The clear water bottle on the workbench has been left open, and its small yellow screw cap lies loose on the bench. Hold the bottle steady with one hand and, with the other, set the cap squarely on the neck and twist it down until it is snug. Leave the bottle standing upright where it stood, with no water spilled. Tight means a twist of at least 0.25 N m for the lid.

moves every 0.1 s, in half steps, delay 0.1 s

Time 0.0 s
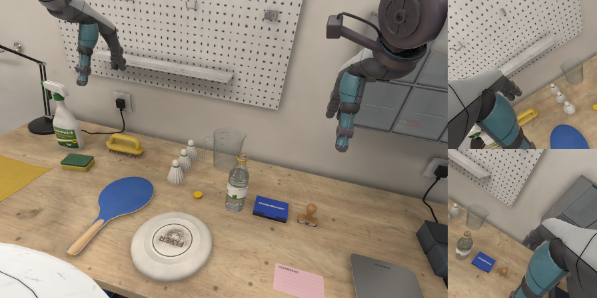C532 R560554365499600500527500596119t521486652i530630654m506630655e589518231 L427554413500600500473500404119t521513652i530370654m506370654e335523313

hold
E510499
E535497
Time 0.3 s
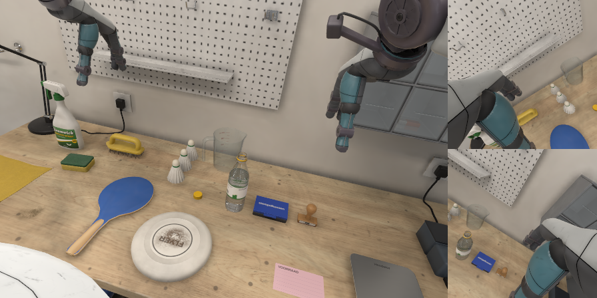C532 R560554365499600500527500596119t521486652i530630654m506630655e589518231 L427554413500600500473500404119t521513652i530370654m506370654e335523313

R500500500 E568494
L500500500 E598492
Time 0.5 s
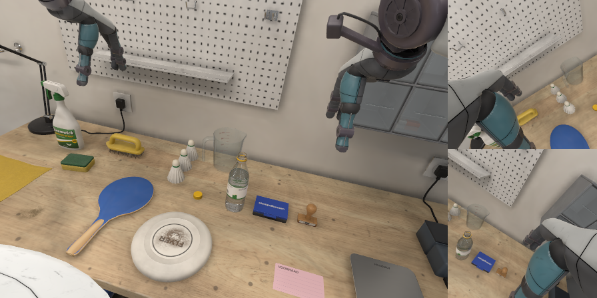C532 R560554365499600500527500596119t521486652i530630654m506630655e589518231 L427554413500600500473500404119t521513652i530370654m506370654e335523313

E614491
E612491
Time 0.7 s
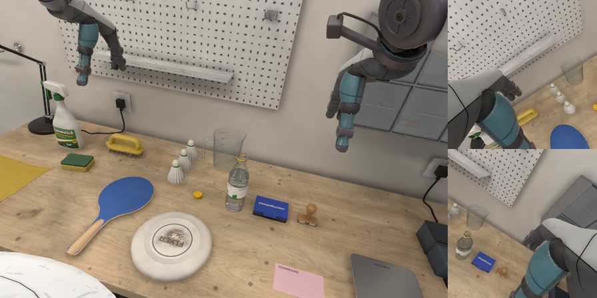C532 R560554365499600500527500596119t521486652i530630654m506630655e589518231 L427554413500600500473500404119t521513652i530370654m506370654e335523313

E590493
E556495
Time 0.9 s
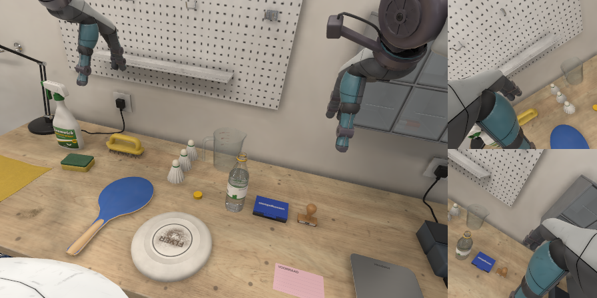C532 R560554365499600500527500596119t521486652i530630654m506630655e589518231 L427554413500600500473500404119t521513652i530370654m506370654e335523313

hold
hold
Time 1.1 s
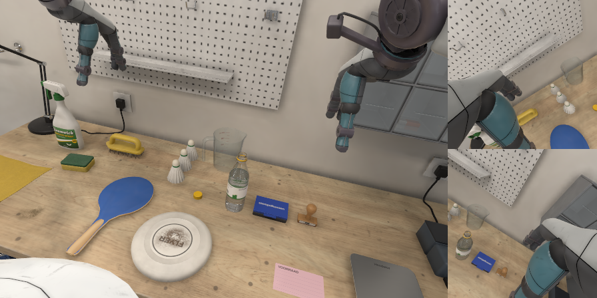C532 R560554365499600500527500596119t521486652i530630654m506630655e589518231 L427554413500600500473500404119t521513652i530370654m506370654e335523313

hold
hold
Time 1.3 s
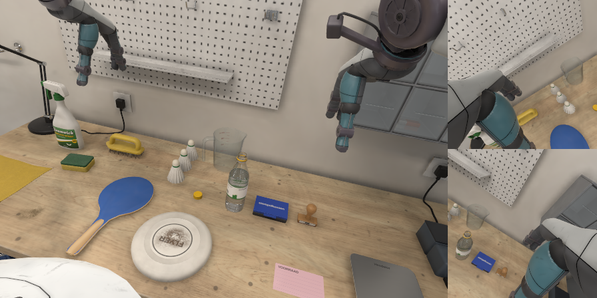C532 R560554365499600500527500596119t521486652i530630654m506630655e589518231 L427554413500600500473500404119t521513652i530370654m506370654e335523313

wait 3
Li501500500
Li502500500m501500500
Li503500500m502500500
Lm503500500
hold
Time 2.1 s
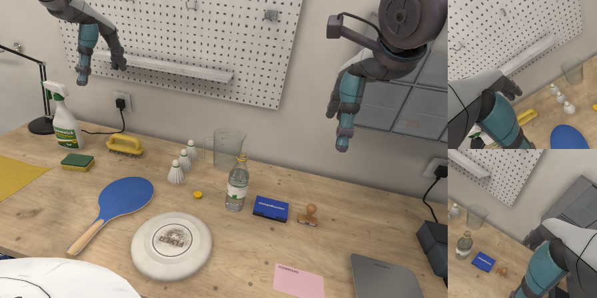C532 R560554365499600500527500596119t521486652i530630654m506630655e589518231 L427554413500600500473500404119t521514652i532371654m507370654e335523313

hold
Li501500500
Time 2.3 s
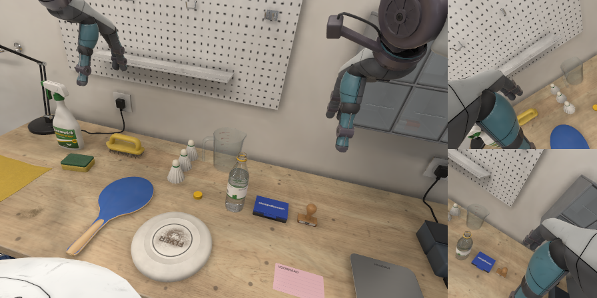C532 R560554365499600500527500596119t521486652i530630654m506630655e589518231 L427554413500600500473500404119t521514652i533371654m509370654e335523313

hold
R500504502502500502500t500502501i500498501m500498500 L498504498500502498500t500498501i501505501m500502500
R499520510505502511500t500505501i500495501m500494500 L491520489505504492500t500495501i500508501m500506500
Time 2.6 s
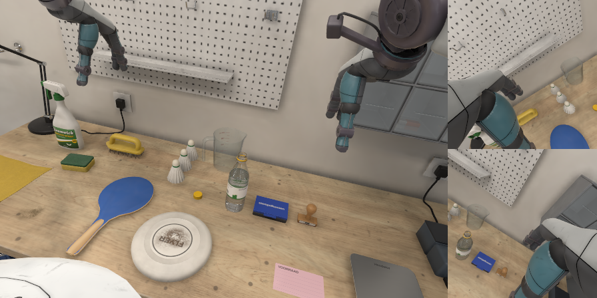C532 R560555365499600501527500596119t521487652i530629654m506630654e590518231 L427554413500600500472500404119t521513652i534372654m509370654e334524313

R496540520508502521500t500508501i500492501m500491500 L484540478509508487500t500492501i500511501m500509500
R493558529511502529500t500510501i500490500m500490500 L479556468512514481500t500489501i500510500m500511500
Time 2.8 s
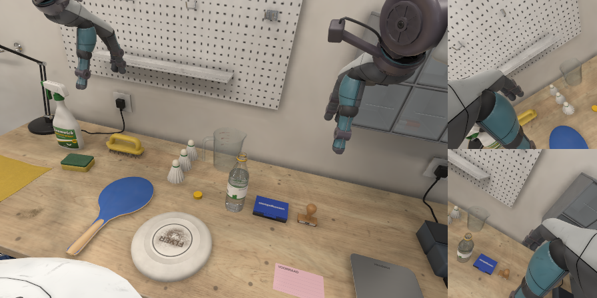C532 R560557366494600503528499596116t521490653i530626655m506627654e591519231 L426556411503600502471503404116t521511652i534377655m509374654e332525313

R492568533512504534500t500506500i500490500m500489500 L478562463513516477500t500488501i500510500m500511500
R492572533512504536500t500505500i500496500m500495500 L476564463513518473500i500510500m500511500
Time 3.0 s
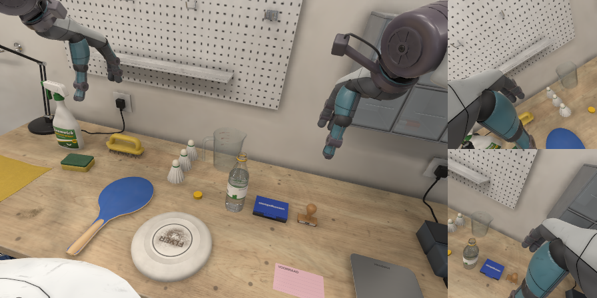C532 R558564370483598507529499596103t522496653i530619655m506620654e595524232 L425563408510599507466510406103t521505653i534384655m509380654e323533310

R490572535514504538500t500504500i500497500m500496500 L476562465515518473500t500496499i500511500m500511500
R488572535514504538500i500498500m500499500 L477560467515518473500t500499498i500504500m500511500
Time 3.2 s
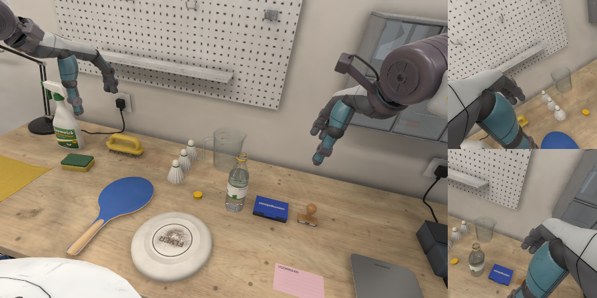C532 R557571374470595511531498595097t522498653i530616655m506616654e600529233 L423569404521597511461519410088t522497655i534390655m509387654e313544308

R490572533516504538500t500509501i500494500m500497500 L481556470515520471500t500496499i500504500m500505500
R490574533516504538500t500501500i500501500m500499500 L481554474515520471500t500492500i500502500m500504500
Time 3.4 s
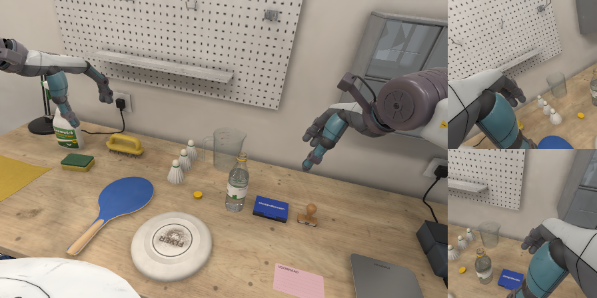C532 R555578378458589516532498595093t522501653i530614655m506615654e604536234 L421575401531594516458528414083t522497654i534394655m509394654e304559306

R489572531514504536500t500505500i500497500m500498500 L483550476515518473500t500499500i500499500m500501500
R489558525511504529500t500497499i500502500m500501500 L486538482513516477500t500494500i500504499m500506499
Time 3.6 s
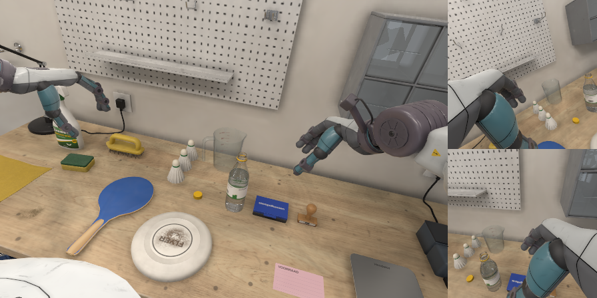C532 R553587382444580523534497594089t522504654i530613655m506614654e610545235 L419582397544588519455540420077t522492654i534395655m509396654e295582303

R492544519508502523500 L489526489510514483500t500499500i500501500m500501500
R492538515508502519500m500501500 L493520491508512485500t500496500
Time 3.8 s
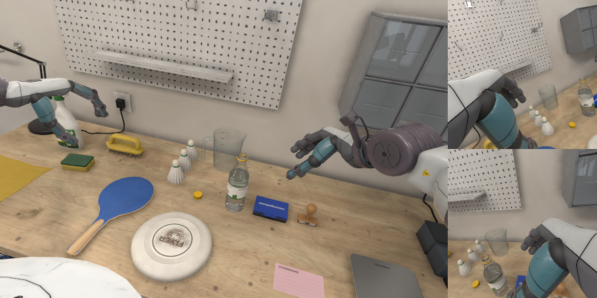C532 R552591384439575525535498593089t522504653i530613655m506614654e612548236 L418584396549585520454545424074t522492654i534396654m509398654e293588302

R494538515508502519500t500499500 L495520491508510485500i500501500m500499500
R492538515508502519500 L494518495508510485500t500489500i500506500m500505500
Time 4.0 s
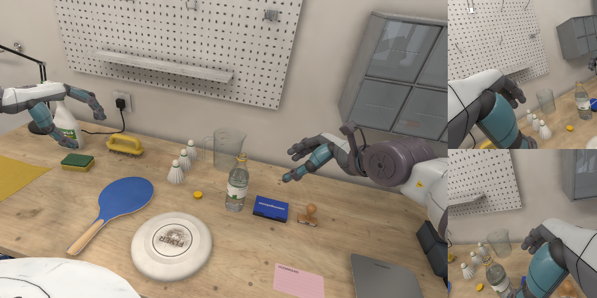C532 R551596386433569528536497593092t521502653i530614655m506615654e614553237 L418586395556580521454551428073t522490654i534397655m509397654e292600299

R492538515506502519500 L492516497508510485500t500499500i500501500m500499500
R492538515506504519500 L492516497508510485500t500499500m500499500
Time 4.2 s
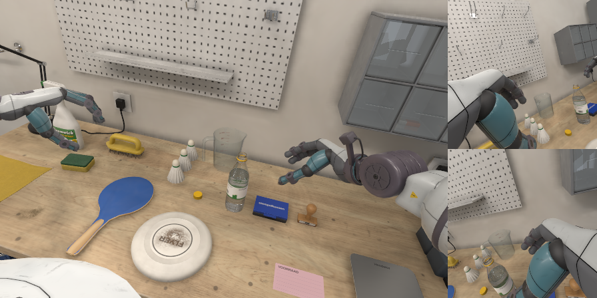C532 R550599388430565529537498593092t521502653i530614655m506615654e615554238 L418587395560577521454555430065t522485654i534400655m509399654e291603299

R490538515508504519500 L494514495510512485500i500496500
R490538515508502519500 L496512498510512483500i500498500
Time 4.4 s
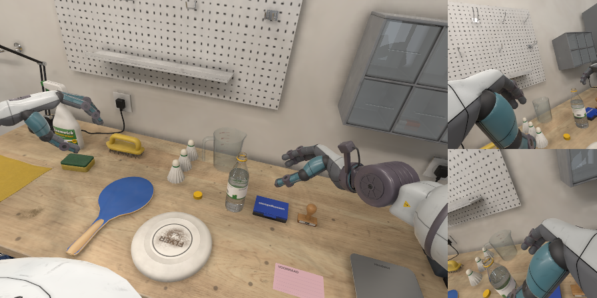C532 R549603390425558533538498592092t521502653i530614655m506615654e616558240 L417589394566572521454561435069t522487654i534398655m509397654e291612297

R490538515506502519500 L496510500510510483500
R492538517506502519500 L498510502508510485500
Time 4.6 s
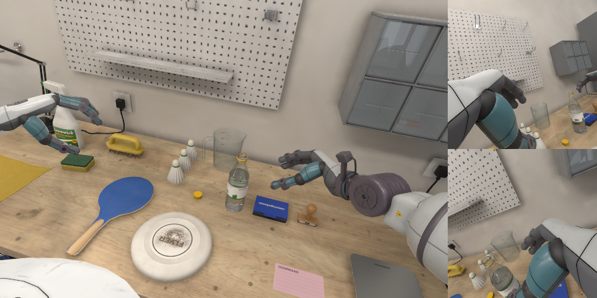C532 R547607391421552534539499592092t521502653i530614655m506615654e618562242 L417590394571567521456566439069t522487654i534397655m509397654e291617296

R490540517508502519500 L496508500508512485500
R488542517508502519500 L498508502510514483500e506546499
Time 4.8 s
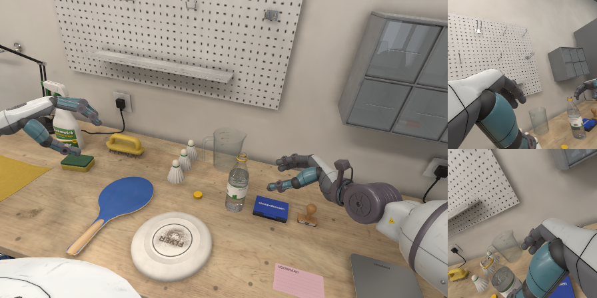C532 R546611393418545536540499592092t521502653i530614655m506615654e619566245 L417591394576562520457570443069t522487654i534397655m509397654e291622295

R486544517508502521500 L498506504512514481500e511552505
R486544517508502521500 L497504506510512481500
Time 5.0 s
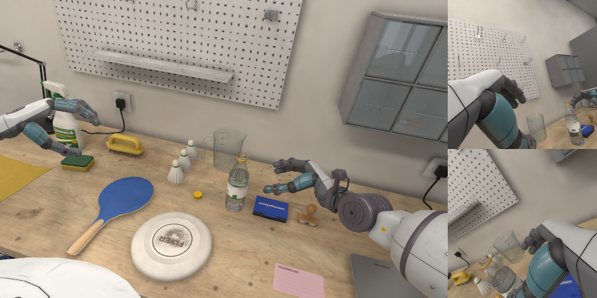C532 R545614395416540537540499592092t521502653i530614655m506615654e620569246 L417591394579558519459574447069t522487654i534397655m509397654e292624295

R488542515508502519500 L499502506508510483500
R493528511506502515500 L502500504507508489500
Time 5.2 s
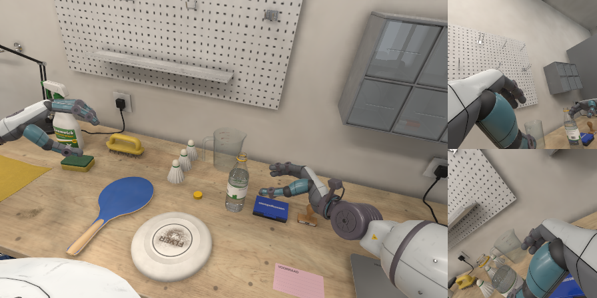C532 R543618397414533539541500591092t521502653i530614655m506615654e621576248 L417591395584551518462579452069t522487654i534397655m509397654e293630296

R498514504503502508500 L502500502505506494500
hold
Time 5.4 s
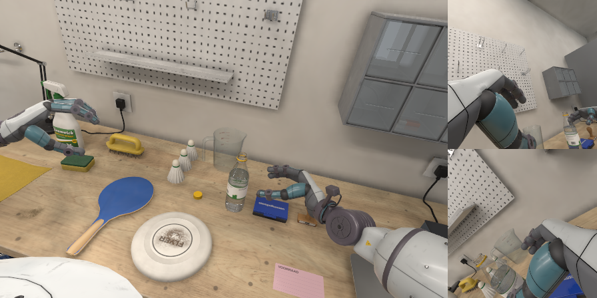C532 R543621398413528540542500591092t521502653i530614655m506615654e623584250 L417591395586548517463582455069t522487654i534397655m509397654e296637298

hold
hold
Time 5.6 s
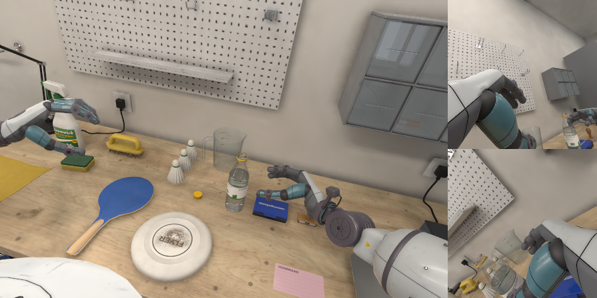C532 R543620398413528540542500591092t521502653i530614655m506615654e623583250 L417591395586548516463582455069t522487654i534397655m509397654e296638299

L509500507498504504500t500498500i500503500m500503500e495470510
L519498514497510508500t500496500i500502500m500502500e495446526
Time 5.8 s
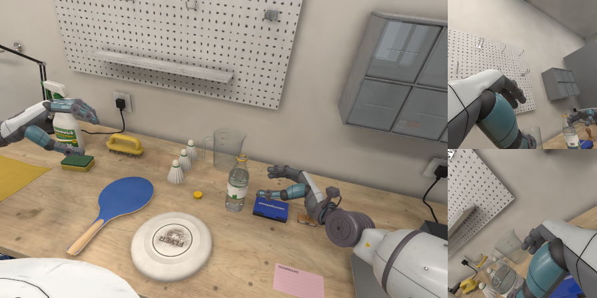C532 R543621398413528540542500591092t521502653i530614655m506615654e623583250 L418591396586548515462581455069t522487654i534397655m509397654e296635299

L522496517497514510500t500499500i500501500m500501500e498438536
L524500517497510508500t500498500i500501500m500501500e504456535
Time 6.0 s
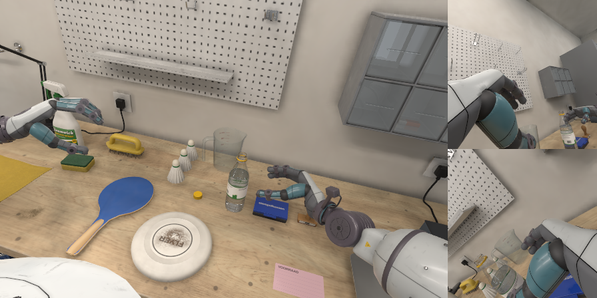C532 R543621398413528540542500591092t521502653i530614655m506615654e623583250 L419591397585551512458580456065t522485654i534399655m509399654e296632301

L525502515495506508500t500492499i500505499m500504499e508472533
L525502513495506510500t500499500i500501500m500501500e514490536
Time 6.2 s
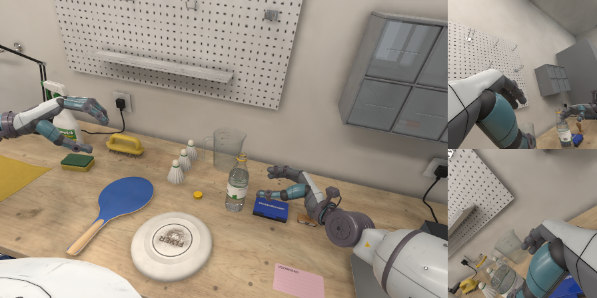C532 R543621398413528540542500591092t521502653i530614655m506615654e623583250 L422591398584553508455578457065t522484654i534399655m509399654e296627305

L525502513495506510500t500501500e518502538
L527502515495504510500e522508541
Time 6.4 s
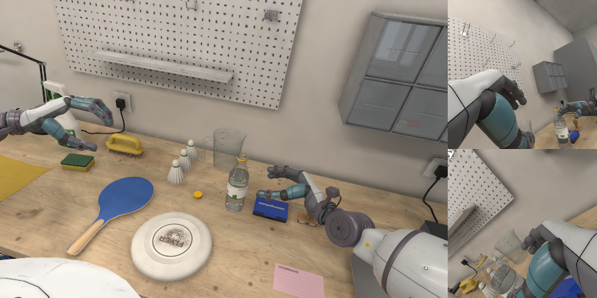C532 R543620398413528540542500591092t521502653i530614655m506615654e623583250 L425591400582557504450575456061t522482653i534401655m509401654e299626311

L534506516495502511500e527512547
L548508517492500515500e536514558
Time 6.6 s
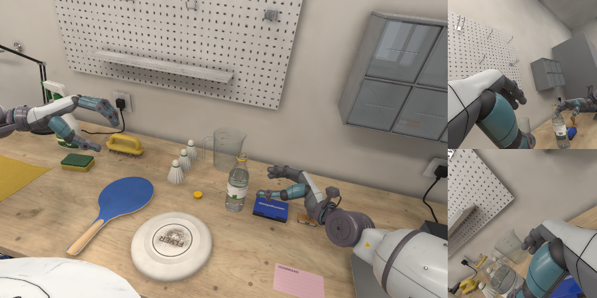C532 R543621398413528540542500591092t521502653i530614655m506615654e623583250 L427592401580560502447572455063t522483653i534400655m509400654e300626314

L558510518492496519500e543514565
L566514521490492521500
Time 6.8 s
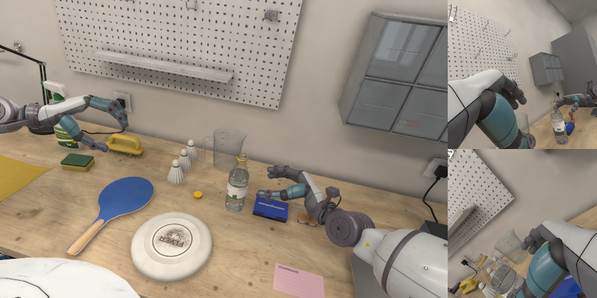C532 R543621398413528540542500591092t521502653i530614655m506615654e623583250 L434593403575566500442566452063t522484653i534400655m509400654e306629324

L572520520487488523500
R500500500 L572522518489484523500
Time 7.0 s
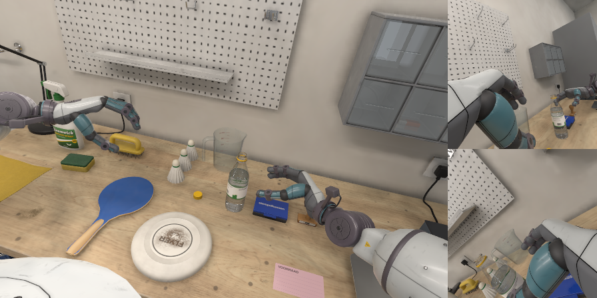C532 R543621398413528540542500591092t521502653i530614655m506615654e623583250 L442596406569572499438558447063t522484653i534400655m509400654e311628331

L571522514489480523500
L569524514489478525500
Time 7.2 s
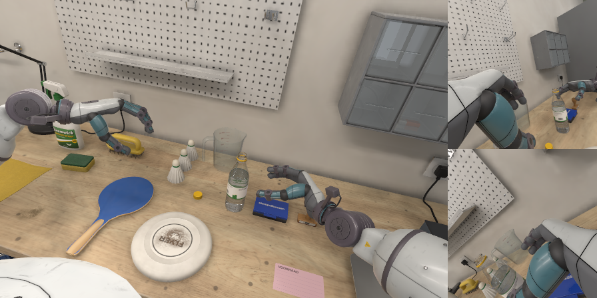C532 R543621398413528540542500591092t521502653i530614655m506615654e623583250 L447598407564576500437553443063t522484653i534400655m509400654e313627334

L567526513489478525500
L565526511491476523500
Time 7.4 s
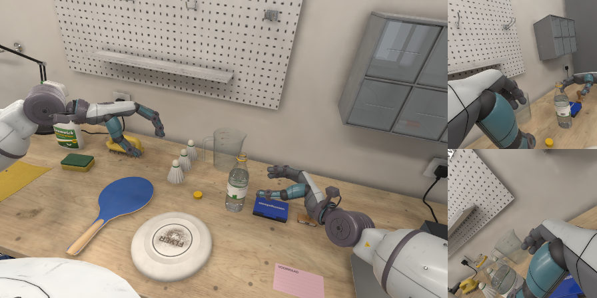C532 R543621398413528540542500591092t521502653i530614655m506615654e623583250 L454601409557582501438544435063t522484653i534400655m509400654e319625341

L561526511492474521500
L557526508491472523500
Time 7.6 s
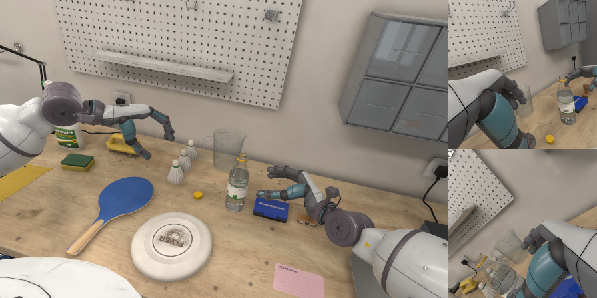C532 R543621398413528540542500591092t521502653i530614655m506615654e623583250 L461604410550587502440536429063t522484653i534400655m509400654e325623347

L557528508491472523500
L555530508491472523500
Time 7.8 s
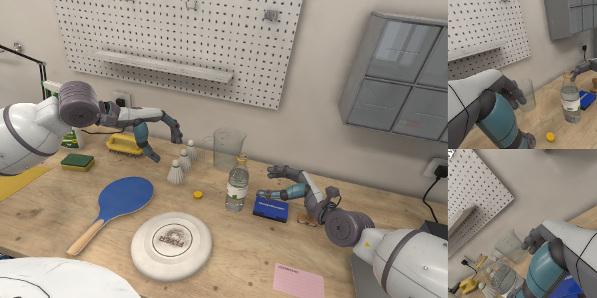C532 R543621398413528540542500591092t521502653i530614655m506615654e623583250 L467607411542591504445529422063t522484653i534400655m509400654e332622353

L553532508491472523500
L549532507491472523500
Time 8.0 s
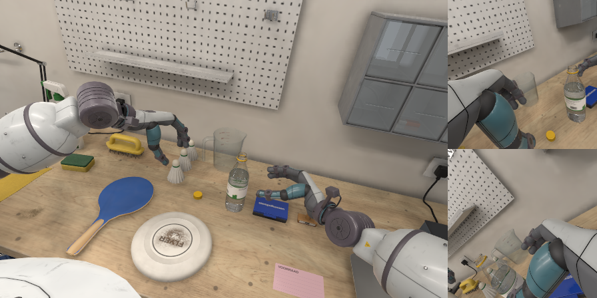C532 R543621398413528540542500591092t521502653i530614655m506615654e623583250 L472610412534594504451522415063t522484653i534400655m509400654e340620359

L546534507491472523500e580474545
L542534507493470523500e580472541
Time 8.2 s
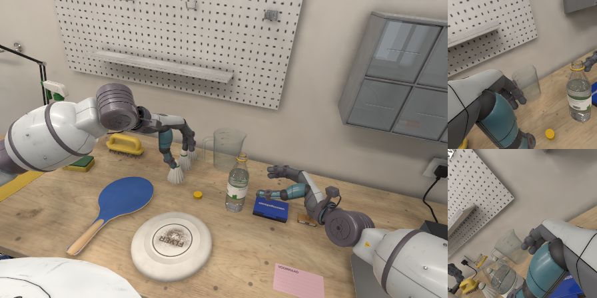C532 R543621398413528540542500591092t521502653i530614655m506615654e623583250 L478615413524597504461513409063t522484653i534400655m509400654e352616366

L540534506493470523500e580476537
L536534506494472521500
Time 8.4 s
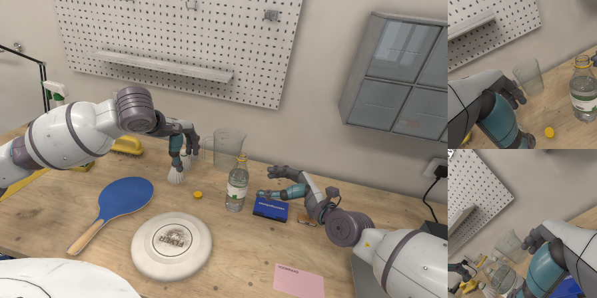C532 R543621398413528540542500591092t521502653i530614655m506615654e623583250 L482618414515599504471508405063t522484653i534400655m509400654e361614370

L530534505492474521500
L522530504494476519500
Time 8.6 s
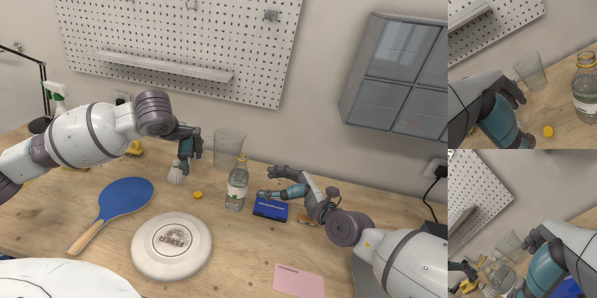C532 R543621398413528540542500591092t521502653i530614655m506615654e623583250 L484622415508600502480503402063t522484653i534400655m509400654e369612373

L516524504496480516500
L508514501497488510500
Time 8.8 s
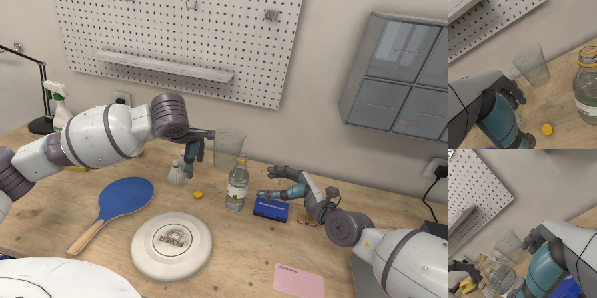C532 R543621398413528540542500591092t521502653i530614655m506615654e623583250 L486624415503600501486501401063t522484653i534400655m509400654e372611374

L502506500
hold
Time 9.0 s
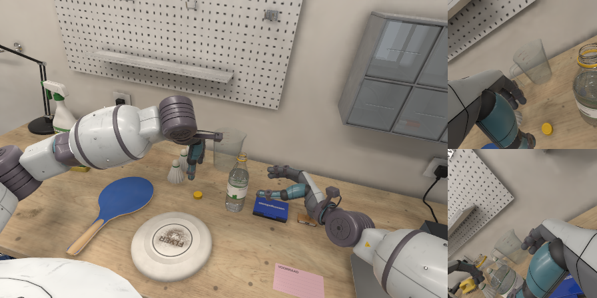C532 R543621398413528540542500591092t521502653i530614655m506615654e623583250 L486625415500600500489500401063t522484653i534400655m509400654e376611375

hold
R485508508t500502500m500499500 L510522499t500499500i500501500m500501500
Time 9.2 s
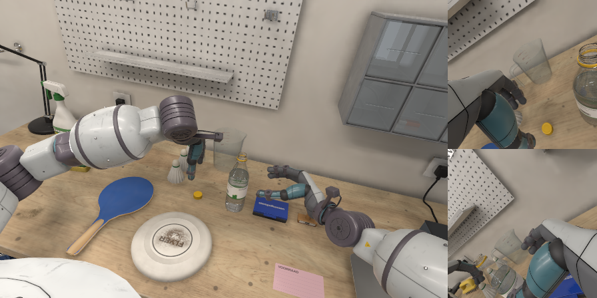C532 R543621398413528540542500591092t521502653i530614655m506615654e623583250 L486625415500600500489500401063t522484653i534400655m509400654e376611375

R468518517t500506500i500496500m500495500e488474539 L520546500t500495500i500505500m500504500
R453520523e482464550 L520568502m500505500
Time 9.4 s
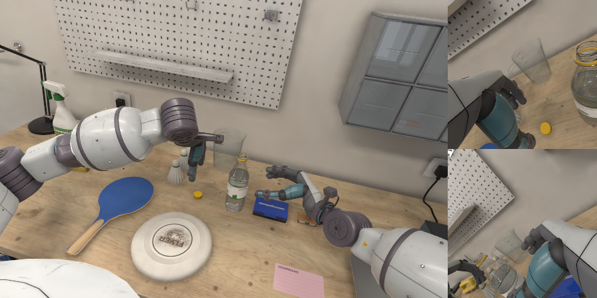C532 R541622399413527540542500591091t522503653i530614655m506614654e622582251 L488628415500600500489500401063t522483653i534400655m509400654e376612375

R451522525t500505500i500496500m500495500e475458560 L516574504i500505500m500505500
R449518525t500501500i500501500m500499500 L510576499t500496500i500505500m500505500
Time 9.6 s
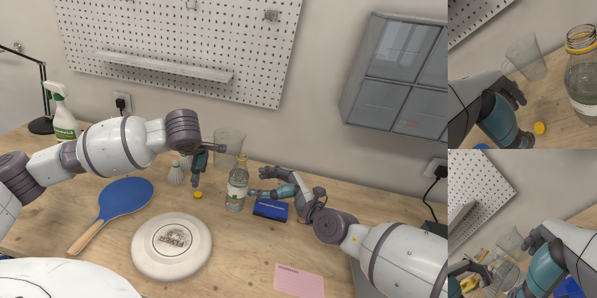C532 R536624401413527540542500591083t522507653i530610655m506610654e620579257 L490635415500600500489499401055t522480654i534404655m509404654e377615375

R451516523t500505500i500498500m500498500 L504568498t500496500i500505500m500504500e490530495
R458512519t500501500i500499500 L500558500t500501500i500501500m500499500
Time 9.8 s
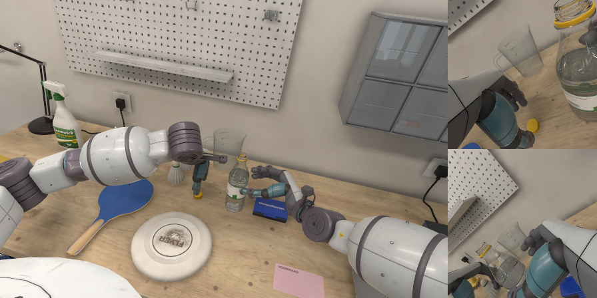C532 R529626404413527540542500591081t522508653i530611655m506609654e616572266 L491645415500600500489500401049t522477654i534408655m509408654e377621375

R466510514t500501500i500500499m500499500 L500546500t500495499i500503500m500502500
R479506510i500498500m500499500 L500530500t499499500i500501500m500501500
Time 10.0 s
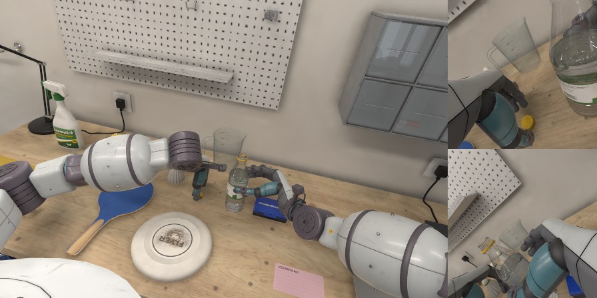C532 R526627406413527540542500591078t522510653i530609655m506608654e615571269 L491649415500600500489500401050t522477654i534408655m509407654e376622374

R489504505 L500518500t500497500i500502500m500501500
R496500502 L500506500t500492499i500504499m500504499
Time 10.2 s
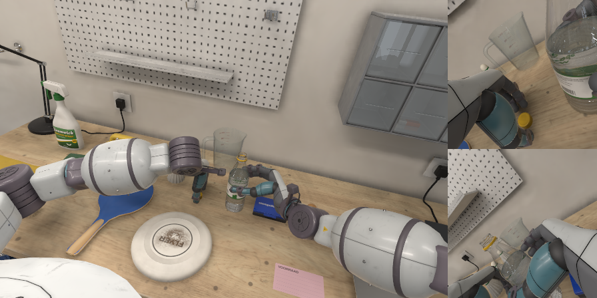C532 R524628407413528540542500591078t522510653i530609654m506608655e613569272 L491652415500600500489500401046t522475653i534410655m509409654e376624374

R498500500 Lt500499500i500499500m500501500
L500500500t500501500i500499500
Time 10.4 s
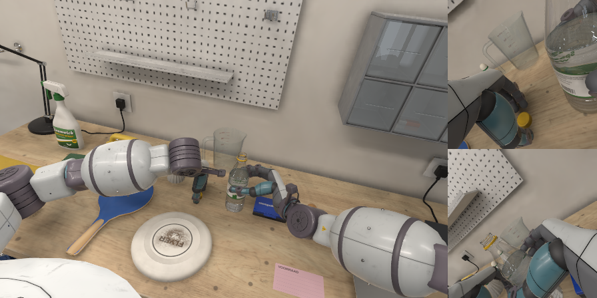C532 R524628407413528540542500591078t522509653i530607655m506608655e613569273 L491652415500600500489500401041t522472653i534412654m509410654e376624374

hold
Rt500502500i500499500m500498500 Lt500499500i500502500m500501500
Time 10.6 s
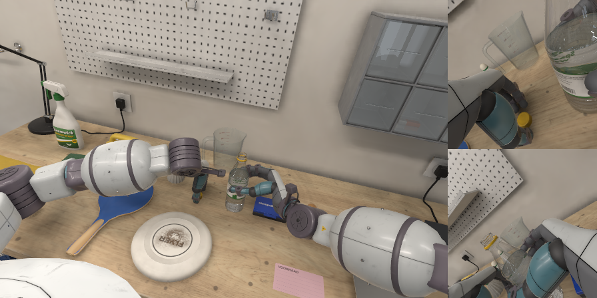C532 R524628407413528540542500591078t522509653i530607655m506608655e612569273 L491652415500600500489500401044t521474653i534410655m509410654e376624374

R502500498t500505500i500496500m500495500 Lt500495500i500505500m500504500
Rm500495500
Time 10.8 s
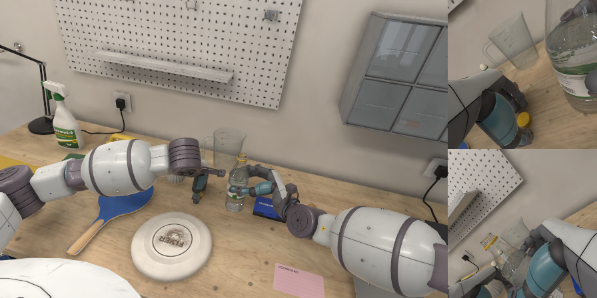C532 R524628407413528540542500591075t522511653i530606655m506606655e613569272 L491652415500600500489500401041t522472653i534412655m509411654e376624374

R502500498t500505500i500496500m500495500 Lt500496500i500505500m500504500
Rt500504500i500495500m500495500 Lt500496500i500505500m500504500
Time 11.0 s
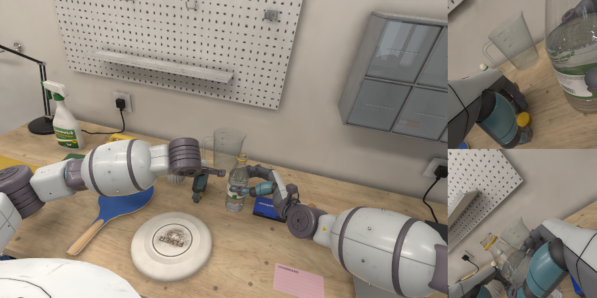C532 R524628406413528540542500591069t522514653i530604655m506603655e613569272 L491652415500600500489500401035t522469653i534415655m509414654e376624374

Rt500504500i500495500m500495500 Li500505500m500504500
Rt500499500i500495500m500495500 Lt500496500i500505500m500504500
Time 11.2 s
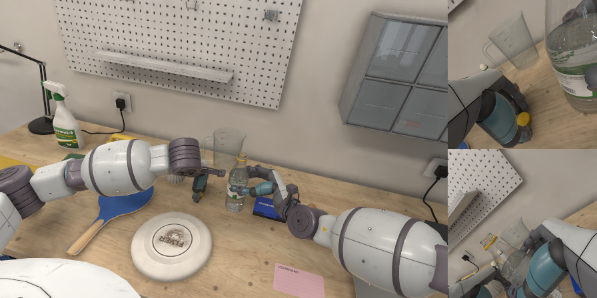C532 R524628406413528540542500591064t522515653i530600655m506600655e613569272 L491652415500600500489500401030t522467653i534418655m509416654e376624374

Ri500495500m500495500 Lt500496500i500505500m500504500
Ri500495500m500495500 Li500505500m500504500
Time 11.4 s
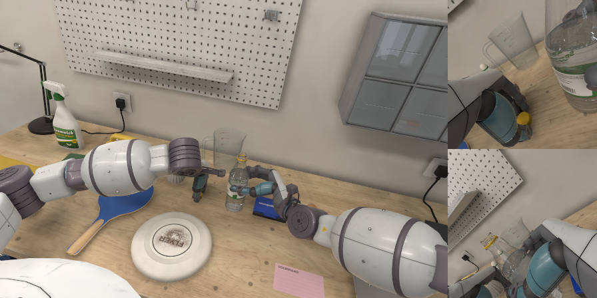C532 R524628406413528540542500591062t522514653i530598655m506597655e613569272 L491652415500600500489500401026t522466653i534420655m509419654e376624374

Ri500495500m500495500 Lt500501500i500500499m500504501
Ri500495500m500499500 Lt500499499i500502499m500499500
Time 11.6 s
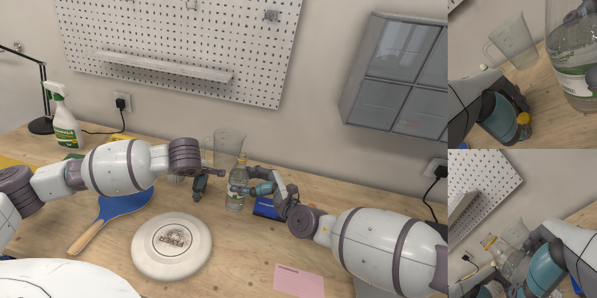C532 R524628407413528540542500591061t522513653i530595655m506594655e613569272 L491652415500600500489500401025t522466654i534421655m509420655e376624374

Rt500504500i500498500m500499500 Lt500493498i499504499m500501499
Rt500511499i500496499m500498499 Lt501487497i499506499m500502498
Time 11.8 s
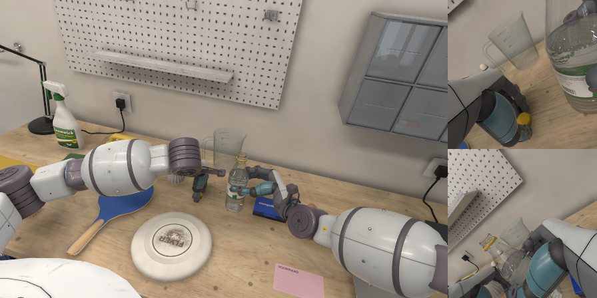C532 R524628407413528540542500591060t522513653i530594655m506594655e613569272 L491652415500600500489500401026t521467653i534421654m509420655e376624374

Rt500516499i500493499m500496499 Lm500504499
Ri500491499 L500498500500498500500m500504499
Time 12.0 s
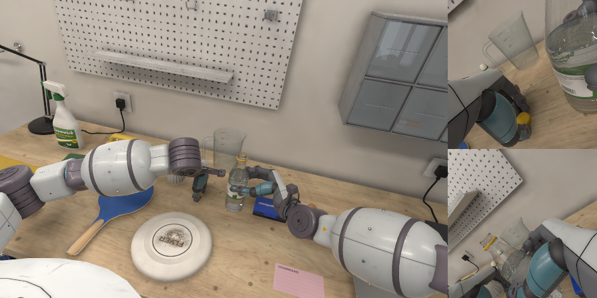C532 R524628406413528540542500591058t522516653i530594655m506594655e613569272 L491652415500600500489500401023t521465653i534422655m509420654e376624374

Rt501515499i500489499m500493499 L500482500500492500500t501490498
Ri500489498 L502462500500484500500i499506498
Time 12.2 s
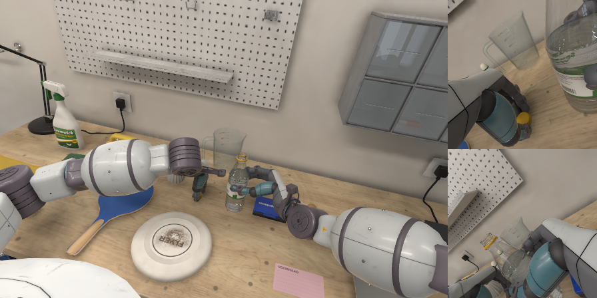C532 R524628406413528540542500591055t522518653i530593655m506593655e613569272 L491651415500600500491500400023t521464653i534422655m509420654e377624374

L502438500500474500500e533464512
Rt501514498 L502422498500468500500t501490498e539438514
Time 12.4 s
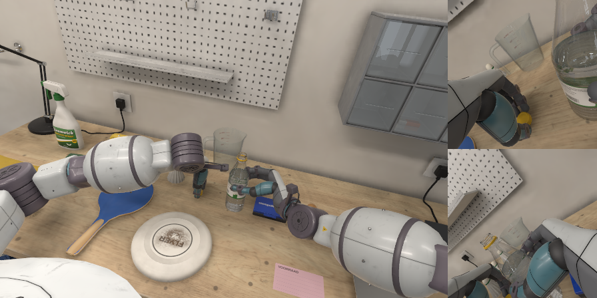C532 R524628407413528540542500591054t522518653i530592655m506592655e613569272 L491645415500600500500500400023t521464653i534422654m509420654e380621375

L504416498500464500500t501489497i499507498m500505498e537408514
L506416497500464502500t502487497e537392512
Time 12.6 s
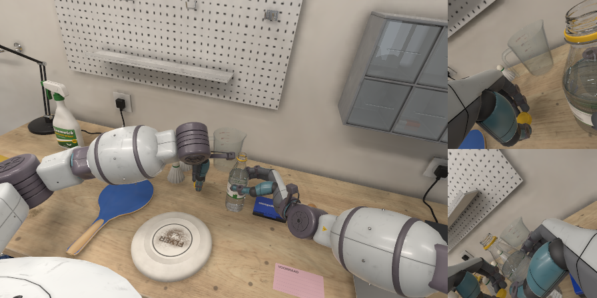C532 R524628407413528540542500591053t522518653i530592654m506592655e613569272 L491636415501600500514499401023t521464653i534422654m509420654e383612377

L506416497500464502500i499508498e538384506
L508416497500464502500t502487497m500506498e540386500
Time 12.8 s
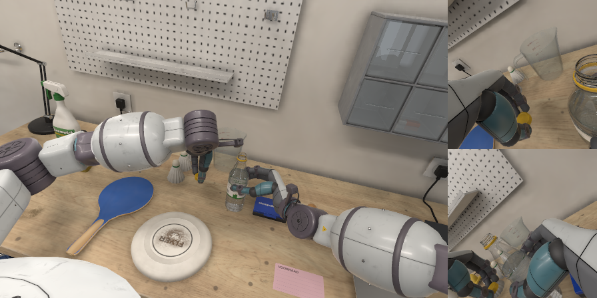C532 R524628407413528540542500591053t522518653i530592654m506592655e613569272 L491630415500600500524500403023t521464653i534422654m509420654e385606377

Re500502500 L512414497500464500500e545392495
L519418496500464500500e548386487
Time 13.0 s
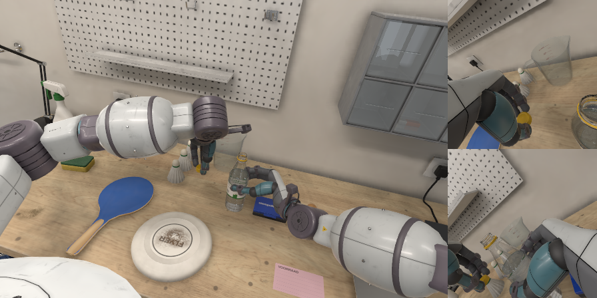C532 R524628406413528540542500591053t522518653i530592654m506591655e613569272 L493619415500600500540500408023t521464653i534422655m509421654e392588377

L525420495500464502500e555372478
L529422491500464502500e560370468
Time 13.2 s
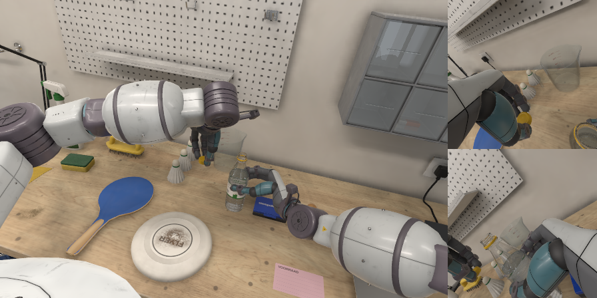C532 R524628407413528540542500591053t522518653i530592654m506591655e613569272 L494612414501600500549499413023t522464653i534422655m509421654e394582376

L542428488500464500500e571378461
L550438487500464500500e583392457
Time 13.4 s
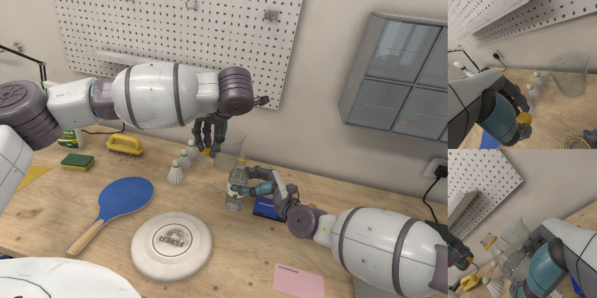C532 R524628406413528540542500591053t522518653i530592654m506591655e613569272 L499603413500600499563499422023t522464653i534422655m509421654e404562371

L562450485502464500500e596404452
R502500500 L570466482502466500500e606424451
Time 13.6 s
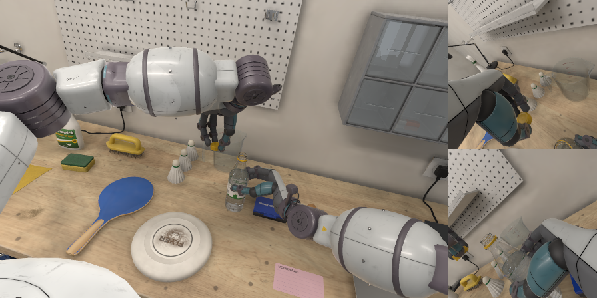C532 R524628406413528540542500591053t522518653i530592654m506591655e613569272 L505597412500600500573500432023t522464653i534422655m509421654e414551366

L575484480500468500500e608446453
L570498484500470500500e601466459
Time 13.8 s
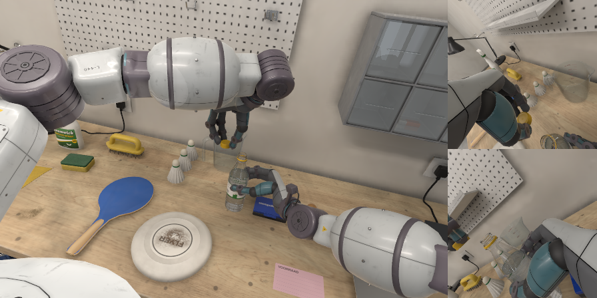C532 R524628406413528540542500591053t522518653i530592654m506591655e613569272 L513595409500600500581500441023t522464653i534422655m509421654e426545361

L556506486500476500500e584480467
L541508490502482500500e563488473
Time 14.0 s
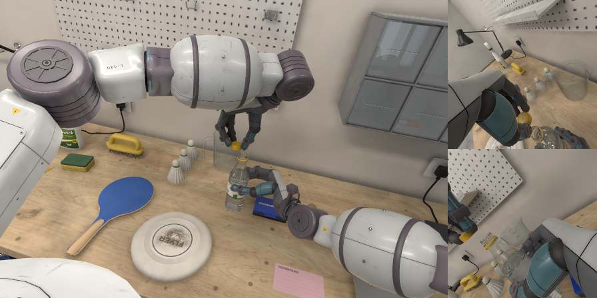C532 R524628406413528540542500591053t522518653i530592654m506591655e613569272 L520595408500600500586500449023t522464653i534422655m509421654e435543357

L521504494502490500500e536496486
L508500497e513500495
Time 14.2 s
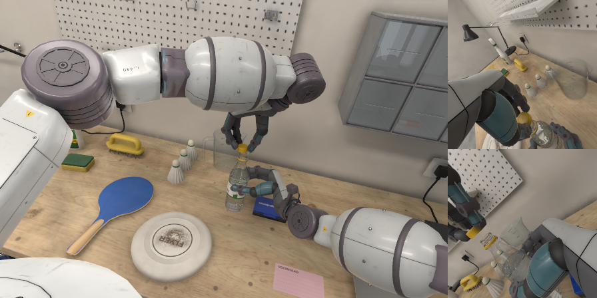C532 R524628406413528540542500591053t522518653i530592654m506591655e613569272 L522596407500600500588500453023t522464653i534422655m509421654e438542356

Lt502489497i498506498m500504498
Lt501491498i499505499
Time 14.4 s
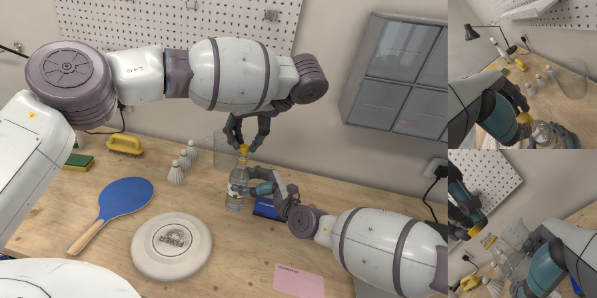C532 R524628406413528540542500591053t522518653i530592654m506591655e613569272 L523596407500600500588501453023t522464653i534422655m509421654e440542355

L500502500
L500510498
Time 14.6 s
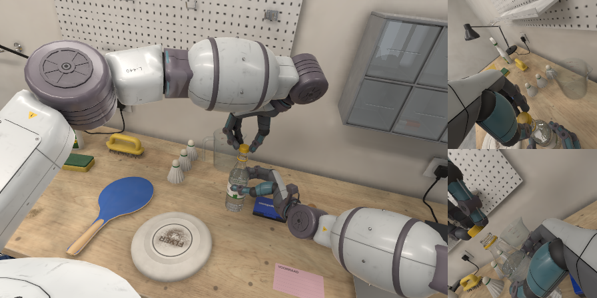C532 R524628406413528540542500591053t522518653i530592654m506591655e613569272 L523596407500600501588500453023t522464653i534422655m509421654e440542355

L500518496
L500520496498500500500
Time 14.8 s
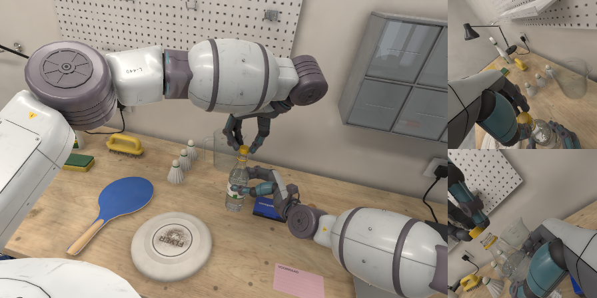C532 R524628406413528540542500591053t522518653i530592654m506591655e613569272 L523597407500600501588500453023t522464653i534422655m509421654e440543355

L500518498
L500516500
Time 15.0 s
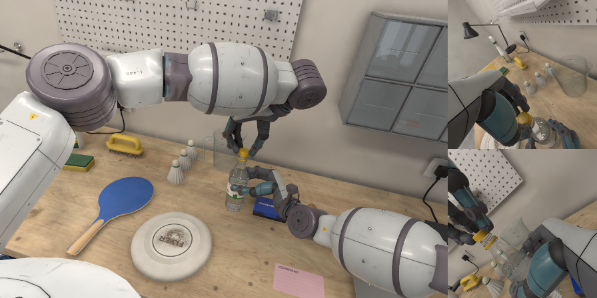C532 R524628407413528540542500591053t522518653i530592654m506591655e613569272 L523599406500600500588500453023t522465653i534422655m509421653e440544356

L500514500500504500500t501490498i499506498
L500512502500528500500t501488497e475490503
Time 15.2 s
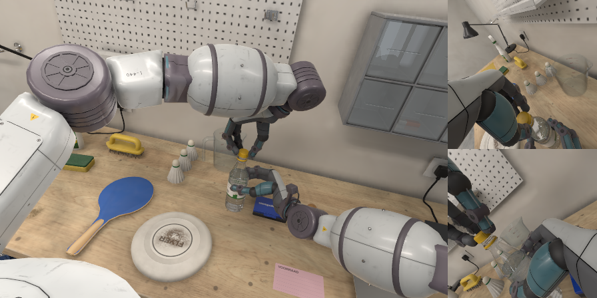C532 R524628406413528540542500591053t522518653i530592654m506591655e613569272 L523600406500600500588500453023t522465653i534422655m509421653e440544357

L502510502500556500500t502486496i498506498e447482506
L500510502500578500500t501485496e422486514
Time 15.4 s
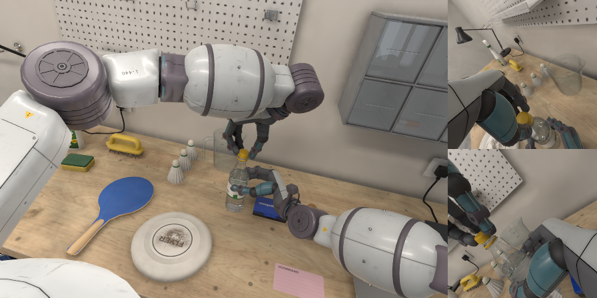C532 R524628406413528540542500591053t522518653i530592654m506591655e613569272 L523600406499600500577501437023t522465653i534423654m509422652e435542357

L498508500498592498500e403492520
L498506500498598498500i499507498m500505499e389524536
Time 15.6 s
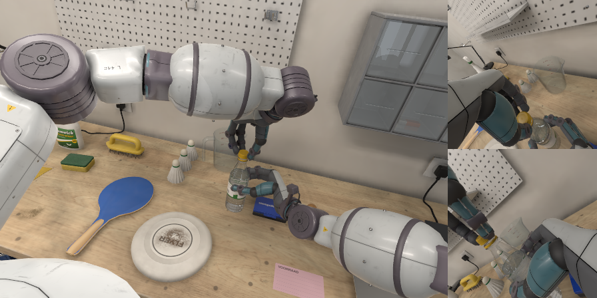C532 R524628406413528540542500591053t522518653i530592654m506591655e613569272 L523601406499600500560501420023t523464653i534421655m509420653e430542358

L498502500500598498500
L498502502500598498500
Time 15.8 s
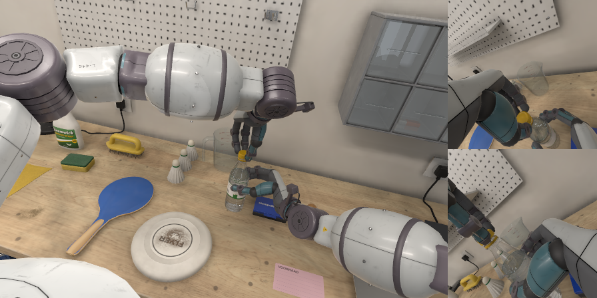C532 R524628406413528541542500591053t522518653i530592654m506591655e613569272 L523601406499600500520500402023t523463653i534421655m509420654e414545363

L498502500500598498500
L498504500500600498500e403554526
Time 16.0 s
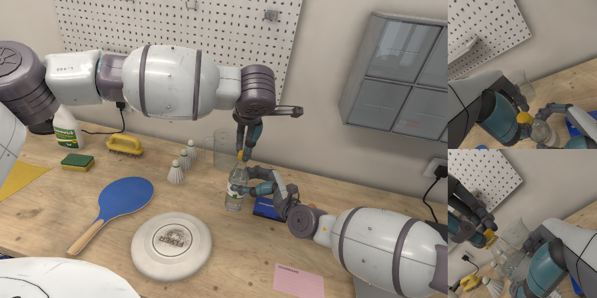C532 R524628406413528541542500591053t522518653i530592654m506591655e613569272 L523601406499600500484500401023t523463653i534421655m509420654e404550366

L498504500500598498500
L498502502498594496500e433566523
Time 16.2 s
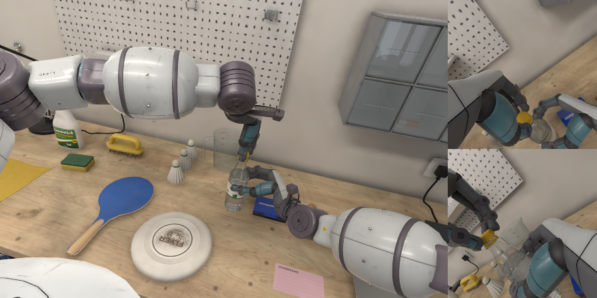C532 R524628406413528541542500591053t522518653i530592654m506591655e613569272 L523601406498600500450499413023t523463653i534421655m509420654e395555368

L498502502498588496500
L500504504498586498500t500488497i499509498m500506498
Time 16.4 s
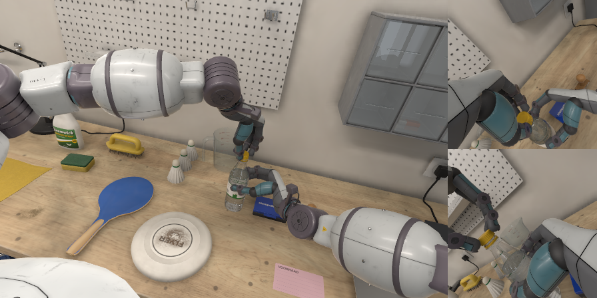C532 R524628406413528541542500591053t522518653i530592654m506591655e613569272 L522601406499600500425499434023t523463653i534421655m509420654e390562370

L500502502500586498500e492566521
L500502502498586498500
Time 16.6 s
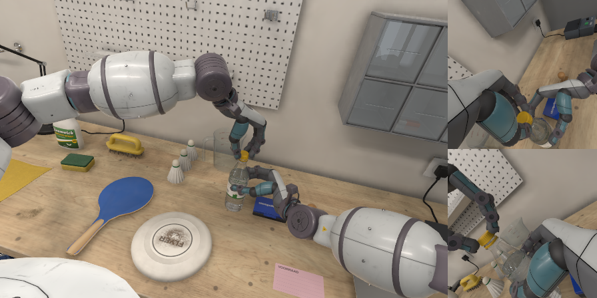C532 R524628406413528541542500591053t522518653i530592654m506591655e613569272 L522602406499600500412499453022t523463653i534421655m509420654e390566372

L500502502498586498500
L500504502498584498500e544558519
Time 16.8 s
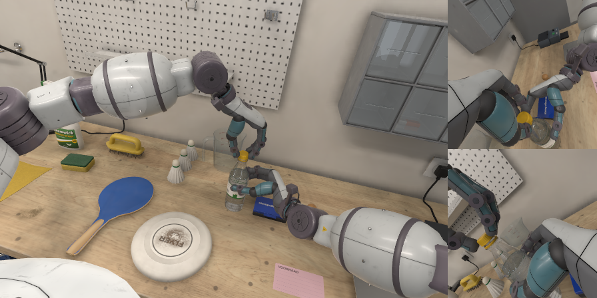C532 R524628406413528541542500591053t522518653i530592654m506591655e613569272 L522601406499600500402499482022t523464653i534422655m509420654e390572374

L502504502498572498500
L502502500498556500500
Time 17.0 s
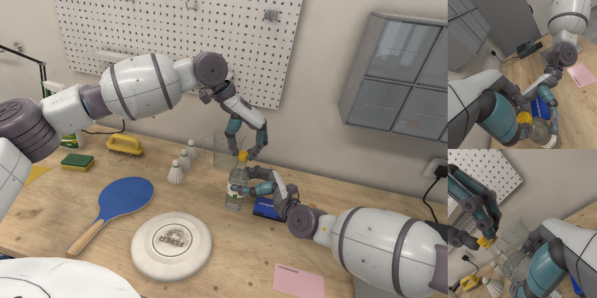C532 R524628407413528541542500591053t522518653i530592654m506591655e613569272 L522602406500600500401500517022t523464653i534422655m509420654e397581376

L502502500500532500500
hold
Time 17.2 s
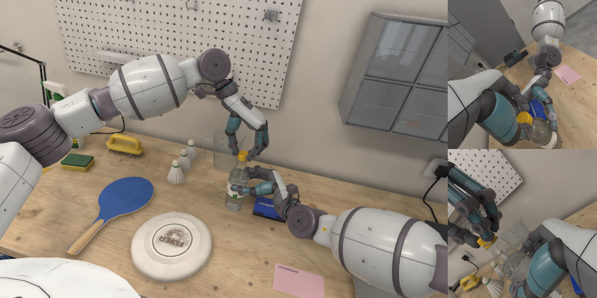C532 R524628406413528541542500591053t522518653i530592654m506591655e613569272 L522602406500600500405500530022t523463653i534422655m509420654e401583377

hold
Lt499489498i498508498
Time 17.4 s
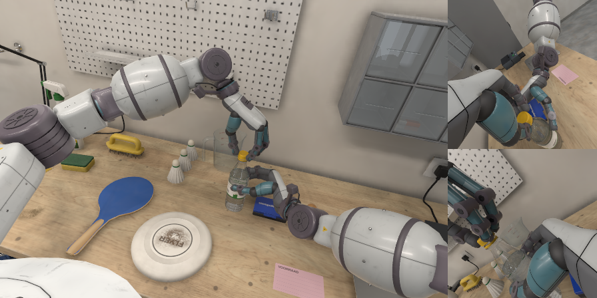C532 R524628406413528541542500591053t522518653i530592654m506591655e613569272 L522602406500600500405500531022t523464653i534422655m509420654e401583377

Rt500517498i500490498m500494498 Lt500495499i499504499m500503499
Ri500489498 Lt501500500i500499500m500499500
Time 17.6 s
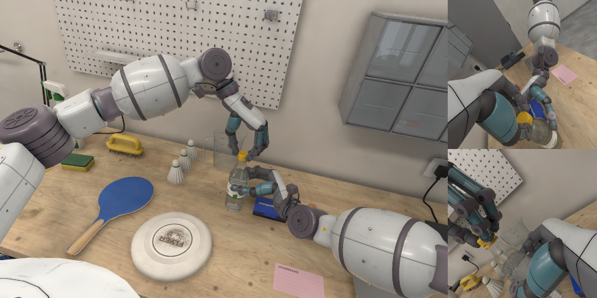C532 R524628406413528541542500591053t522518653i530592654m506591655e613569272 L522602406500600500405500530023t522464653i534422655m509420654e401583377

Lt501500500
Rt500518498 Li500499500m500499500
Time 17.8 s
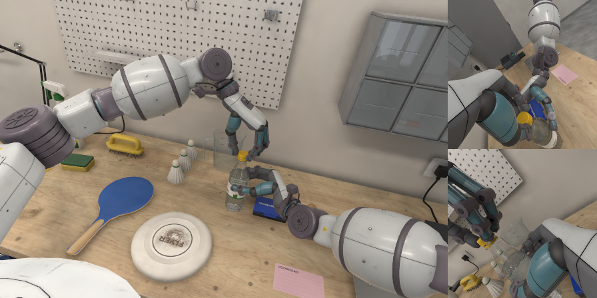C532 R524628406413528540542500591052t522518653i530591654m506591654e613569272 L522602406500600500405500530025t523465653i534421655m509419654e401583377

Lt500501500i500499500m500499500
Li500498500m500498500
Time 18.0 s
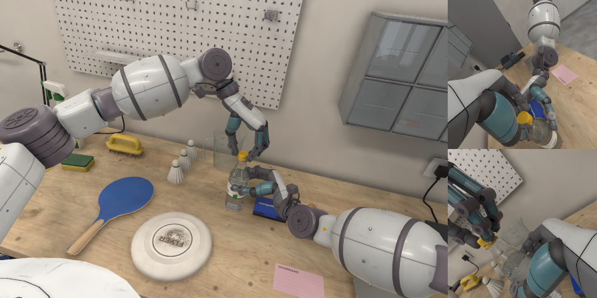C532 R524628406413528540542500591052t522518653i530591654m506591654e613569272 L522602406500600500405500531026t523465653i534420655m509419654e401583377

Lt499505500i500494500m500494500
Lt499509500i500491499m500493500
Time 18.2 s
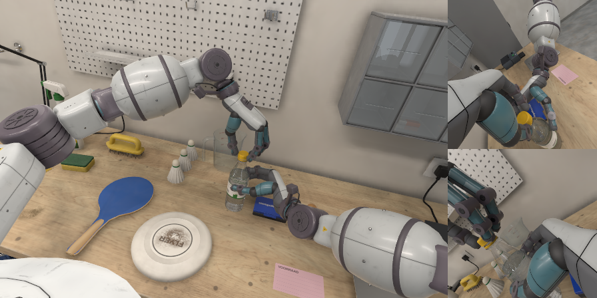C532 R524628406413528540542500591052t522519653i530591654m506591654e613569272 L522602406500600500405500531028t523466653i534419655m509418654e401583377

Lt499508500i499493499m500495500
Lt499503500i499497499
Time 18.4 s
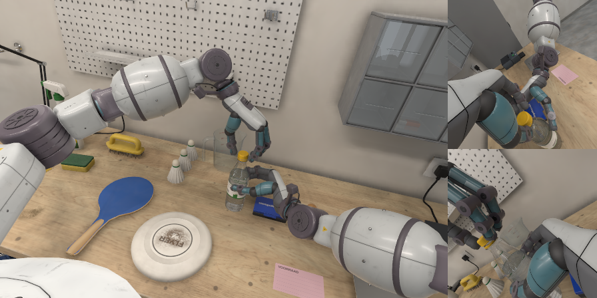C532 R524628406413528540542500591052t522519653i530591654m506591654e613569272 L522602406500600500405500531039t522472653i534413655m509413654e401583377

hold
hold
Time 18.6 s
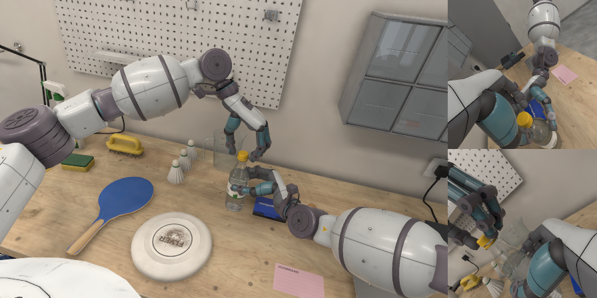C532 R524628406413528540542500591052t521519653i530591654m506591654e613569272 L522602406500600500405500531042t522473653i533412654m509412654e401583377

L500500500500482500500t500499500
L500500500500454500500e460474494
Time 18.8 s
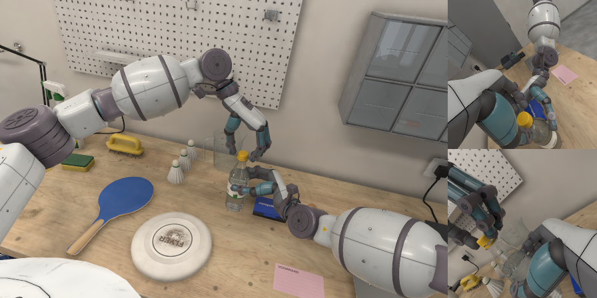C532 R524628407413528540542500591052t521519653i530591654m506591654e613569272 L522602406500600500404500529041t521473653i533412654m509412654e401583377

L500498498500434500500
L498498498500422500500
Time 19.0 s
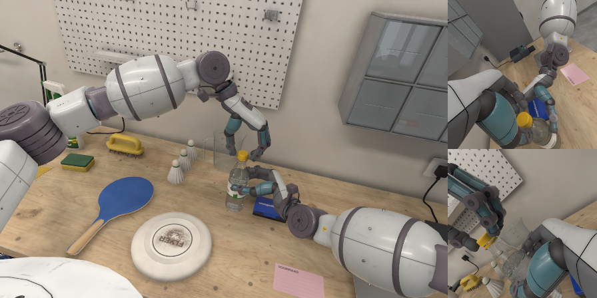C532 R524628407413528540542500591052t521519653i530591654m506591654e613569272 L522602406499600500400499509041t522473653i533412654m509412654e397581376

L500498498500418498500e456438479
L502498498500418498500
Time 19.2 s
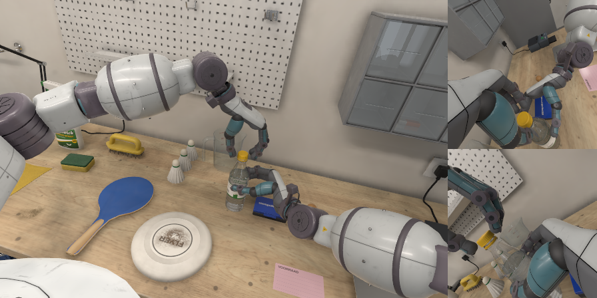C532 R524628406413528540542500591052t521519653i530591654m506591654e613569272 L522602406499600500404499473041t522473653i533412654m509412654e390572374

L502498498500418498500
L502500498502416500500
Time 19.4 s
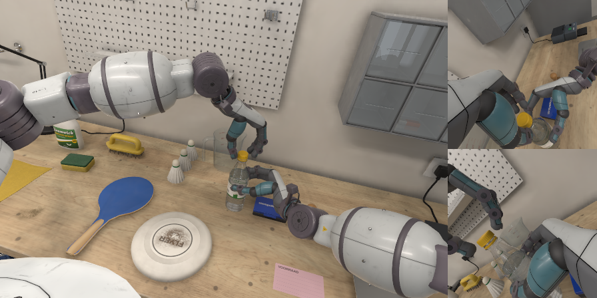C532 R524628406413528540542500591052t521519653i530591654m506591654e613569272 L522602406500600499412499452041t522473653i533412654m509412654e389569372

L502500500502414500500e527462489
L502500500502410500500
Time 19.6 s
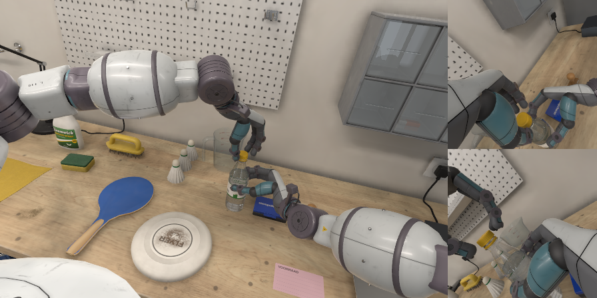C532 R524628406413528540542500591052t521519653i530591654m506591654e613569272 L522602406500600499431499428041t522473653i533412654m509412654e390562370

L502502502500406500500
Rt502517498 L502500500502402502500e585444479
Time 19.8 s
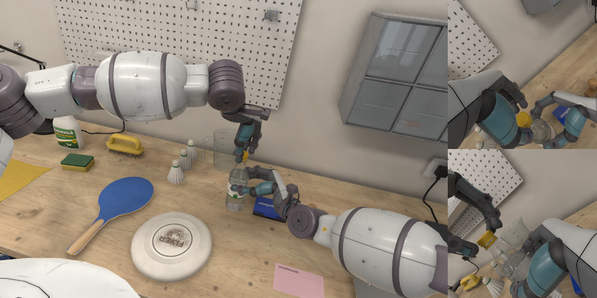C532 R524628407413528540542500591052t521519653i530591654m506591654e613569272 L522602406501600499459499409041t522473653i533412654m509412654e394559370

L502500498502400502500
L504498498502400502500e607458476
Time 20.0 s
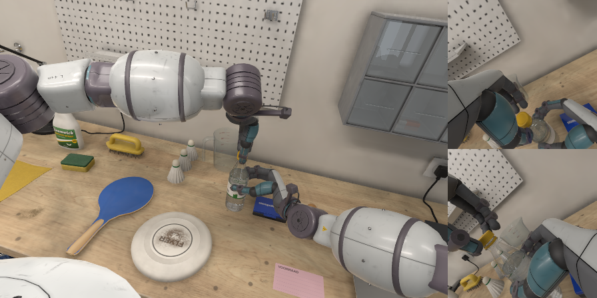C532 R524628406413528540542500591052t521519653i530591654m506591654e613569272 L522602406501600499503499400041t522473653i533412654m509412654e407552367

L502500500500400504500e614466472
L502498502500408504500e604474471
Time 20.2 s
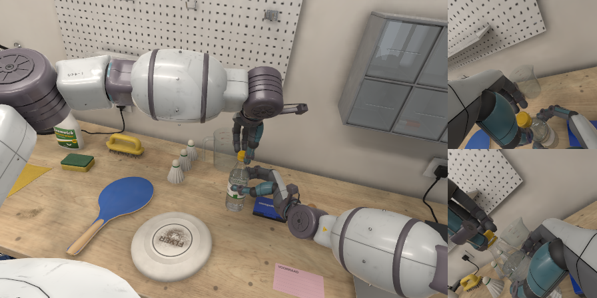C532 R524628406413528540542500591052t522519653i530591654m506591654e613569272 L523602406502600499530499404041t522473653i533412654m509412654e412550366

L502500500502426504500
L500498500502452504500
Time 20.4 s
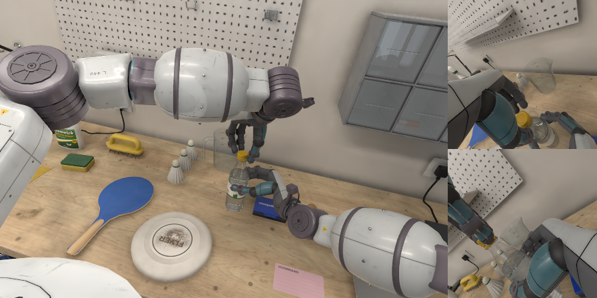C532 R524628406413528540542500591052t522519653i530591654m506591654e613569272 L523602406501600500563499422041t522473653i533412654m509412654e427547362

hold
L498500500500494502500
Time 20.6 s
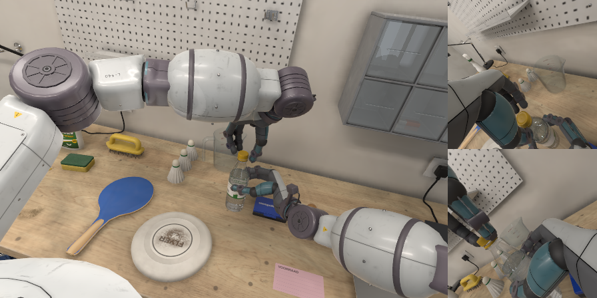C532 R524628406413528540542500591052t522519653i530591654m506591654e613569272 L523602406500600500569500428041t522473653i533412654m509412654e430548362

R498500500
hold
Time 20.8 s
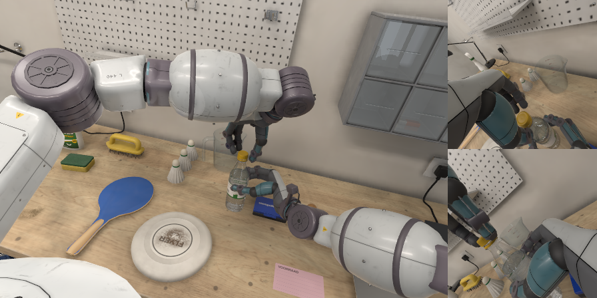C532 R524628406413528540542500591052t522519653i530591654m506591654e613569272 L523602406500600500570500429041t522473653i533412654m509412654e430548362

L500502500t500497500i500502500m500503500
L498506500t500495500i500503500m500505500
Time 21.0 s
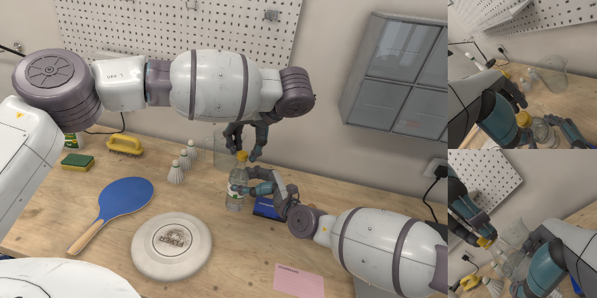C532 R524628406413528540542500591052t522519653i530591654m506591654e613569272 L523602406500600500570500428041t522473653i533412654m509412654e430548361

L498508500i500503500
Lt500496500i500504500m500505500
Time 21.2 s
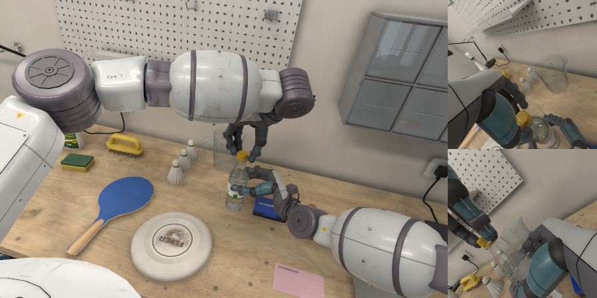C532 R524628406413528540542500591052t522519653i530591654m506591654e613569272 L522603406500600500570500428033t522469653i533414654m509416654e430548362

Lt500496500m500505500
Lt500496500i500503500
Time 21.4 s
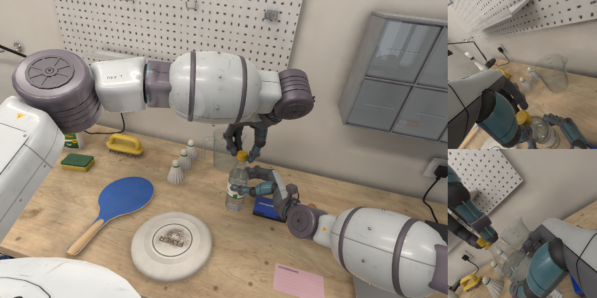C532 R524628406413528540542500591052t522519653i530591654m506591654e613569272 L522603406500600500570500428029t522467653i533416654m509418654e430548362

Lt500496500i500503500m500499500
Lt500501500i500503501
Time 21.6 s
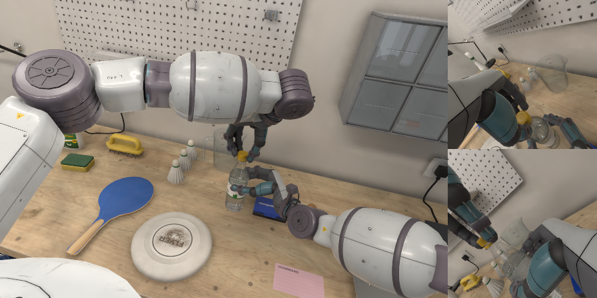C532 R524628406413528540542500591052t522519653i530591654m506591654e613569272 L522603406500600500570500428027t522465653i533418654m509419655e430548362

Li500503501m500499500
Li500504500
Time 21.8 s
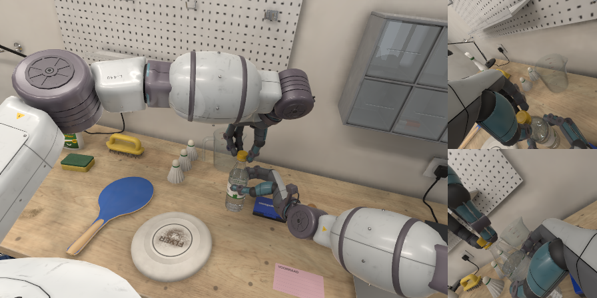C532 R524628406413528540542500591052t522519653i530591654m506591654e613569272 L522603406500600500570500428028t522466653i533419655m509417655e430548362

Lt500495499i500503499m500502499
Lt501486497i499506498m500506498
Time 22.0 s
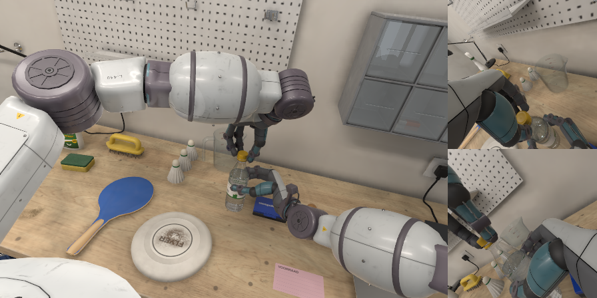C532 R524628406413528540542500591052t522519653i530591654m506591654e613569272 L522603406500600500570500428027t522466653i534421655m509418654e430548362

L500500500500520500500e478494502
L498500500500556500500t501486497i499506498m500506498
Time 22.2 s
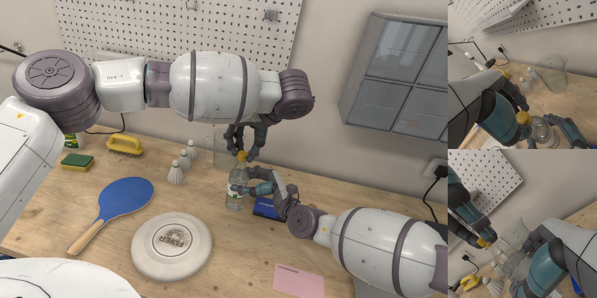C532 R524628407413528540542500591052t522519653i530591654m506591654e613569272 L523603406500600500566500425023t522463653i533421655m509419654e428548362

L496500498500582500500t501485496i499508498m500506498e412498514
L496500498500592498500t501482495i499510497m499507497e400504515
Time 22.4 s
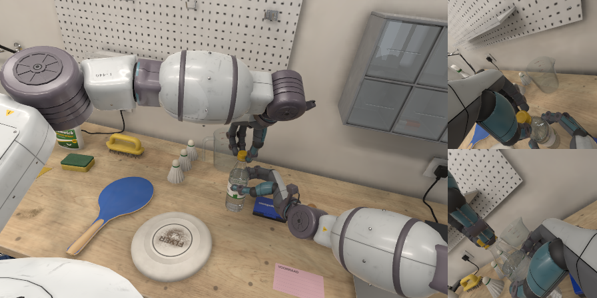C532 R524628406413528540542500591052t522519653i530591654m506591654e613569272 L523603406499600500549500413023t522463653i533421654m509420654e425548363

L498500500500592498500t501480494i499511497m499509497
L498500500500592498500t501477493i498512496m499510496e399532521
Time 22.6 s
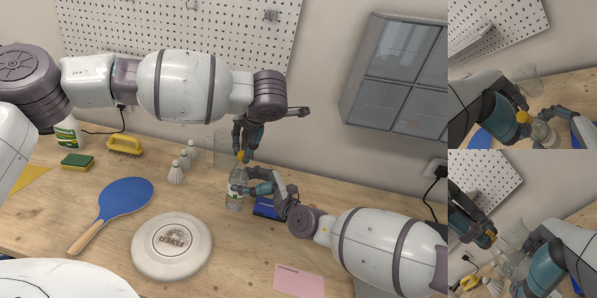C532 R524628406413528541542500591052t522519653i530591654m506591654e613569272 L522603406499600500509500400022t522463653i534421655m508420654e410549365

L498500500498592498500t502475492i498514496m500511496
R500500500 L496500500498592498500e413552521
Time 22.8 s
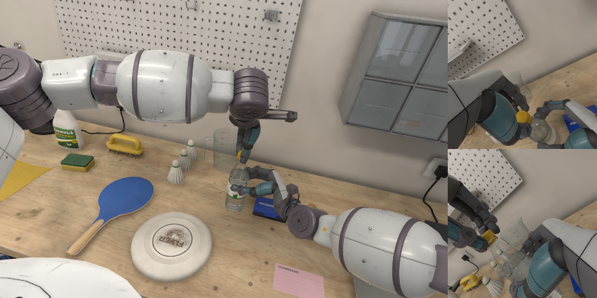C532 R524628406413528540542500591052t522519653i530591654m506591654e613569272 L522603406499600500475500403022t522462653i533421654m508420654e401553367

L496500502498592498500
L498500502498590498500e442560518
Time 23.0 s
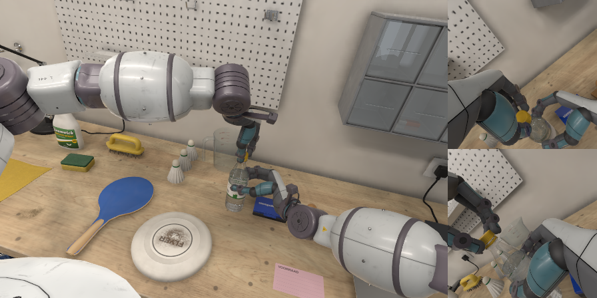C532 R524628406413528541542500591052t522519653i530591654m506591654e613569272 L522603406499600500452500412022t522462653i534421655m509420654e397556368

L500500502498588498500
L500502502498586498500
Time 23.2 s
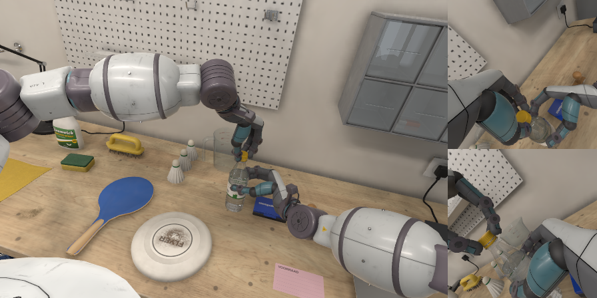C532 R524628406413528541542500591052t522519653i530591654m506591654e613569272 L522603406499600501421499438022t522462653i534421655m509420654e389565371

L500502502498582498500e496566520
L500502502498576498500
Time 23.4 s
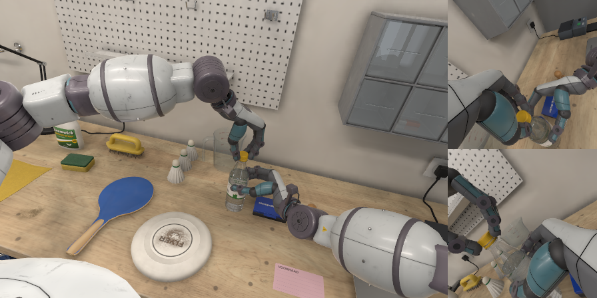C532 R524628406413528541542500591052t522519653i530591654m506591654e613569272 L522603406499600501409499458021t524462653i534421655m509421653e389569372

L500500502498562498500t498475491i498514495
L500500502498534500500
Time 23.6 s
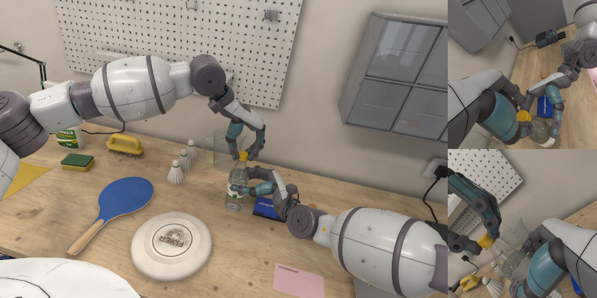C532 R524628406413528541542500591052t522518653i530591654m506591654e613569272 L522603406500600501401500483020t527462653i534421655m508422653e390575374

L500500500498512500500
Lt494477491
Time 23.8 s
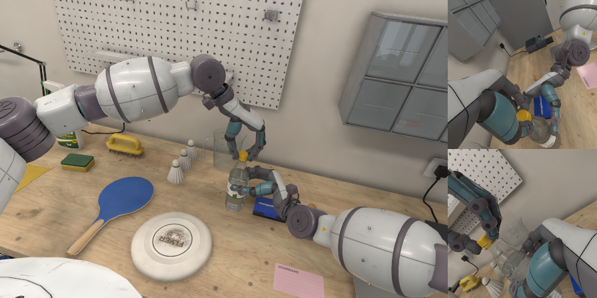C532 R524628407413528541543500590052t523518653i530591654m506591654e612568272 L522603406500600500400500492020t527461653i534420655m508422653e391579375

L500500498
L500500500500508500500t493477491
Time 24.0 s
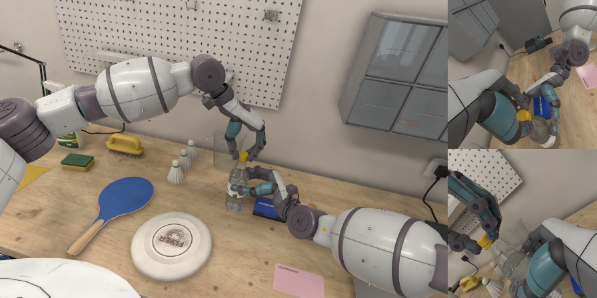C532 R524628406413528541543500590052t523518653i530591654m506591654e612568272 L522603406500600500400500492020t527461652i534420655m508422653e391579375

L500500500500534500500e520512504
L500500500500550500500t492477492
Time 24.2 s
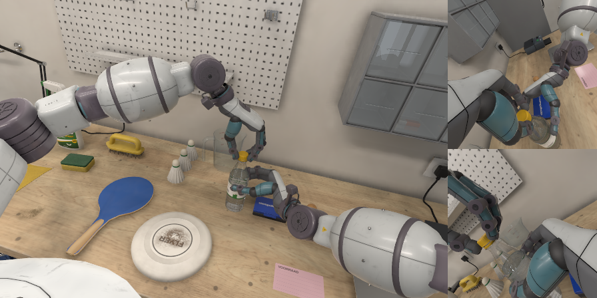C532 R524628406413528541543500590052t523518653i530591654m506590654e612568272 L522603406500600500400500502020t527461652i534420655m508422653e393580376

L502500500500534500500
hold
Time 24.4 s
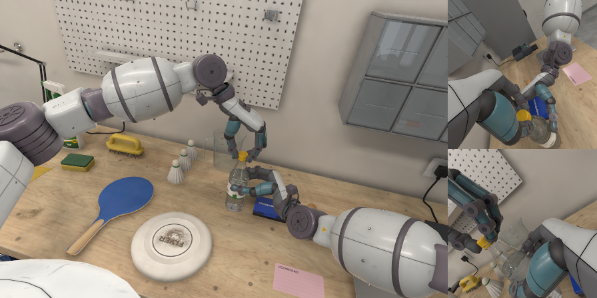C532 R524628407413528541543500590052t523518653i530591654m506590654e612568272 L522603407501600500401501516020t528461652i534420655m508422653e396582376

Rt499519498i499490499m501496500 Lt490477492m501508497
hold
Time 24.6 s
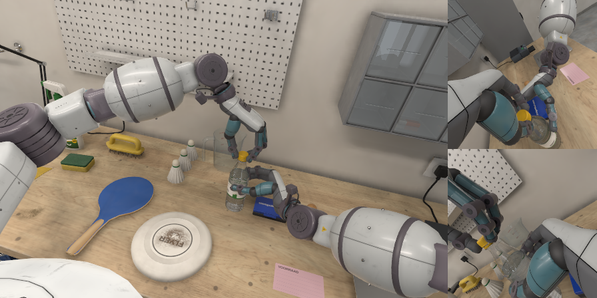C532 R524628406413528542543499590052t523518653i530591654m506590654e612568272 L522603406500600500401500516020t527461652i534420655m508422653e396582376

Rt499512499i500494500m500497500 L500500500500498500500t495485496i498510497m501505498
Rt500503500i500498500m500499500 L500500500500482500500t498496499i500502499m500501499
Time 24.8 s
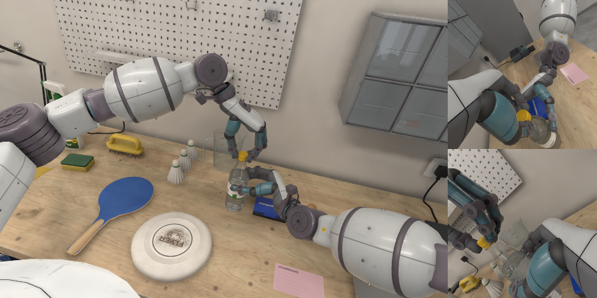C532 R524628406413528542543499590052t522518654i529591654m506590654e612568272 L522603406500600500401500514020t527461653i534420654m508422653e396582376

Rt500499500i501500500m499500500 L500500500500468502500t500500499i500499500m500499500
Ri500500499m500500499 L500500498500462500500t500500499
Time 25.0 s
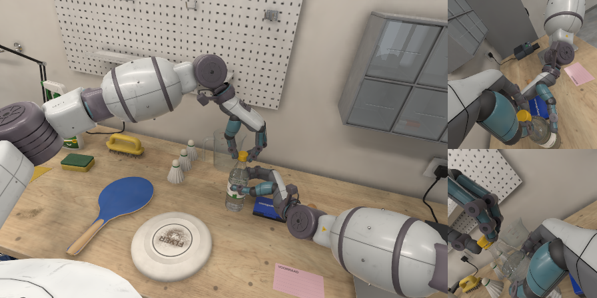C532 R524628407413528541543500590054t522517654i530591655m506591654e612568272 L522603406500600500400500506022t528462653i534420654m508421653e395581376

Rt500500499i500501499m500501499 L500500498500464500500t500500499i500499500m500499500
Rt500500499m500501499 L500500500500480498500t500501500i500499500m500499500e485480494
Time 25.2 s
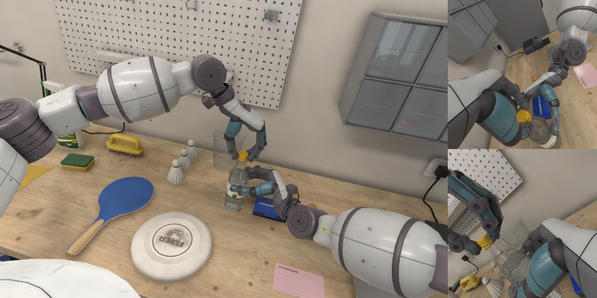C532 R524628406413528541542500591057t523515654i530593654m506592654e613569272 L522603406500600500401500489024t527464652i534419655m508420653e391578375

Rt500497500i500503500m500504500 L500500500500494498500t500502500i500496500m500496500
Rt500495500i500509500m500510500 Lt498508501i499492500m500491500
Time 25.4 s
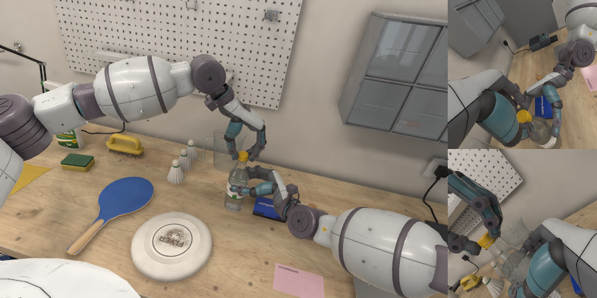C532 R524628406413528540542500591058t522514653i530594654m506593654e613569272 L522603406500600500401500486026t527464652i535418655m508419654e391577375

Rt500491500i500514501m500513501 Lt495513501i499490500m500488501
Rt499491500i500514501m500513501 Lt494513501m501492501
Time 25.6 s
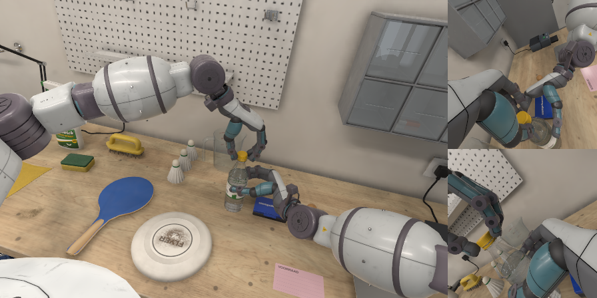C532 R524628406413528540542500591071t522510653i530601654m506601654e613569272 L522603406500600500401500486039t526471653i534411655m508412654e390576375

R502498500t499492500i500511500m500511500 L500494500500498500500t495508500
R506498497t499496500m500507500 L496474500500494500500t498501500i500499500
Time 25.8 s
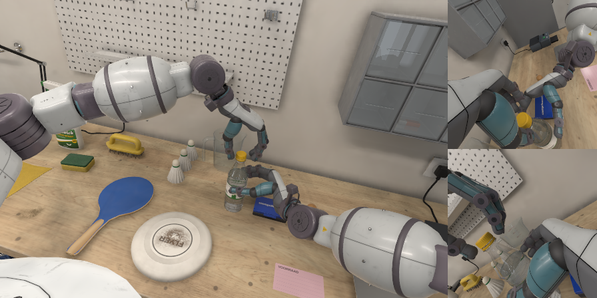C532 R524628406413528540542500591084t522504653i530609655m506608655e613569272 L522603406500600500401500485050t522478653i534408655m509408654e390576375

R513494493t500499500 L490454499500490500500
R526490487t500501500i500501500 L478438498500486500500
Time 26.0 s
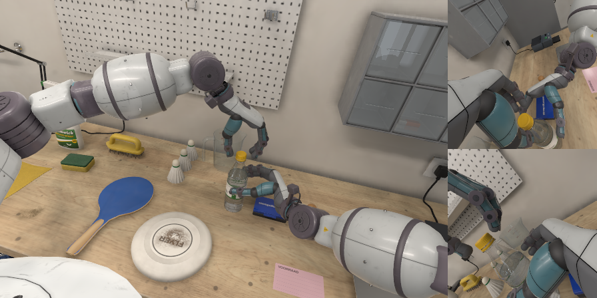C532 R525628406413528540542500591089t521503653i530612654m506612655e614570271 L521599406500600500402500482049t521477653i534408655m509408654e390574374

R538484482 L464434494500484500500
R551476475 L451440493500484500500e460460481
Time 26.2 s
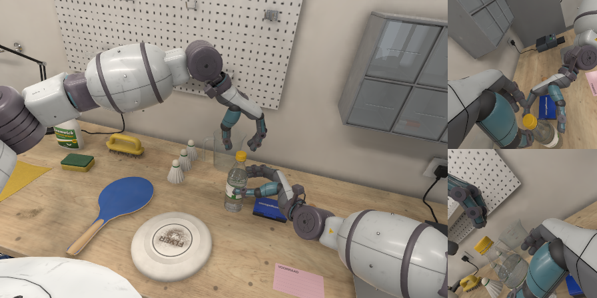C532 R528627405413528540542500591088t521503653i530612654m506612655e615570269 L518593406500600500403500477049t521477653i534408655m509408654e389572373

R562468471 L441450491500484502500
R566460469 L432460493500484502500
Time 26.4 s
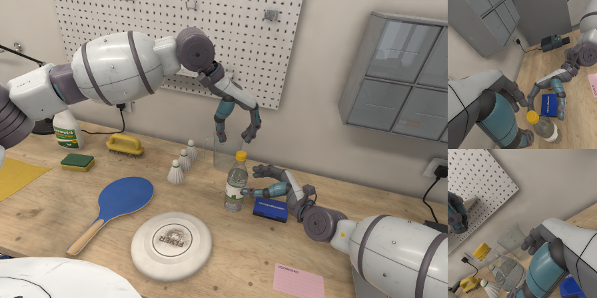C532 R534624402413528540542500591088t521504653i530612654m506612655e617573263 L513587405500600500404500472048t521477653i534408655m509408654e384568371

R564458471 L430468492500484500500
R557458474 L432476493500484500500
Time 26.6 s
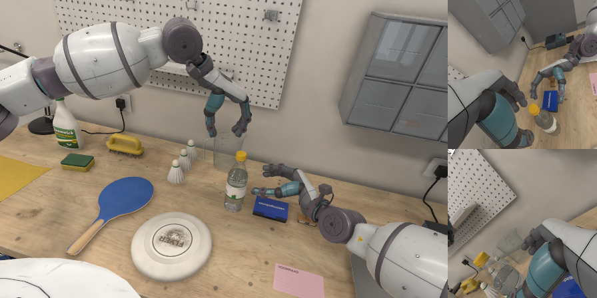C532 R541619399413528540542500591088t521504653i530612654m506612655e621578254 L505583404500600500406500466048t521477653i534408655m509408654e378566369

R549460477 L438484493500486500500e446490480
R538466484 L452488495498490500500e458492483
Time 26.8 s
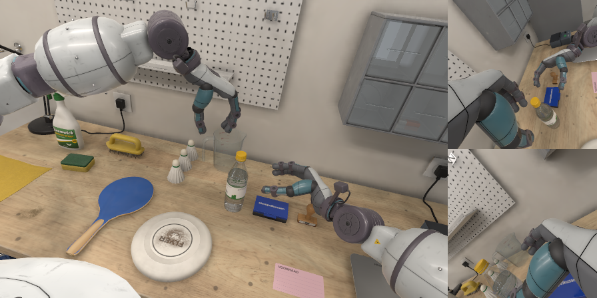C532 R547615396413528541542500591088t521504653i530612654m506612655e623584246 L498581404500600501408501460048t521477653i534408655m509408654e372565367

R523476488 L466492496498494502500e473496489
R511488495 L484498500e489498495
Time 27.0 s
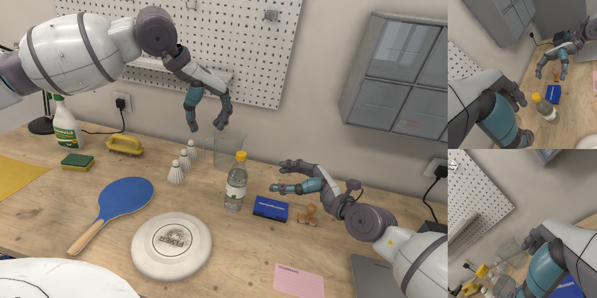C532 R551611394413528541542500591088t521504653i530612654m506612655e625589241 L493580403500600500410500457048t521477653i534408655m509408654e365564365

hold
L500502502500500500500
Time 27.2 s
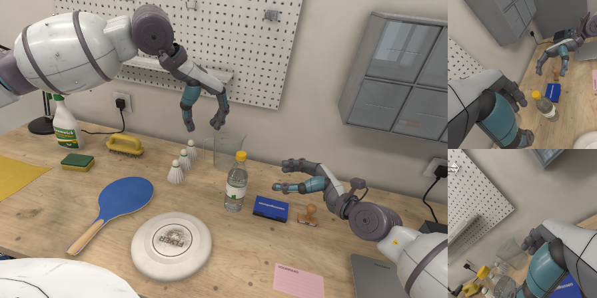C532 R551610394413528540542500591088t521504653i530612654m506612655e625589240 L492579403500600500410500457048t521477653i534408655m509408654e365564365

hold
hold
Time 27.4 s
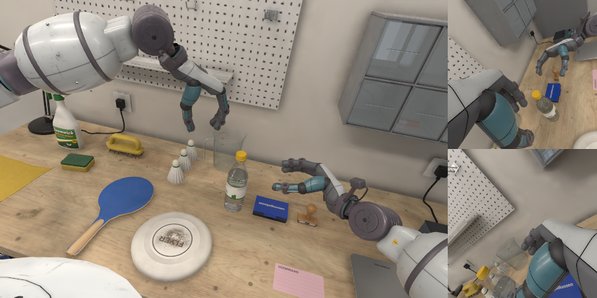C532 R551611394413528540542500591088t521504653i530612654m506612655e625590240 L492580403500600500410500457048t521477653i534408655m509408654e365564365

hold
L502500500
hold
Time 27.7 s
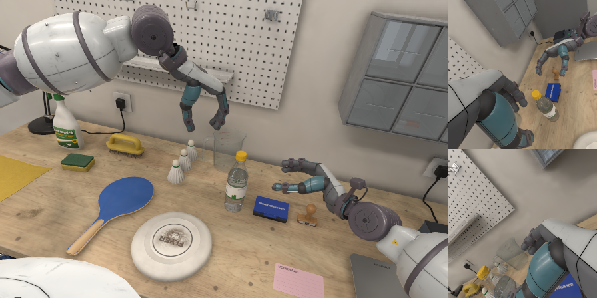C532 R551610394413528540542500591088t521504653i530612654m506612655e625590240 L492580403500600500410500457048t521477653i534408655m509408654e365564365

hold
hold
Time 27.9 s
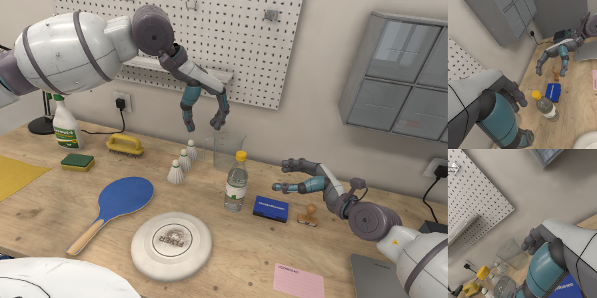C532 R551611394413528540542500591088t521504653i530612654m506612655e625590240 L492580403500600500410500457048t521477653i534408655m509408654e365564365

hold
hold
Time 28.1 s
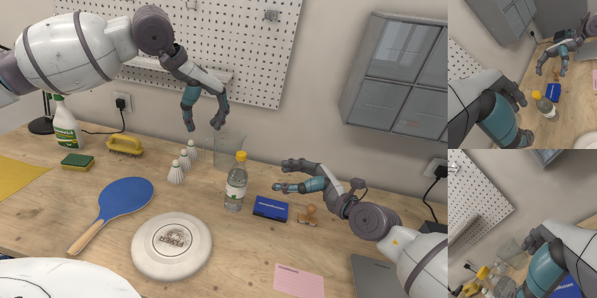C532 R551611394413528540542500591088t521504653i530612654m506612655e625590240 L492580403500600500410500457048t521477653i534408655m509408654e365564365

L500500500
hold
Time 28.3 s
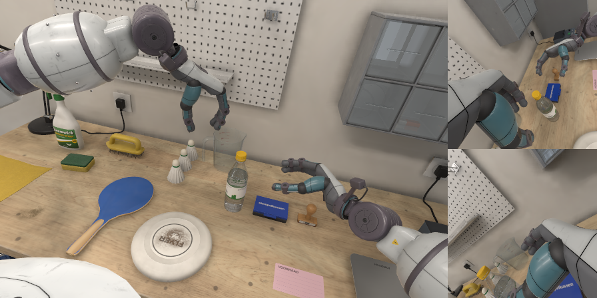C532 R551611394413528540542500591088t521504653i530612654m506612655e625590240 L492580403500600500410500457048t521477653i534408655m509408654e365564365

hold
hold
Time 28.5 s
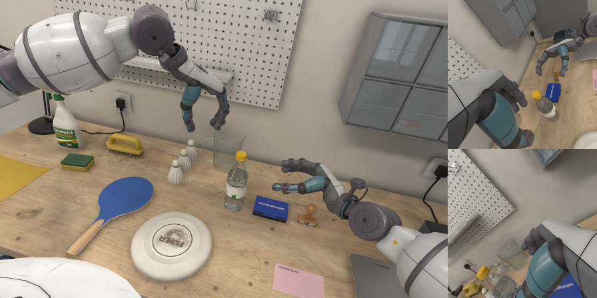C532 R551611394413528540542500591088t521504653i530612654m506612655e625590240 L492580403500600500410500457048t521477653i534408655m509408654e365564365

done
